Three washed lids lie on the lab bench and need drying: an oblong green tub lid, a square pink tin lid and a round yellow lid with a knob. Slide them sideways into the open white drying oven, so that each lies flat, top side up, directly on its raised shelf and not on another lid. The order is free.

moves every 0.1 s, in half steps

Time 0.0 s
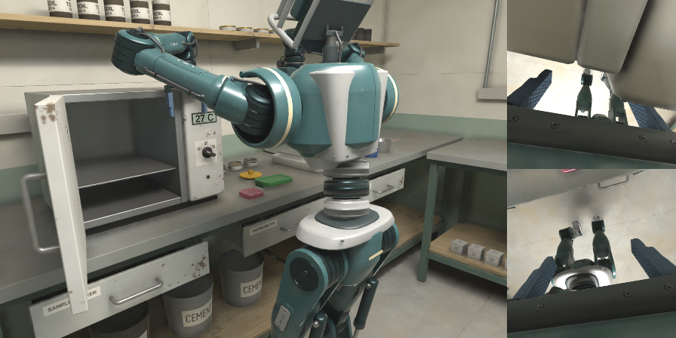C515 R534529544500600499576500565110e592486591 L449531532500600500576500565110e434487459

L500500500500500500496
L512506498504500502500
L530518495507500505500
L549530492511500509500
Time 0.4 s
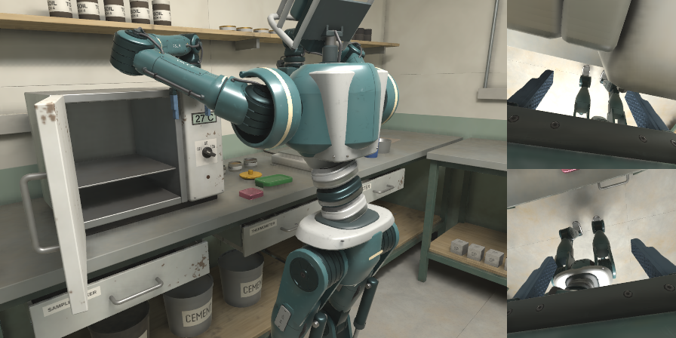C515 R534529544500600499576500565110e592486591 L454534531497600503576500565106e433487458

L566542493516502513500
L573554496518502514500
L571564502518502514500
L563574510516502513500e507500535
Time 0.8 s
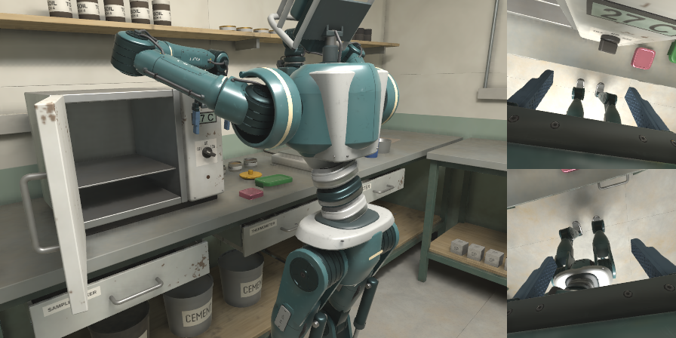C515 R534529544500600499576500565110e592486591 L469547531486598516577500563106e433488459

L556580517515504511500e509504550
L546584526511506509500e509516560
L533588534510506507500e512528568
L527590540510504507500
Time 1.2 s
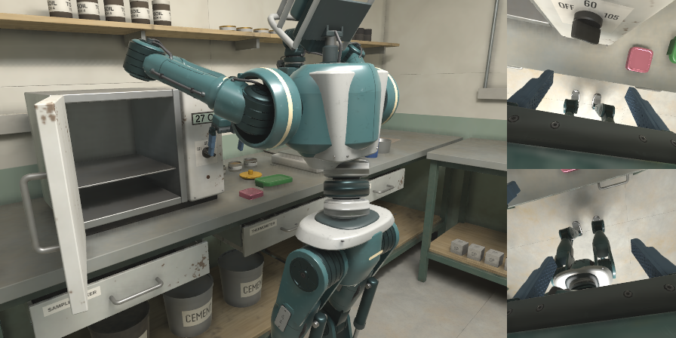C515 R534529544500600499576500565110e592486591 L478566537481595525580500561106e435491472

L526588541512504507500
L525588543513504510500
L524586547513504510500
L527580553514504508500
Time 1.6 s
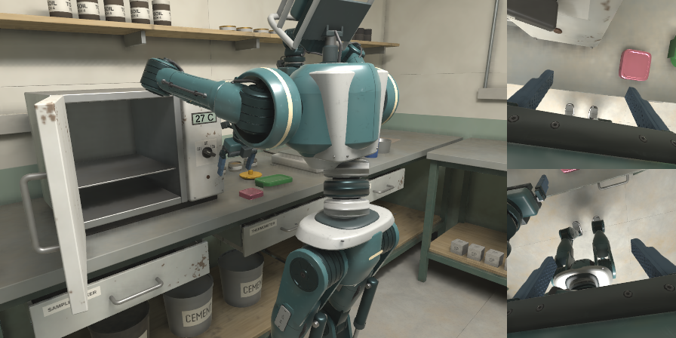C515 R534529544500600499576500565110e592486591 L484585547475590535581500558106e440501488

L532574557515500511500
L539566562515496511500
L544560566515494511500
L544550564513494510500
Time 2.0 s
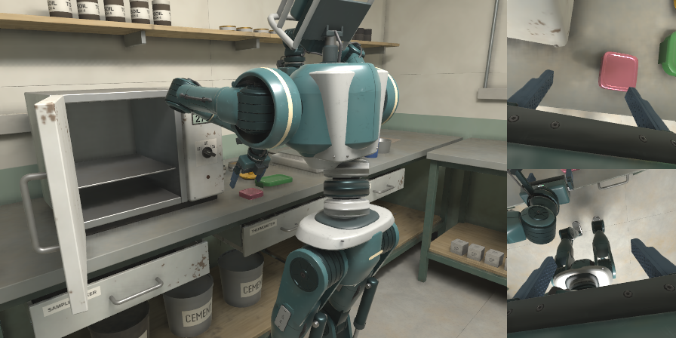C515 R534529544500600499576500565110e592486591 L493599560468584543580500560106e451514504

L542540559513492510500
L536528548511492509500
L527520538508494508500
L518512525
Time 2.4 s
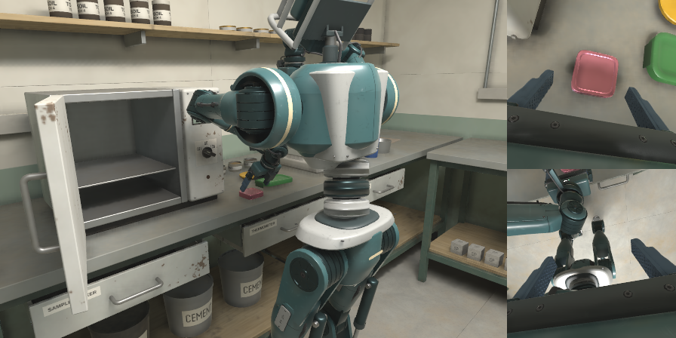C515 R534529544500600499576500565110e592486591 L501605570461579547577500564106e464523514

L507506509502500501500
hold
hold
L497500501502500501500
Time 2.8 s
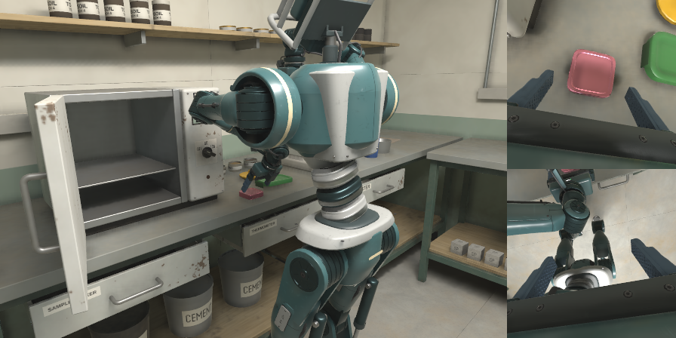C515 R534529544500600499576500565110e592486591 L501606571461578548577500564106e465524515

L495502507507500505500
L492504509511500509500
L488508512514502513500
L487512514518502514500
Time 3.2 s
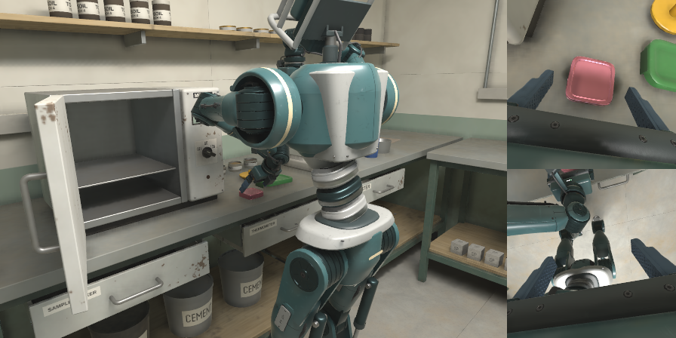C515 R534529544500600499576500565110e592486591 L499607573455571555578500563106e467525516

L487518514516500513500
L487524514512500512500
L492526509508500508500
L496524505506500502470
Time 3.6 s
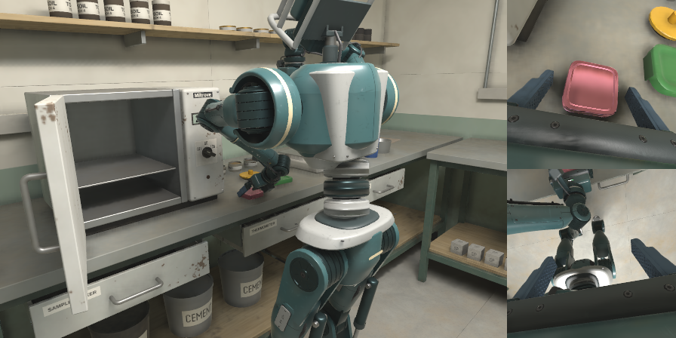C515 R534529544500600499576500565110e592486591 L497612576451562561578500563106e471530517

L499516502
L497504503500500500500
hold
hold
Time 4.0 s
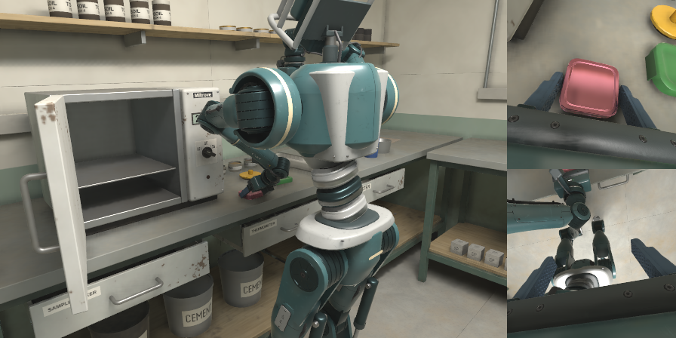C515 R534529544500600499576500565110e592486591 L497613576450562561578500563081e471532517

hold
hold
L500500500500500500492
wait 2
L498482484496498498500
L494464463495496496500
L489460434492490492500
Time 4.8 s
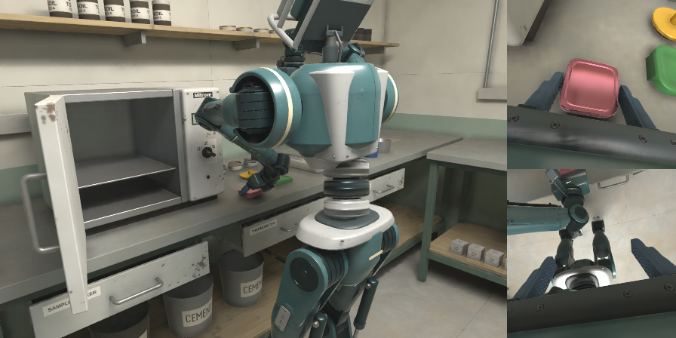C515 R534529544500600499576500565110e592486591 L496610572451564559577500564081e468528516

L481466412488486488504
L469470404486484487500
L457470406488482488500
L444470411488482488500
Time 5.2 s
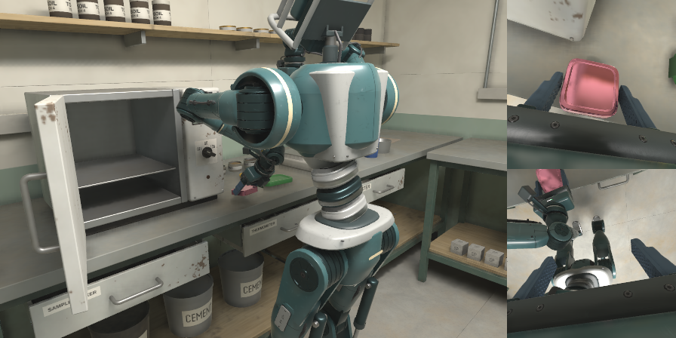C515 R534529544500600499576500565110e592486591 L490602552451573547569499572081e456521509

L433468417489482489500
L426468423491482492500
L424468429492482492500
L422466432494482493500
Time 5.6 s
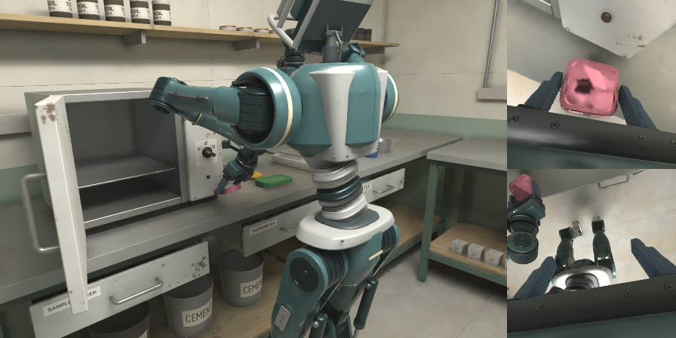C515 R534529544500600499576500565110e592486591 L475595535451580536559500581081e441512493

L420464433497484497500
L417462441499486502500
L411460449500488504500
L406458465505490509500e469486389
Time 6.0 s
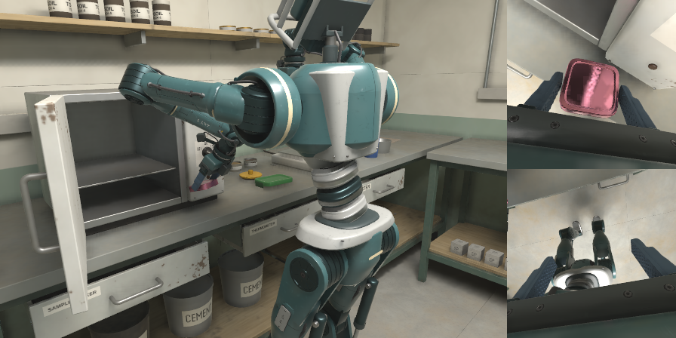C515 R534529544500600499576500565110e592486591 L456586522448580530550500586081e430504470

L402456474507494514500e472510382
L399454481508496517500e481516386
L401454488510498517500e494516397
L409458494509500519500e498520412
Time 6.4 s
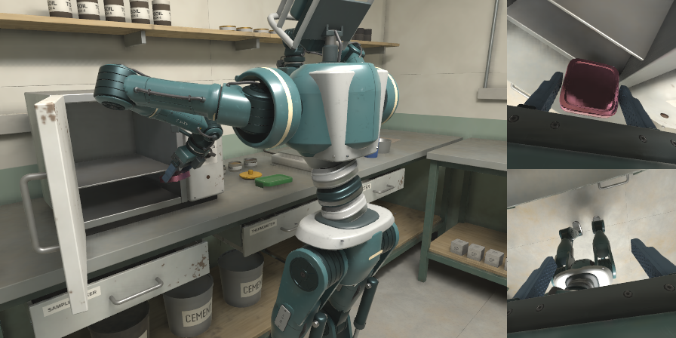C515 R534529544500600499576500565110e592486591 L435577518439572533547500588081e426506445

L419462496507500518500
L434468498507500514500
L451476499506502511500
L472488499e502512475
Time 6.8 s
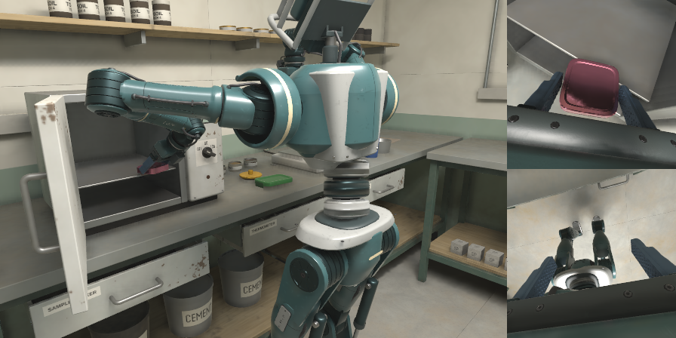C515 R534529544500600499576500565110e592486591 L420570517432563537548500588081e427509433

L491496501
hold
hold
hold
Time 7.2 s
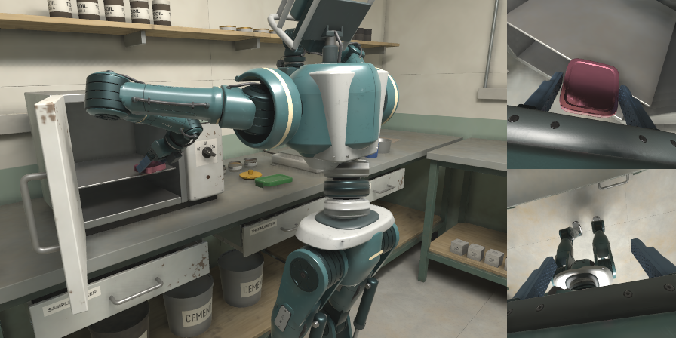C515 R534529544500600499576500565110e592486591 L419569517432562538548500587081e427510431

L478500506502502501500
L450500511502506501500
L427500514501508498500
L415498516500510500500e505514474
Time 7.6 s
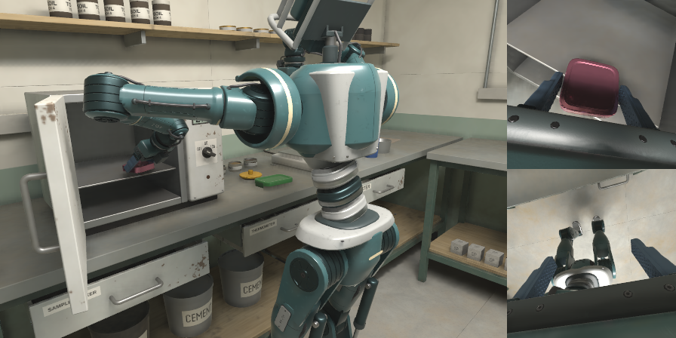C515 R534529544500600499576500565110e592486591 L406569520433562541552500585081e428511428

L408498517500512500500
L405500518500512500500
L404498520502510501500
L406498521500510500500
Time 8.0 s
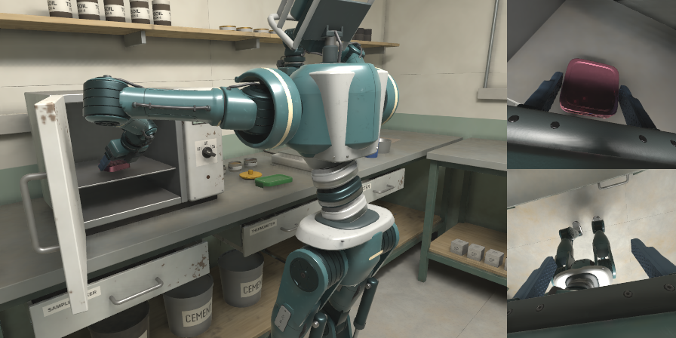C515 R534529544500600499576500565110e592486591 L385569524437562547559499581081e428512426

L406500521500510500500
L407500524500510500500
L414502524500510500500
L422504525499508502500
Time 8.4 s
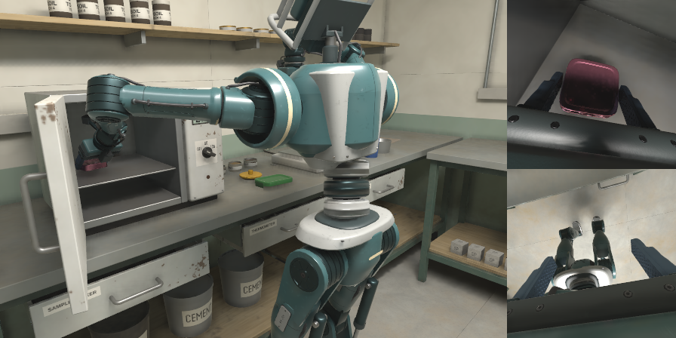C515 R534529544500600499576500565110e592486591 L366569529441562551565499576081e427511434

L443514526
L463524526500502500500
L481528518
L494524508500500500515
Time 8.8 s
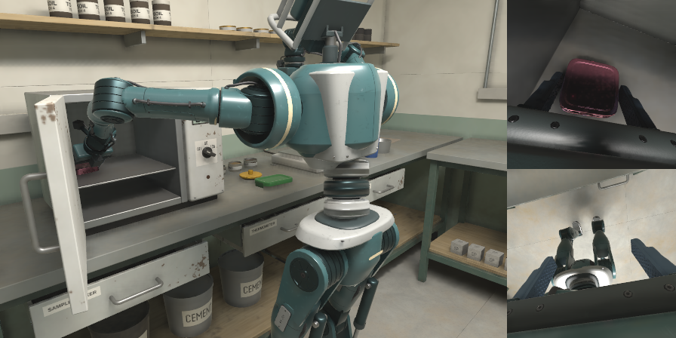C515 R534529544500600499576500565110e592486591 L358574534441562552566500575081e426513443

hold
L500502500
hold
hold
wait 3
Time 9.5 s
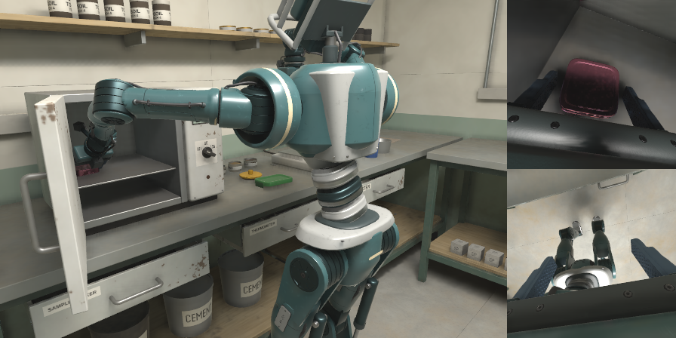C515 R534529544500600499576500565110e592486591 L358575534441562552566500575096e426514444

R497510512498508499460 L513482490
R494522525497516497460 L527466477502502501500
R490532539497524497460 L547460461505506504500
R486540548494532498460 L565466449506508507500
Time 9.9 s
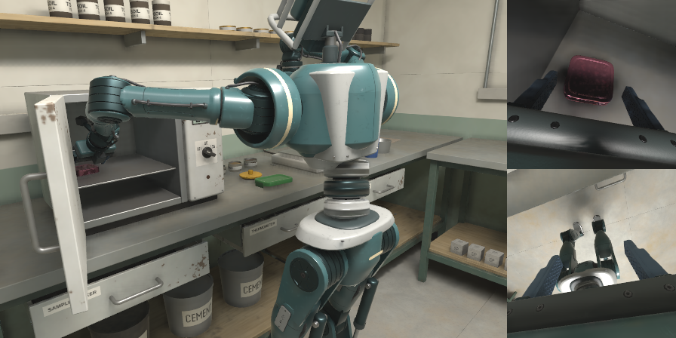C515 R533534549502600498583500556087e593490593 L364569529441560554568500574096e427512434

R484544552494534498465 L576478443508512508500
R484544552494534498500 L581486441508514508500
R484544554494536498500e517524507 L583492438508514508500
R484546554494536498500 L584494436508514508500
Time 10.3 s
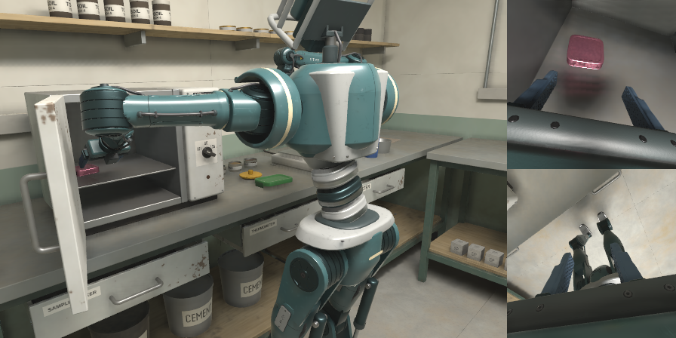C515 R529544560503600492595500532052e597497595 L382565516443553563574500567096e434517411

R484544554494534499500 L582488439508514506500
R484544554494534499500 L580482440507514505514
R484544554494536499500 L572478444505512504500
R482544553493536501500 L563478449503510503500
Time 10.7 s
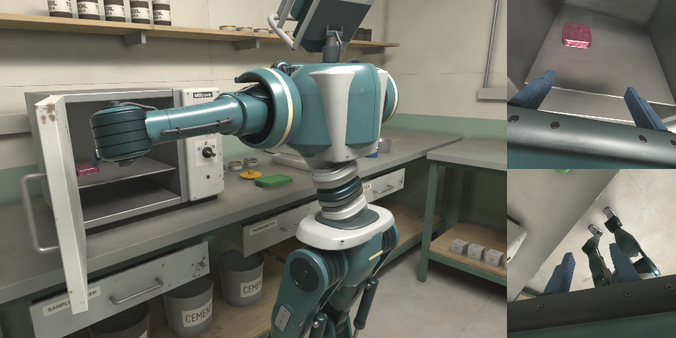C515 R526554572501599486600499506052e599503596 L399560503447547571580500560107e448524392

R481544555493534501500 L550484458506508502500
R481544555493534501500 L535490469506506502500
R479544554495534502500e501516503 L519496482504504502500e530512480
R479542554495534502500
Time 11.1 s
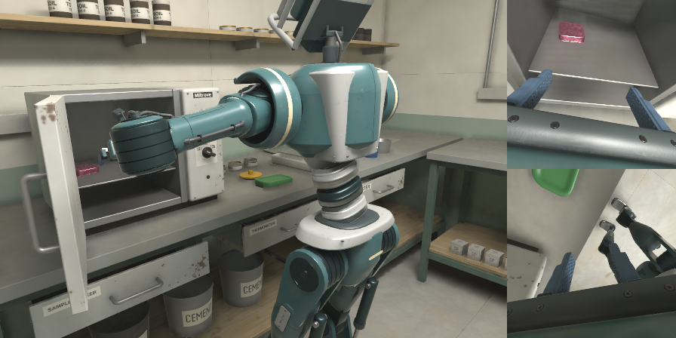C515 R522564584496598481598500479052e599508597 L407557496450544574583500556110e459527384

R479542554492534503500
R478542556494534504500
R480542557494536504500
R478542556494536504500
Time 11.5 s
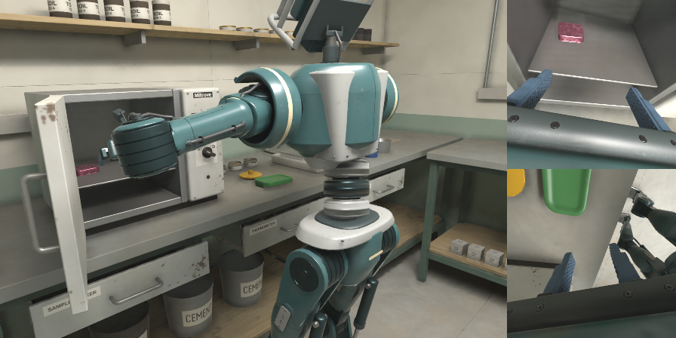C515 R517573596489597478589500454052e598513598 L407558496450544575583500556110e459528384

R478542558494534504500
R478540558496534505500
R478540558496536505500
R478540558495536507500
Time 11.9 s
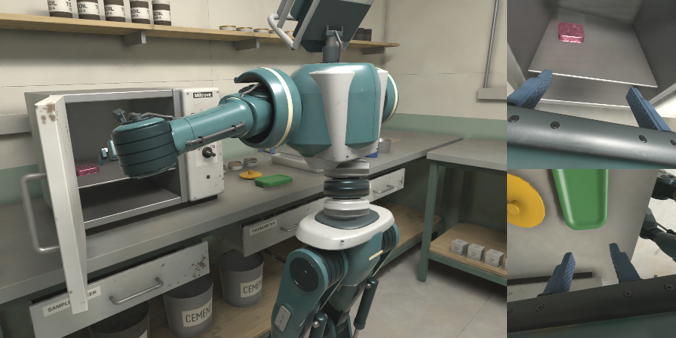C515 R512582609480595478573499432052e594518599 L407558496450544575583500556110e459528384

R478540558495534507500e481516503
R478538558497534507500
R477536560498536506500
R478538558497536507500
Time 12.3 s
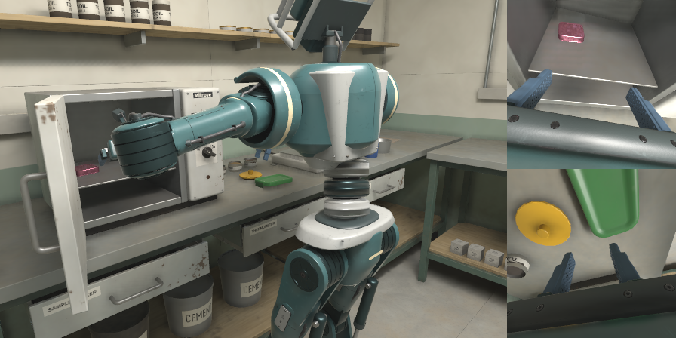C515 R507591622470594481553500415052e589522599 L407558496450544575583500556110e459527384

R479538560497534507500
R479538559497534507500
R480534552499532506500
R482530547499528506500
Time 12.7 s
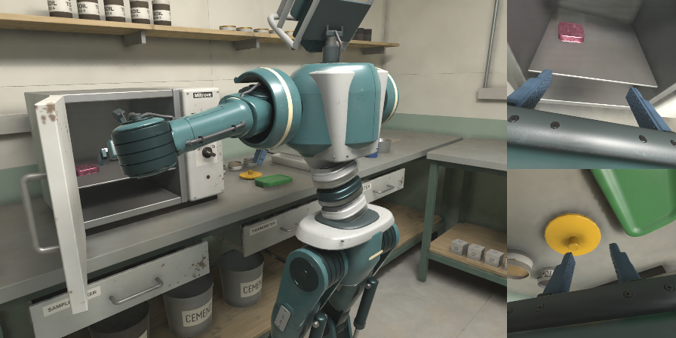C515 R502600634461591488529500404052e582529598 L407558496450544575583500556110e459527384

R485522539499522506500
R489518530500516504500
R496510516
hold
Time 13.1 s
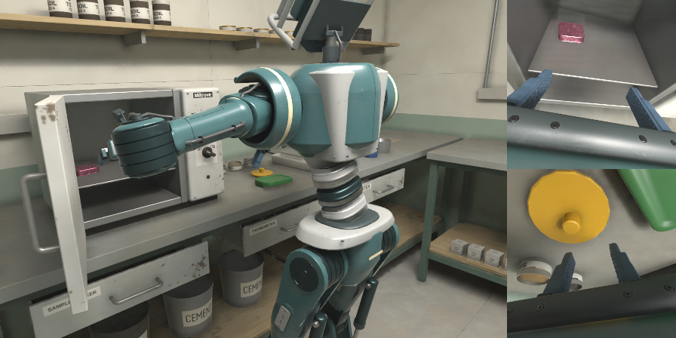C515 R500604641457590492518500402052e578532597 L407558496450544575583499556110e459527384

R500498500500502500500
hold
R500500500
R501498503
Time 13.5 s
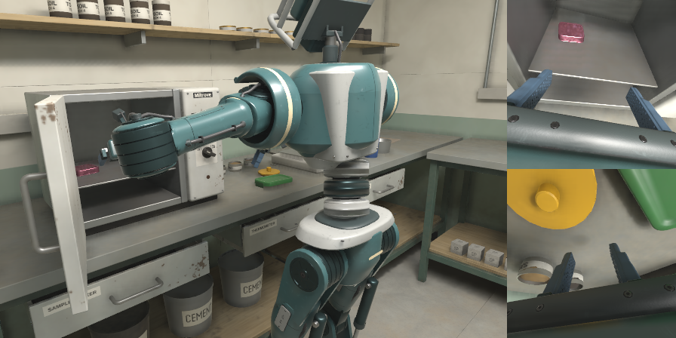C515 R500603641457590493517500401052e578532597 L407558496450544575583499556110e459527384

R512486514502504501500
R525474524502508501500
R545482532501510498500
R557498531499510497500
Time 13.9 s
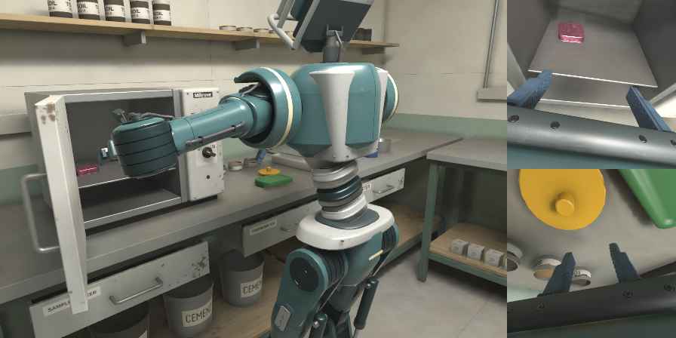C515 R504600644457590495513501401052e582530598 L407558496450544575583499556110e459527384

R552514522501508498500
R539522510501506498500
R523516503
hold
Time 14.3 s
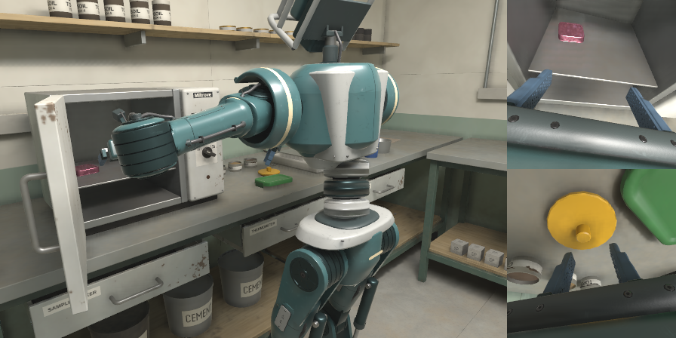C515 R514603648458591498507501400052e587531598 L407558496450544575583500556110e459527384

hold
hold
R515506506498504499500
R528514512497508501500
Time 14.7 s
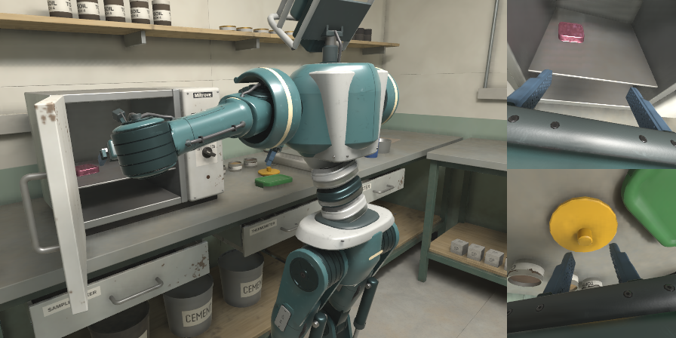C515 R516604649459591498505500400052e588531598 L407558496450544575583499556110e459527384

R519524510499508502500
R506530507
R497528503
R497522501500500500464
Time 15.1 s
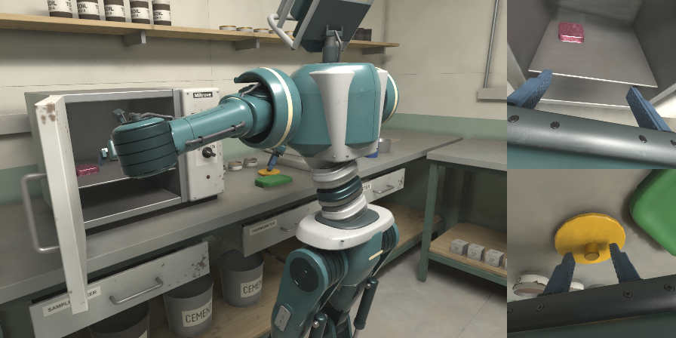C515 R518610650458591499502500400051e588534597 L407558496450544575583499556110e459527384

R496510498
R496502498
R496500500
hold
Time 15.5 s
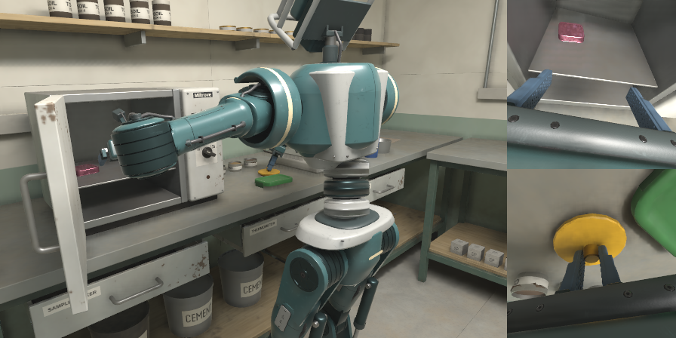C515 R517610650458591499502500400021e587535597 L407558496450544575583499556110e459527384

R500500500
hold
R500496500500500500493
R486480498
R468460493500498500500
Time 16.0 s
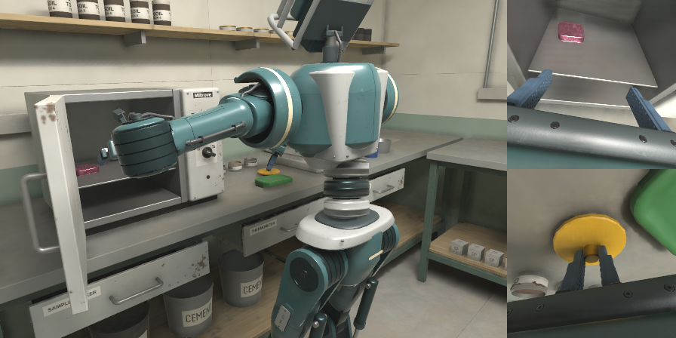C515 R516609650458591499502500400021e586534597 L407558496450544575583500556110e459527384

R443456476500494500504
R425464457500490500500
R413478444500488500500e458484497
R414490437500486500500e452488495
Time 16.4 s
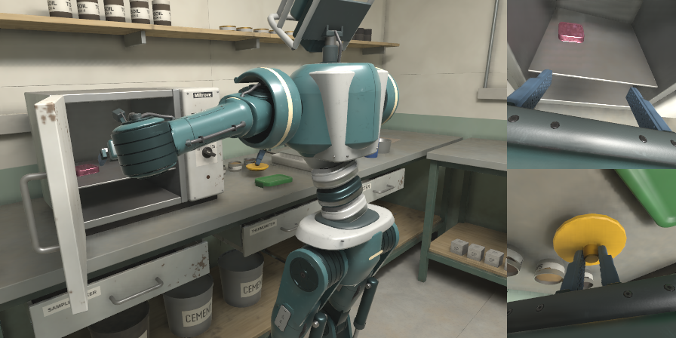C515 R503602644458591497508500400021e579530597 L407558496450544575583499556110e459527384

R418500428500486500500
R424504422500484500500
R436510414500482500500
R447514406500482500500
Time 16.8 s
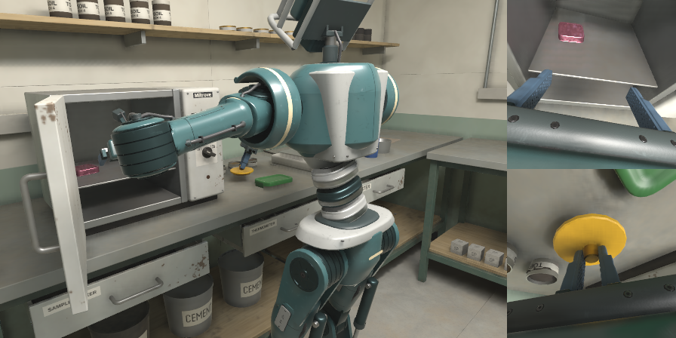C515 R484602625459591491521500402021e571530596 L407558496450544575583500556110e459527384

R466516401500482500500
R483514397499480502500
R503514397499480502500
R516514400500482500500e521488507
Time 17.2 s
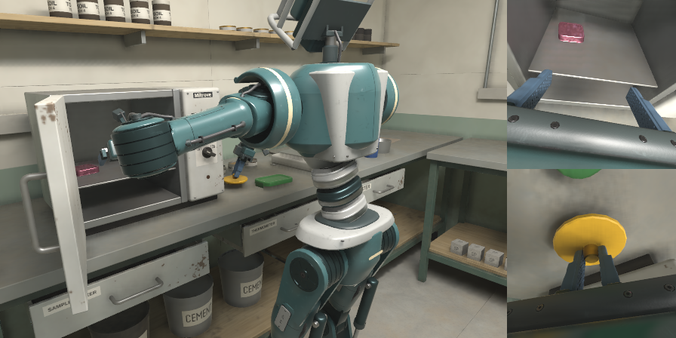C515 R480605602460590485535500406021e572529596 L407558496450544575583499556110e459527384

R523514416498484499500e513488505
R520516432498486499500e512496503
R514522458500492500500
R508524477500496500519
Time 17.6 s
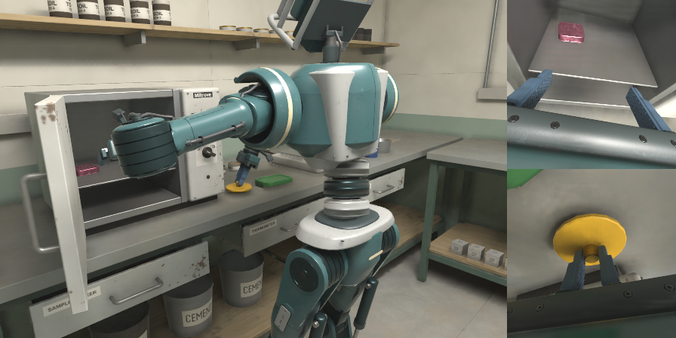C515 R484609587461590481544500410021e574528597 L407558496450544575583499556110e459527384

R504512491
R502500496
hold
hold
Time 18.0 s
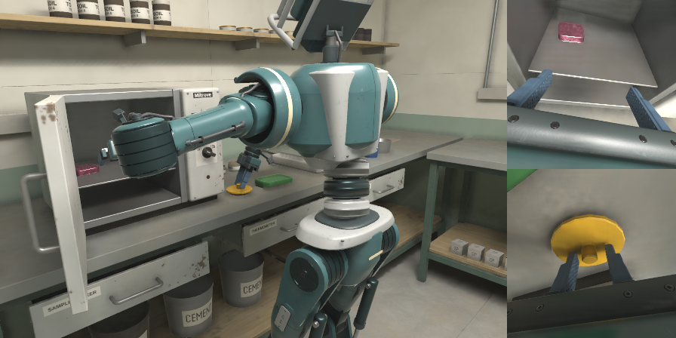C515 R485610586462590481545500411040e574529597 L407558496450544575583499556110e459527384

hold
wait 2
R512480507
R528462516500498500500
R547462533500494500500
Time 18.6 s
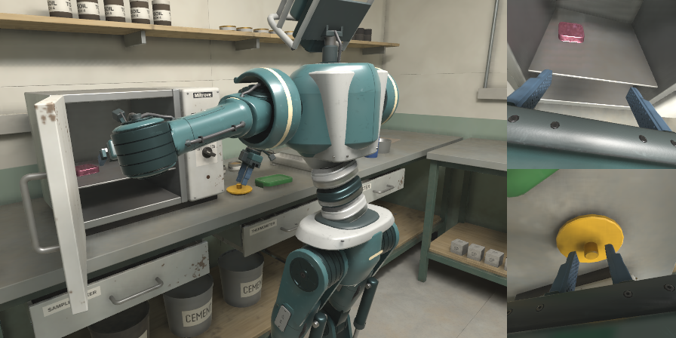C515 R488606588462590481545500411040e578526598 L407558496450544575583499556110e459527384

R563472551498490499540
R575480564500486500540
R580488569500484500540
R580496569501484498540
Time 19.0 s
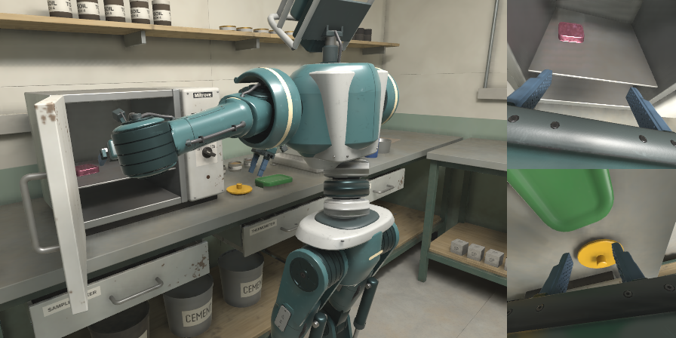C515 R503601601464590477553500415063e592526599 L407558496450544575583499556110e459527384

R580502567501484498540
R572512561501486498538e532502496
R563518555502486496500
R549518543503488497500
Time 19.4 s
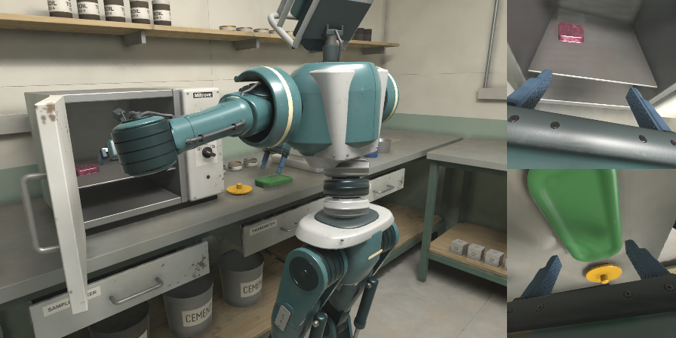C515 R519603615468591474563500422099e600527598 L407557496450544575583499556110e459527384

R539516532503492497500
R521510518
R506504507
hold
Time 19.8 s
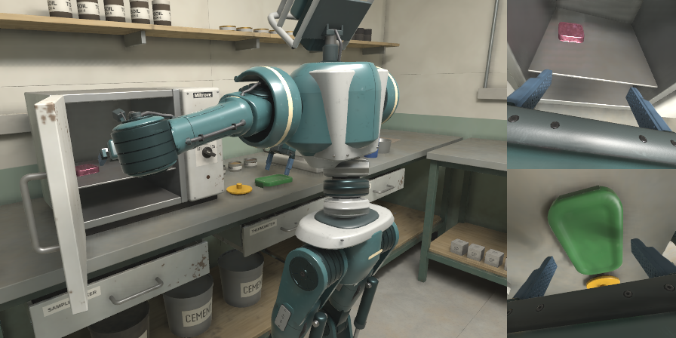C515 R524606619470592474565500424110e601528598 L407558496450544575583499556110e459527384

hold
R496514494
R494528489501502498500
R492534488
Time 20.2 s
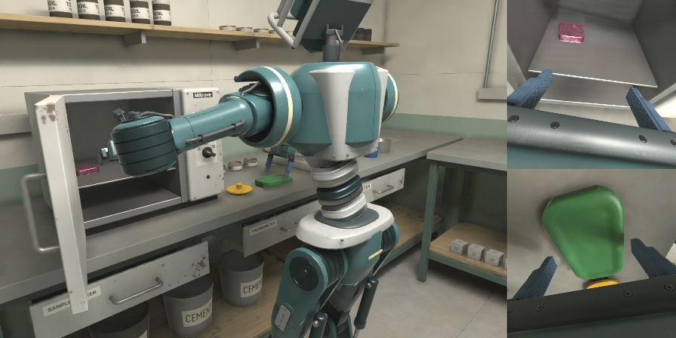C515 R523610618471592475565500424110e600529598 L407558496450544575583499556110e459527384

R492532492
R495526496
R497520497500500500484
R496510498
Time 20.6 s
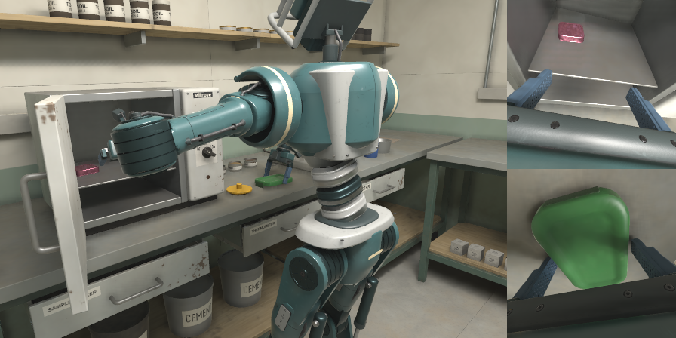C515 R522615617471592475565500424105e598532597 L407558496450544575583499556110e459527384

hold
R498500499
hold
hold
R500500500500500500495
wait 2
R502484496500494500500
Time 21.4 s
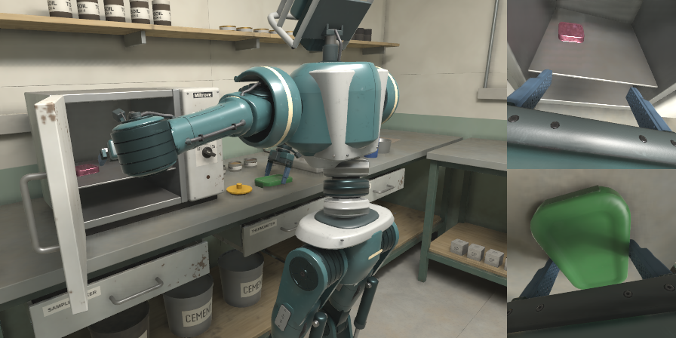C515 R522615616471592475565500424097e598532597 L407558496450544575583499556110e459527384

R507468490502486501500
R511472485502478501500
R514486478500472500500
R516494472498468499500
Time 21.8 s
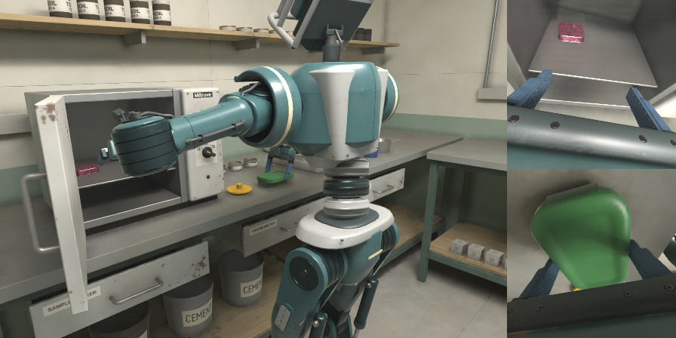C515 R524610613474592471576501435097e600530598 L407558496450544575583499556110e459527384

R520498469500466500500
R520504469500468500500
R516508472501470498500
R511514479501474498500
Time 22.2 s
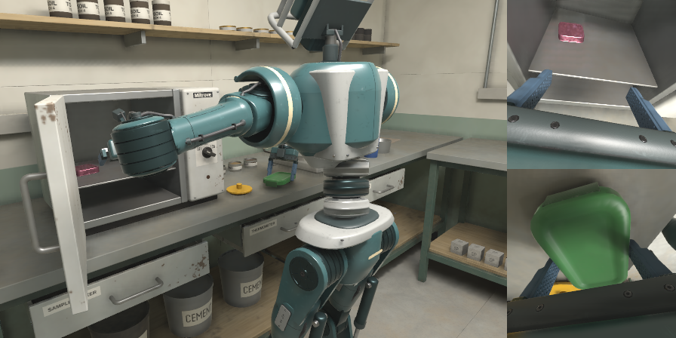C515 R528610607482592466589501455097e601530597 L407558496450544575583499556110e459527384

R509518484498480499500e490500502
R506522492498486499500
R502520496500492500513
R502512496
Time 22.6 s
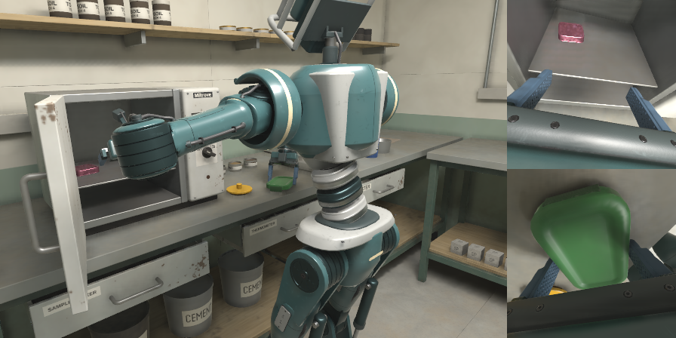C515 R529615604487592463594500466101e599531598 L407558496450544575583500556110e459528384

hold
R500498500
hold
hold
hold
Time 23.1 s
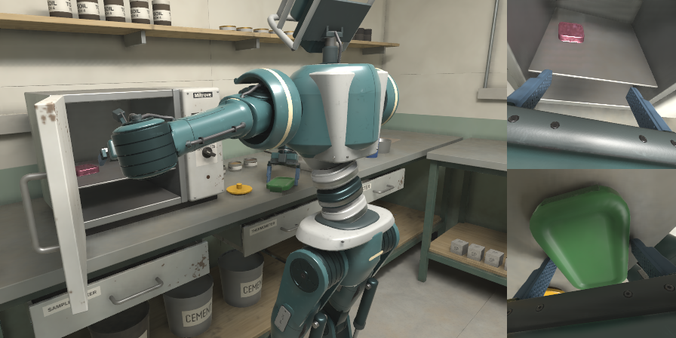C515 R529615604487592464594500466110e599531598 L407558496450544575583499556110e459528384

R504482510 L519510512496508498500
R508460521 L538522527492516499500
R510438528502502501500 L558534542490524498500
R511422531 L574542551489530495500
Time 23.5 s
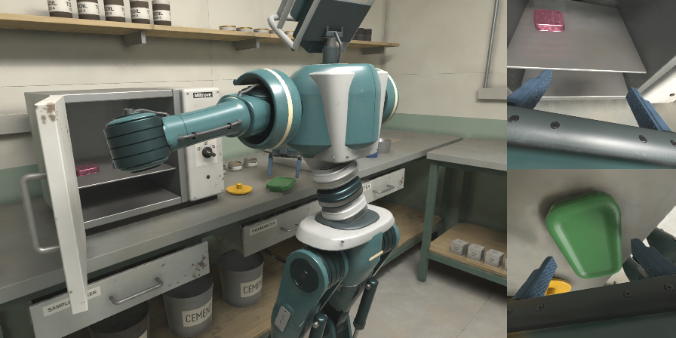C515 R531605609486593465594500465110e601528598 L417563503461549578590501544110e455526386

R511412531500502500500 L585546556488532493500
R511412531501504498500 L588548555485534494500
R507420534503504499500 L590548554484534496500
R506434533503502499500 L590546554486532496500
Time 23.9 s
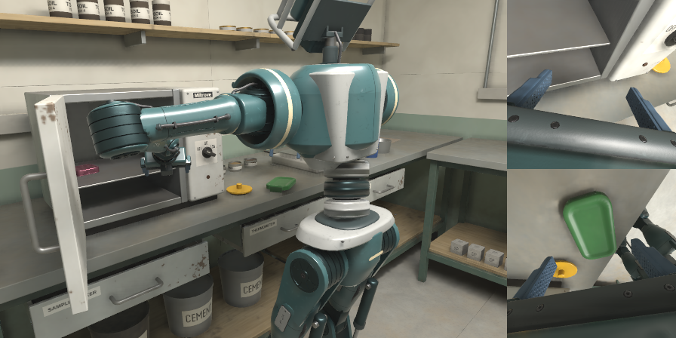C515 R533586616486593466593501463110e604521598 L436574514483558579598501520110e444523396

R503448528501502498500 L591546552486530496500e440488579
R501462522500502500500 L592544550486528498500e443488593
R501480513500502500500 L591542547487524501500e452496597
L592542545487522501500e459512602
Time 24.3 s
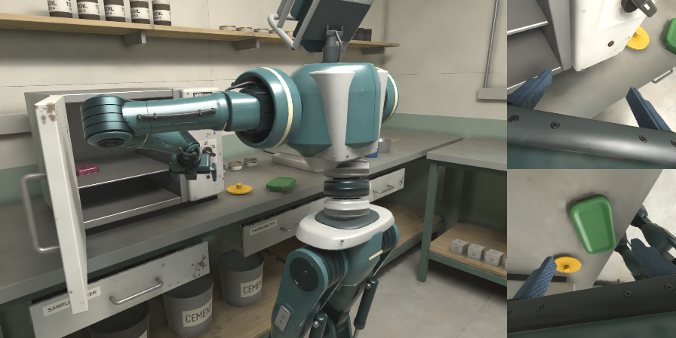C515 R533579620486593467592500461110e604518598 L456583525499567574600501500110e432521415

L593538546487520499500
L593536548489518500500
L590532554491516501500
L587530556491514501500
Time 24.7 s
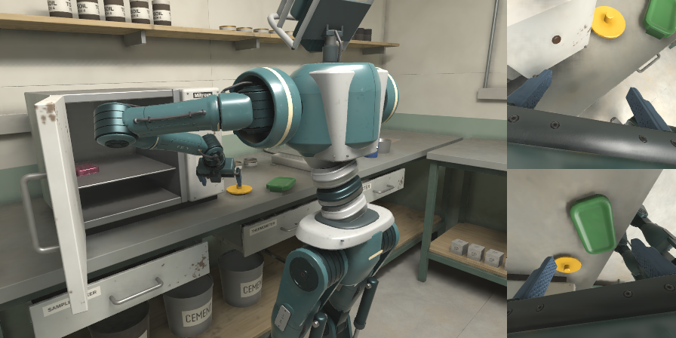C515 R533579620486593467592500461110e604518598 L476591537509572568599500487110e426526441

L587528561491512501500e504520630
L584526562493510501500e519520630
L582522568495508502500
L578520572496506500500
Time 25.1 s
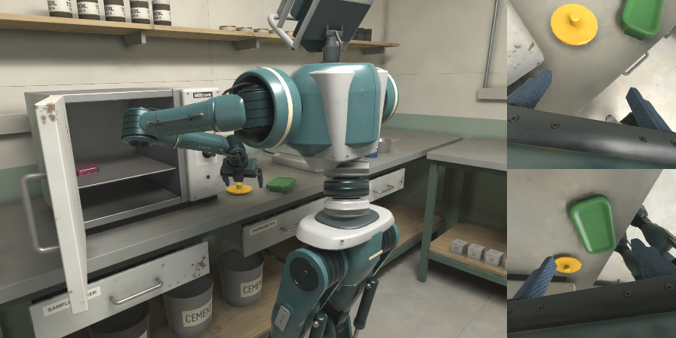C515 R533579620486593467592500461110e604518598 L494597551513576564598501480110e429531469

L573518574496506500500
L569518579496508500500
L567518583497508501500
L564516586500508500500
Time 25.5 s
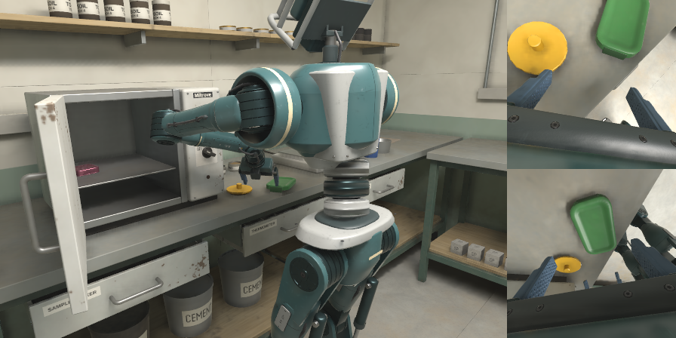C515 R533579620486593467592500461110e604518598 L510601569516578561597500475110e441535491

L561514587500508500500
L556514587498508499500
L551512580500508500500
L543512573500508500500
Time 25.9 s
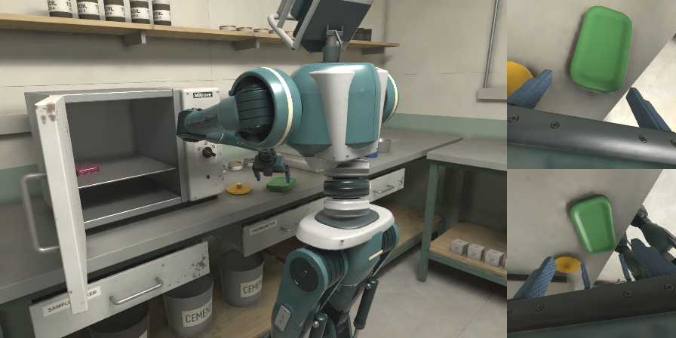C515 R533580620486593467592500461110e604518598 L522604587519578559595500469110e456536506

L533510560500506500500
L522506544502504501500
L511502524
hold
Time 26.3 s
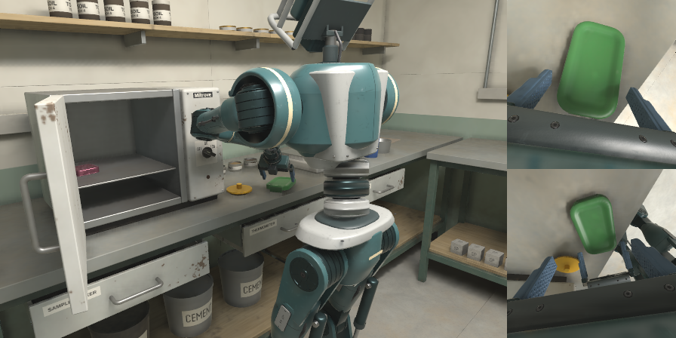C515 R533579620486593467592500461110e604518598 L526605595520578559594501467110e465536513

hold
hold
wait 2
L498502499
hold
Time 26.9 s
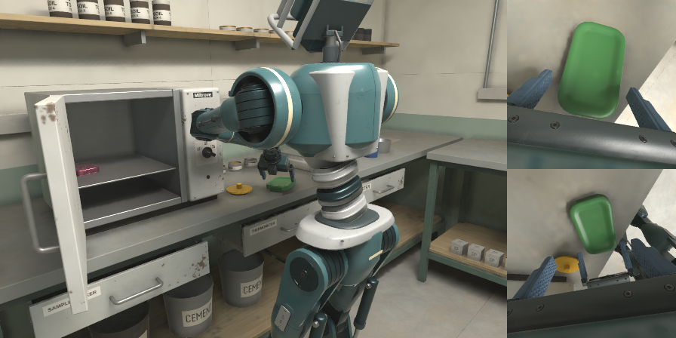C515 R533579620486593467592500461110e604518598 L526605595520578559594501467110e465537512

hold
hold
L503504508503502497500
L507508518509504495500
L510514522513504495500
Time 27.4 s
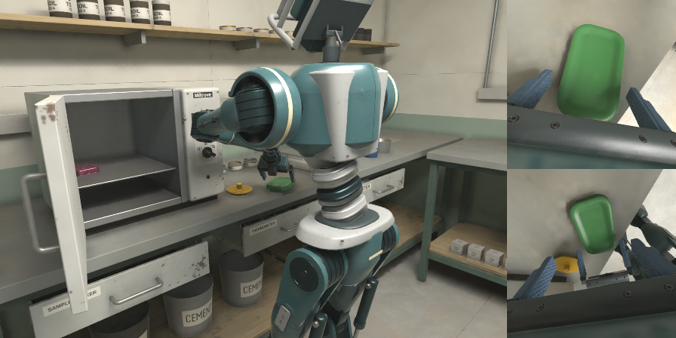C515 R533579620486593467592500461110e604518598 L527606597523576561594500465110e465538512

L512518523515504495500
L509522519510502496500
L505526513508500497500
L503524508
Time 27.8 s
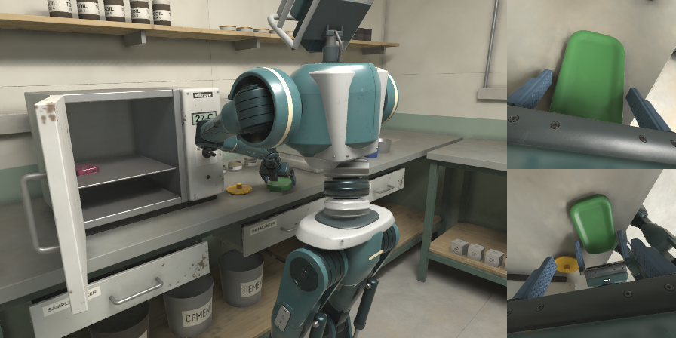C515 R533579620486593467592500461110e604518598 L529611601526570567593500464110e468545512

L501518503502500501484
L501510503500500500500
L503504503
hold
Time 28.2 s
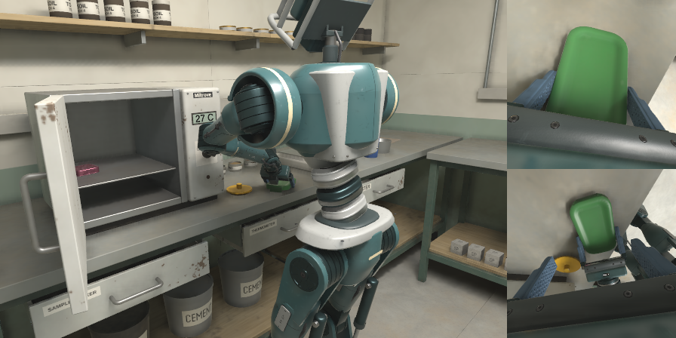C515 R533579620486593467592500461110e604518598 L529613602526569567593500464098e470547512

hold
L500502500500500500495
hold
L498498499
L494478493
L489454485497500501500
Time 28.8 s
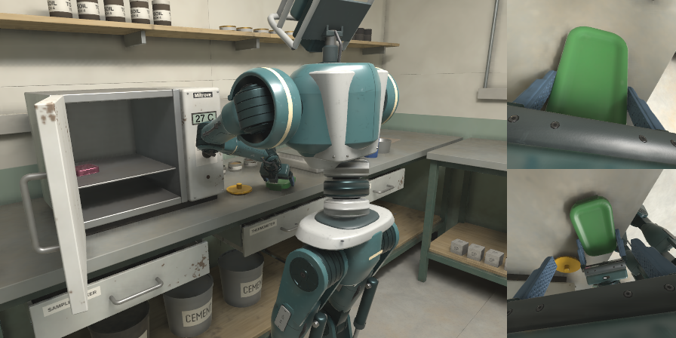C515 R533580620486593467592500461110e604518598 L528610601526569567593500464097e468546511

L478436465493496501500
L468432447490494504500
L458442430487492505500
L451452421482492506500
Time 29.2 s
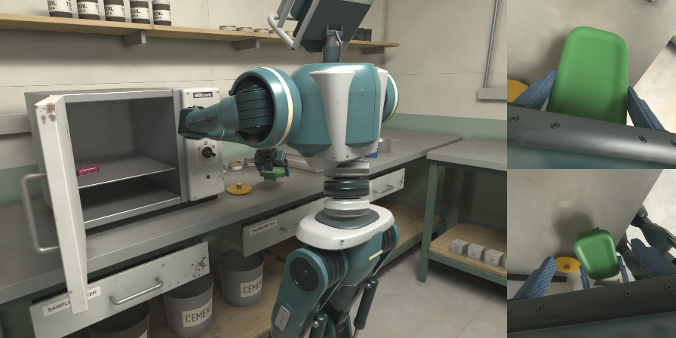C515 R533580620486593467592500461110e603518598 L521597588521576562595500469097e457535508

L450462413481494505500
L451468412481496505500
L450472409482500506500
L450474407482502506500
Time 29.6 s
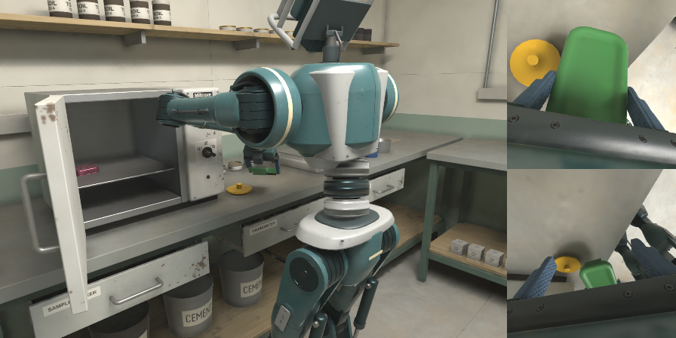C515 R533580620486593467592500461110e603518598 L510590569516584552595500470097e444524498

L448478408484502506500
L445482409487504505500
L442486410490504502500
L440490411493504501500
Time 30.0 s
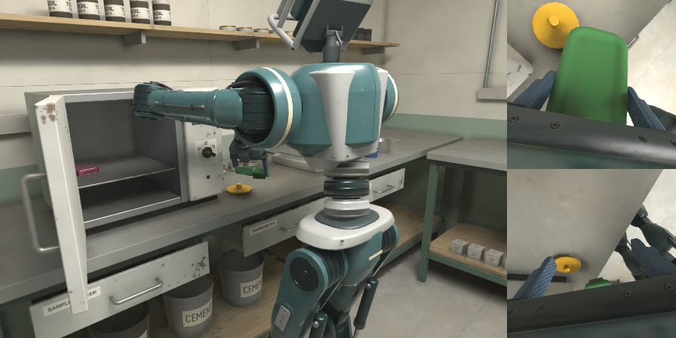C515 R533579620486593467592500461110e604518598 L498585549515588545595500468097e434516482

L436494414495504502500
L436496416
L431494421498498499500
L427492426501494498500e483490371
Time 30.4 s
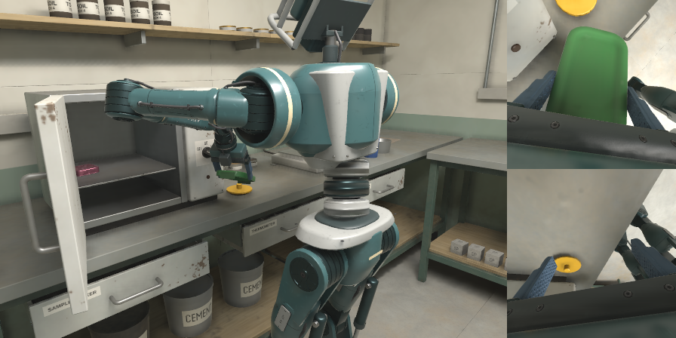C515 R533580620486593466592500461110e603518598 L483584531515589543595500468097e426514458

L420488433505490498500
L415482444510484498500
L410478451512478498500
L407476458514474497500
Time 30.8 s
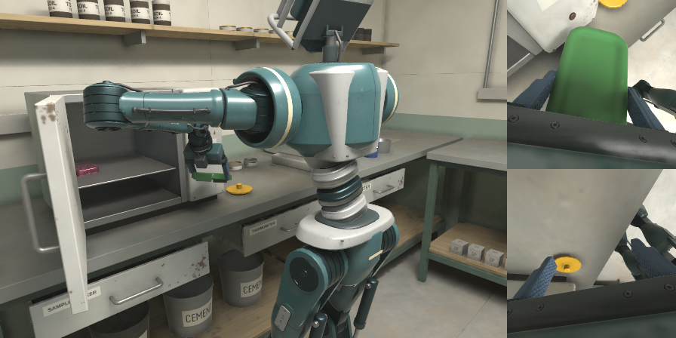C515 R533579620486593467592500461110e603518598 L464580519510585552598500481097e428515427

L406474465516470498500
L407472469518468499500
L411472475518468499500
L414472478517470501500
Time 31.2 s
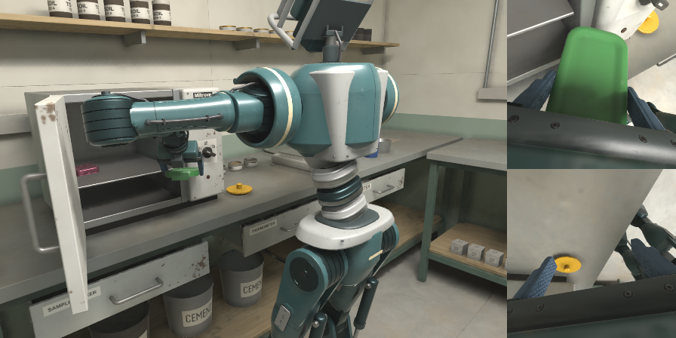C515 R533579620486593467592500461110e603518598 L444574513498577564600499504097e438520405

L425474483516472503500
L435478485514476502500
L448482489510480502500
L460488492507484503500
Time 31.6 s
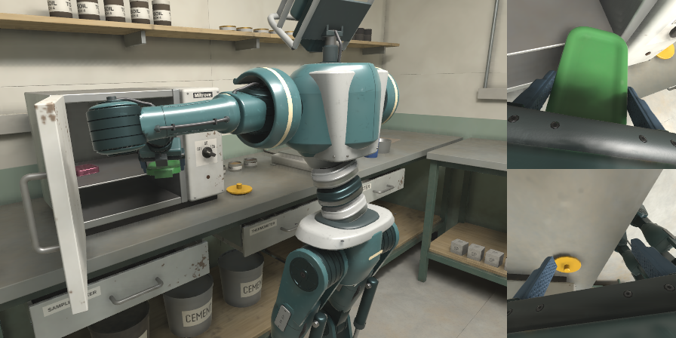C515 R533579620486593467592500461110e604518598 L431569510485570569598500521097e443521397

L478492495
L494496499502498501500
hold
hold
hold
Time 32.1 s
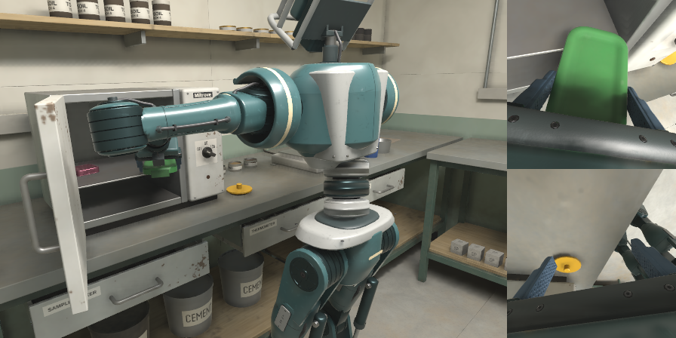C515 R533579620486593467592500461110e604518598 L429568509483569570597500524097e444522396

hold
L503500499
hold
L502500501
hold
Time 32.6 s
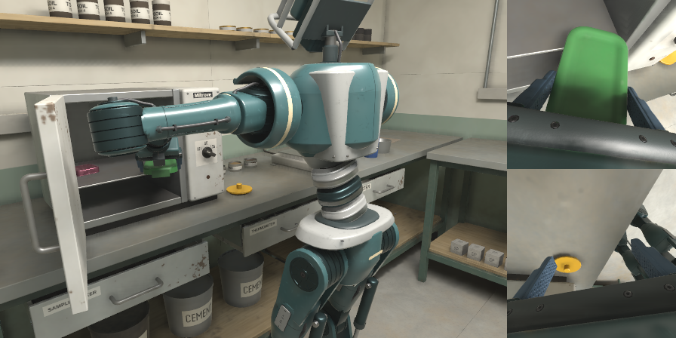C515 R533579620486593467592500461110e604518598 L430568509483569570597500524097e444522396

hold
hold
L484500523500492500500
L464500548501484498500
L450502568500476500500
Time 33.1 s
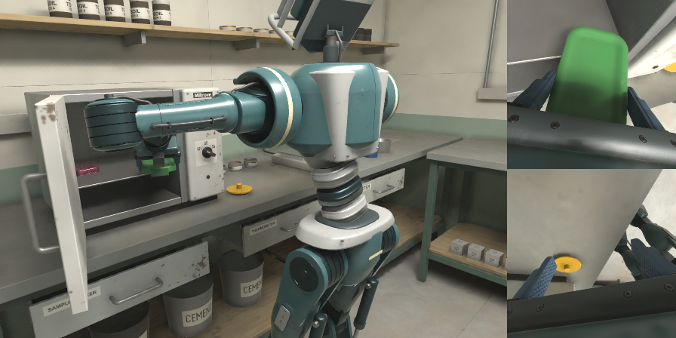C515 R533579620486593467592500461110e604518598 L426569514479569569596500529097e440520402

Re498500499 L442500580502472501500e446470597
L437500586502470501500
R500500500 L435500586500472500500
L439502583500474500500
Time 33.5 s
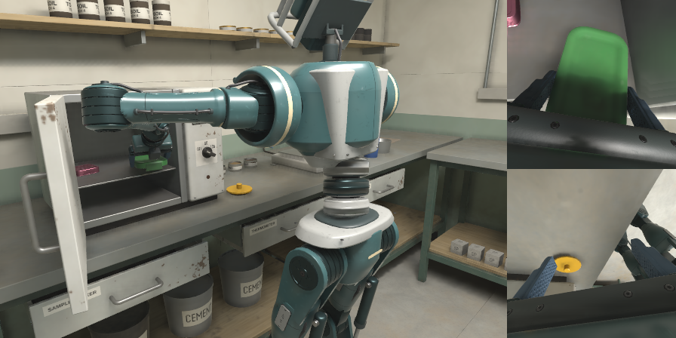C515 R533579620486593467592500461110e603518598 L413569533465569563587500549097e429515424

L443502578502476501500e481486596
Re500498500 L454512563502484501500e489492582
L465520546e494502554
L479526524e497508532
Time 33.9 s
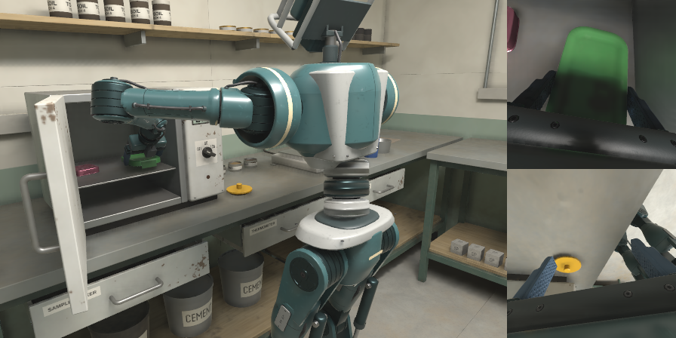C515 R533579620486593467592500461110e604518598 L403571546458569559581500558097e426514442

L492526509500500500513e498512514
hold
hold
L498500499
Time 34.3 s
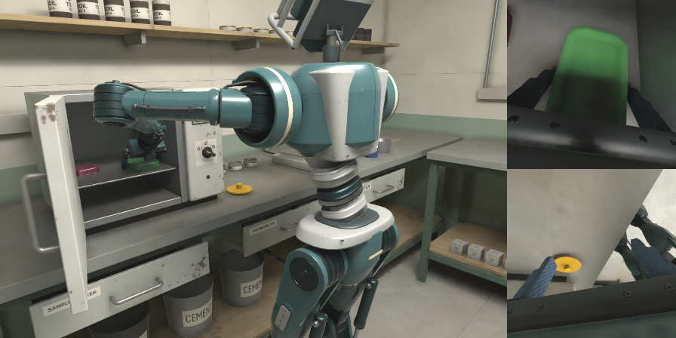C515 R533579620486593467592500461110e603518598 L402575548458569559581500559110e425515444

hold
hold
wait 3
L511482485
L522464468496498498500
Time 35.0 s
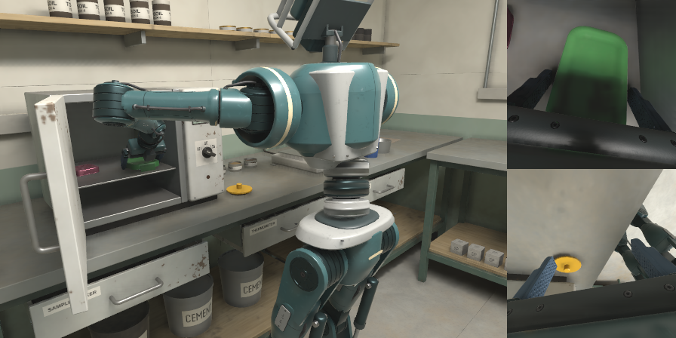C515 R533580620486593467592500461110e603518598 L402574547458569559581499559110e426515442

L536460446493492495500
L550466428491488492500
L560478415487486490500
L565490413486486487460
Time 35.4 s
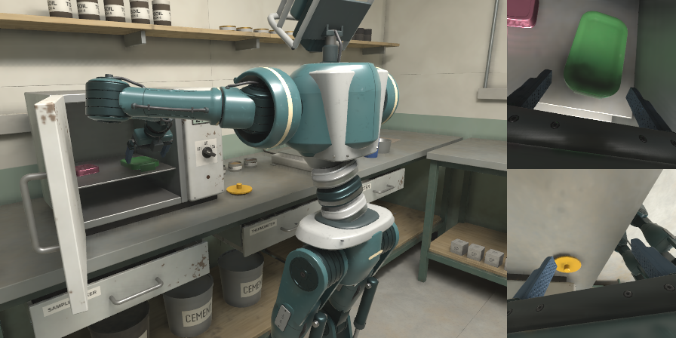C515 R533579620486593467592500461110e603518598 L413566532457575551576500565110e427512430

L578496424486484487460
L591500443486484487460e503486497
L601502467486486487460e495478526
L607502489488488488462e490474559
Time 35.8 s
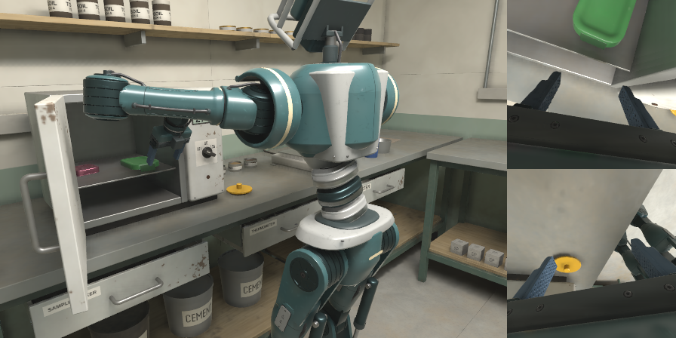C515 R533579620486593467592500461110e603518598 L432565519460583538569500573081e428510428

L609504509491490490500e490472589
L608506526493492491500
L604510537494496493500
L599514544495498496500
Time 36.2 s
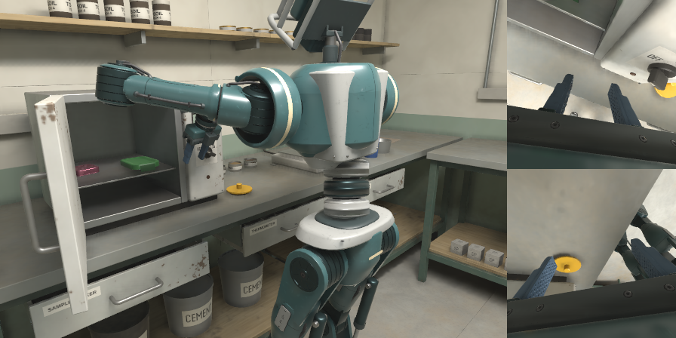C515 R533579620486593467592500461110e603518598 L455566524463587531564500577052e427504451

L593520553
L589524562501502498500e537498629
L581528569503506499500
L573532573502508501500
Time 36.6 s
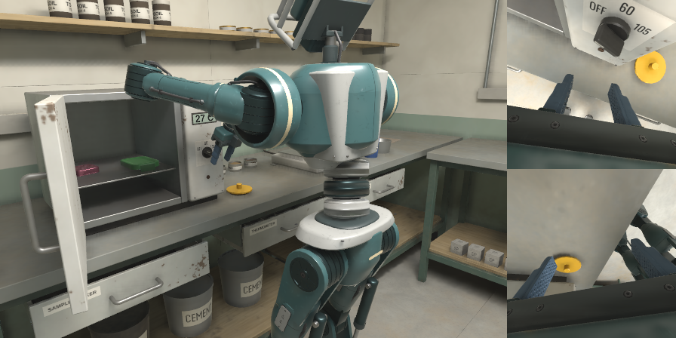C515 R533579620486593467592500461110e603518598 L474572537464588531565500576052e434504479

L565538578503508503500
L554544582505508504500
L542550585505508504500
L530556587505508504500
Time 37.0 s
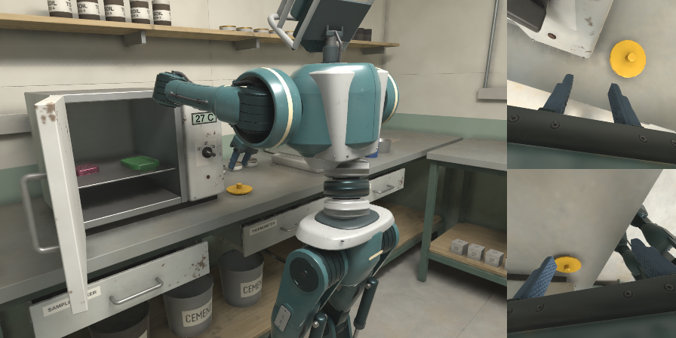C515 R533579620486593467592500461110e603518598 L487581555463586535569500572052e446511498

L520562587506508502500
L512566583506508502500
L504562578503506503500
L498556566503506503500
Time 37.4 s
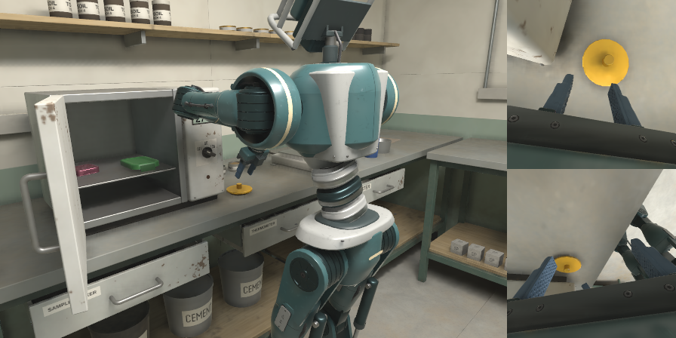C515 R533579620486593467592500461110e603518598 L491595573463584539572500569052e456521509

L494546554
L492534540504504502500
L493520521
hold
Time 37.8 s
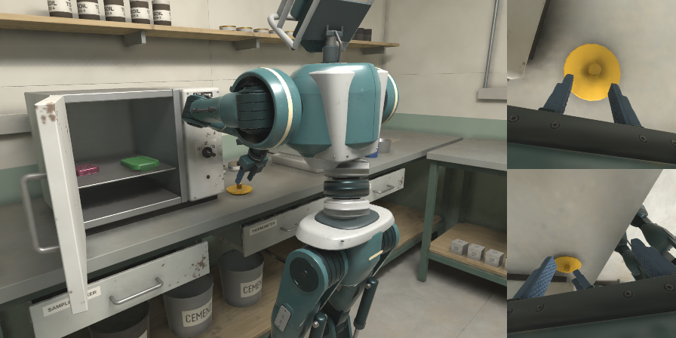C515 R533579620486593467592500461110e603518598 L490603582463583541574500567052e460526512

hold
hold
hold
L495500507504500506500
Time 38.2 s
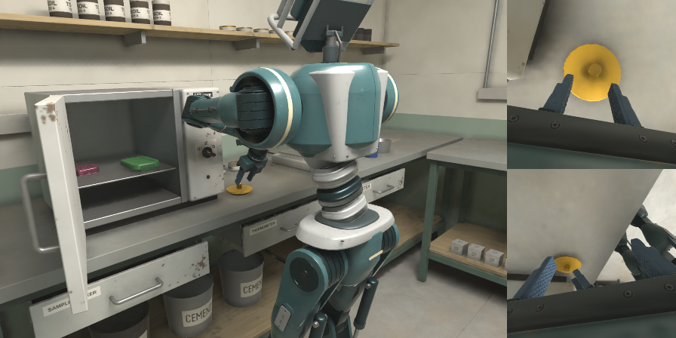C515 R533579620486593467592500461110e603518598 L489603582462583542574500567052e460526511

L493500512509500510500
L488502517512500512500
L484504517516500513500
L484504517515500515500
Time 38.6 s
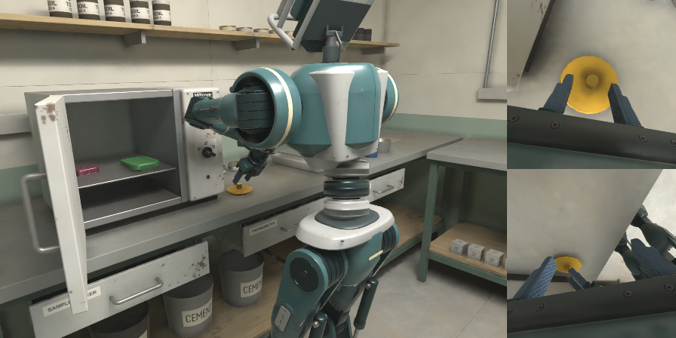C515 R533579620486593467592500461110e603518598 L487603586455574550574500567052e462527513

L487506516515500515500
L489514515512500512500
L491520511509500508500
L494522508507500505500
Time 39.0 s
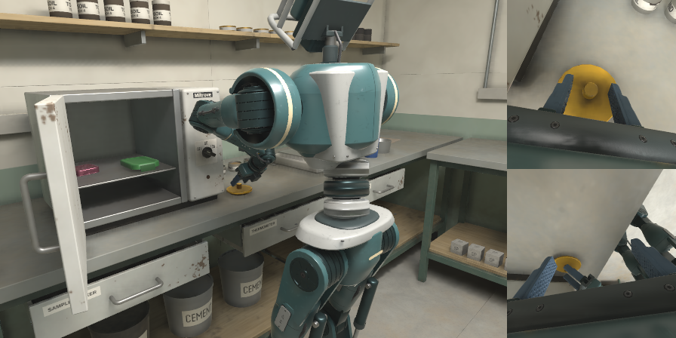C515 R533579620486593467592500461110e603518598 L484607589449566556574501567052e465530514

L496518505504500502464
L497510503502500501500
L497504501
hold
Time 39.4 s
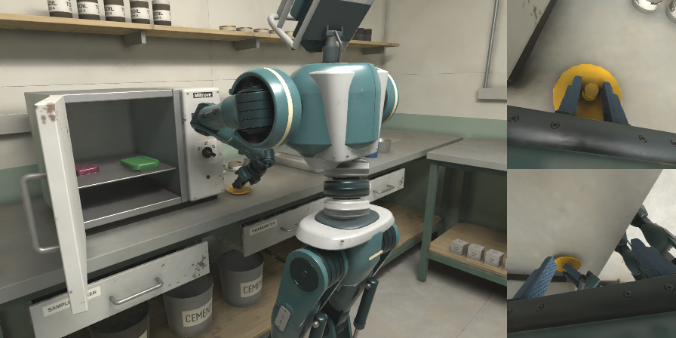C515 R533579620486593467592500461110e603518598 L484609589449565556574500567025e466533514

hold
hold
L500500500500500500493
L500496500
L505476493498500499504
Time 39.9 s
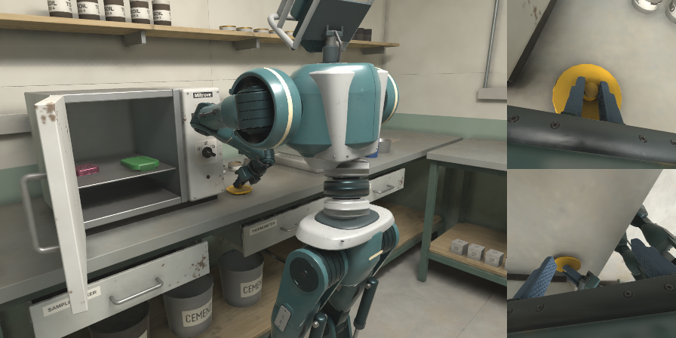C515 R533579620486593467592500461110e603518598 L484608589449565556574500567020e466532514

L512452483496500498500
L526438463492500492500
L538436442486498487500
L536444420483496484500
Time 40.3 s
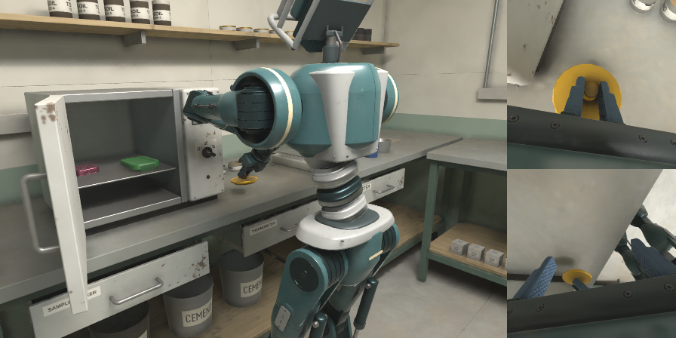C515 R533579620486593467592500461110e603518598 L490595579453572551574500568020e461523512

L528454408481494483500
L509458402481492483500
L490460400485490485500
L469464404488488488500
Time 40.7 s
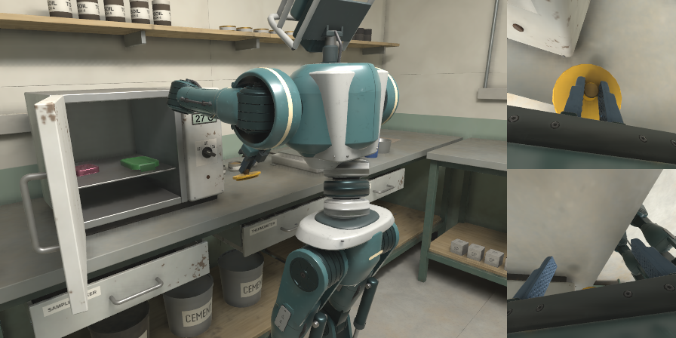C515 R533579620486593467592500461110e603518598 L491585558460583539570500572020e451515505

L452468408491486492500
L439470413494484493500
L431472416497484497500
L422474423498486499500
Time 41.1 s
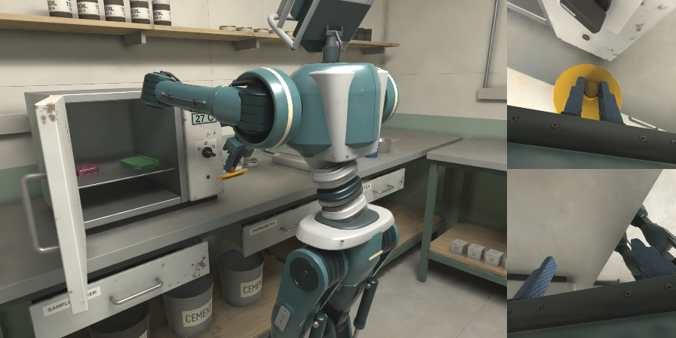C515 R533579620486593467592500461110e603518598 L477579539459585532562500579020e438510489

L416474432499486502500
L410472440502488505500
L405472447505490509500
L403470452506490511500
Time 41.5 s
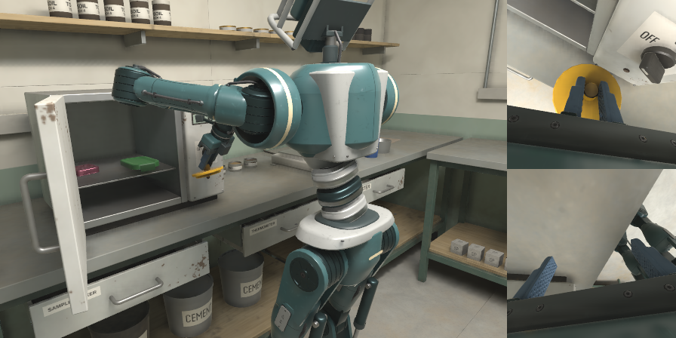C515 R533579620486593467592500461110e603518598 L457573526453583531555500583020e429506465

L401470456506490511500
L401470462508492512500
L398468463509494515500
L397468465508494517500
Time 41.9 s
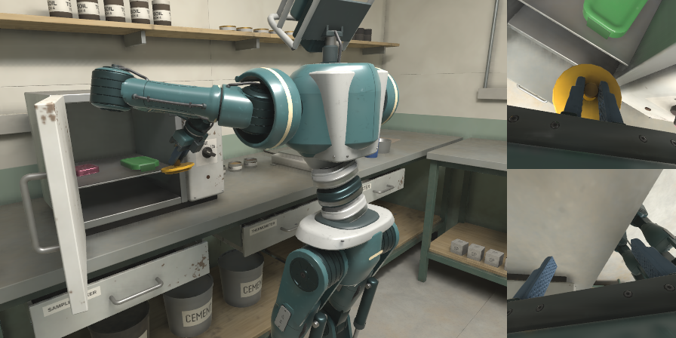C515 R533579620486593467592500461110e603518598 L435566518444576533550500586020e427507440

L400470470508494517500e510510409
L407470473509494515500e515510424
L416474477507494514500
L432480482506496511500
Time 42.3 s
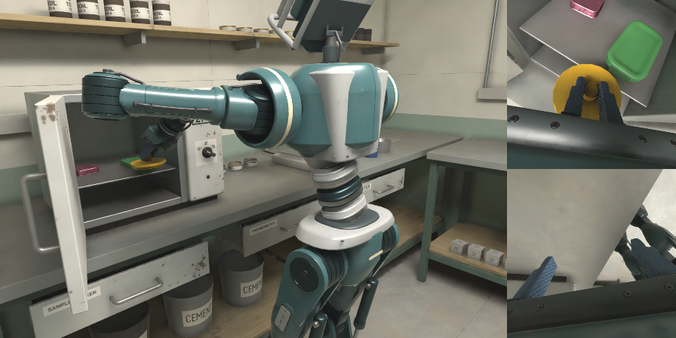C515 R533579620486593467592500461110e603518598 L415560512435567534547500588020e430510423

L449484487505498509500
L473490493502498505500
hold
hold
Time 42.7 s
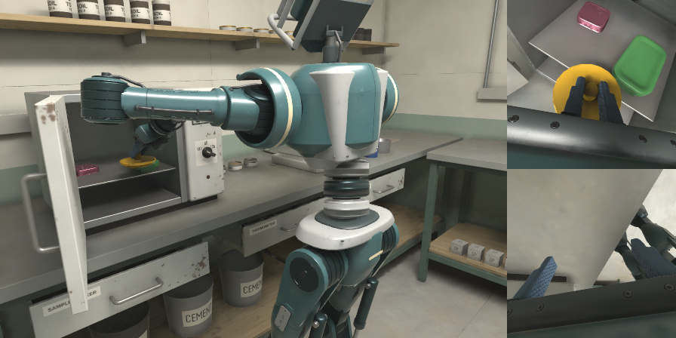C515 R533579620486593467592500461110e603518598 L410558511432565535546500589020e431511419

hold
L476500511500508500500
L448502521500516500500
L424506531500522500500
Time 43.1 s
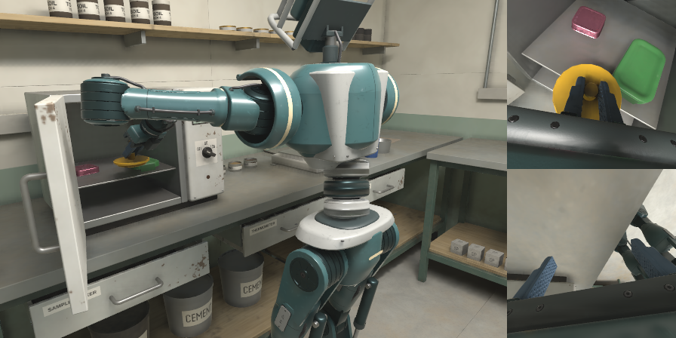C515 R533579620486593467592500461110e603518598 L403559514435565540553500585020e431512418

L413506537502524501500
L412508543502520501500
L420514544500516500500e488488538
L447532534
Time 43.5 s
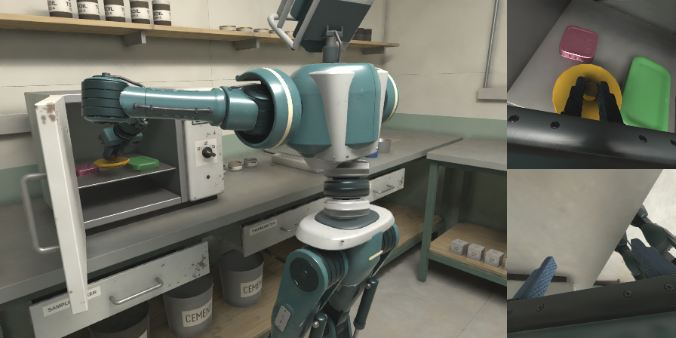C515 R533580620486593467592500461110e604518598 L385562523441565549564500577020e430512422

L472546521
L490544509
L498532504500500500520
hold
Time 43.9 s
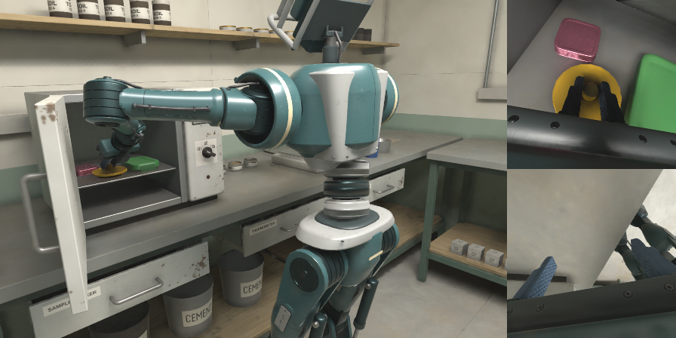C515 R533579620486593467592500461110e603518598 L382570525441565549564500577028e428513427

L500502500
hold
hold
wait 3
L514484487499500497500
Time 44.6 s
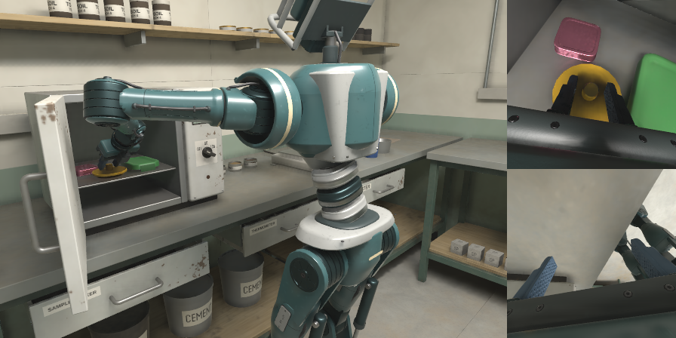C515 R533579620486593467592500461110e603518598 L382570525441565549564500577040e428513427

L530470469497500497500
L549468445492500492500
L563472429488500486500
L571480419487498484500
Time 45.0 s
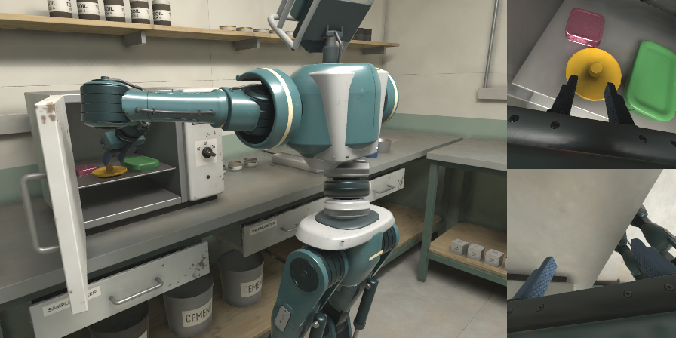C515 R533579620486593467592500461110e603518598 L392563514445570545564500577040e432514415

L573488416486498481540
L569494420486498481540
L561496428486498483540
L548498442488498486540
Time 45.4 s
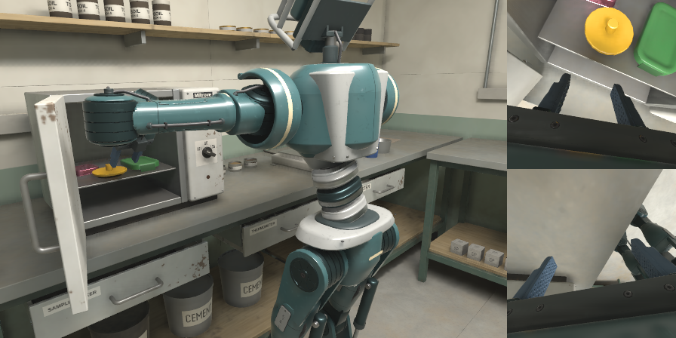C515 R533579620486593467592500461110e603518598 L407561497454581537563500578065e440519402

L536500457491500490540
L521502476494500493536
hold
hold
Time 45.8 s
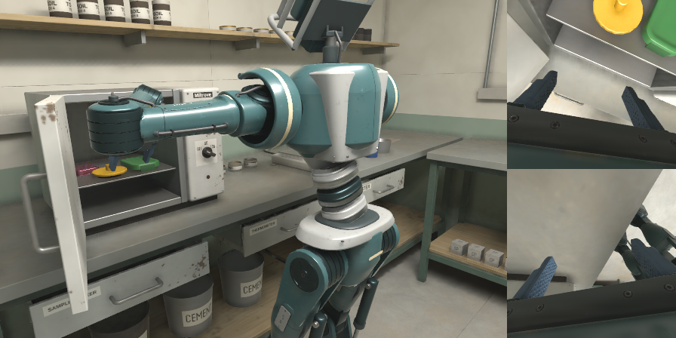C515 R533579620486593467592500461110e603518598 L412561491458584534563500578101e443521398

hold
hold
hold
hold
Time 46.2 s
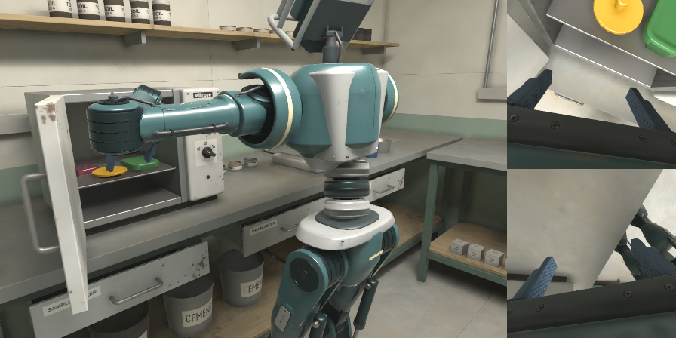C515 R533579620486593467592500461110e603518598 L412561491458585534563500578110e443521398

hold
hold
hold
hold
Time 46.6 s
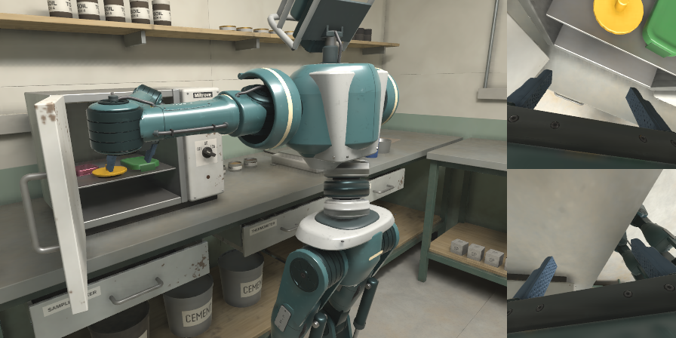C515 R533579620486593467592500461110e603518598 L412561491458585534563500578110e443521398

done
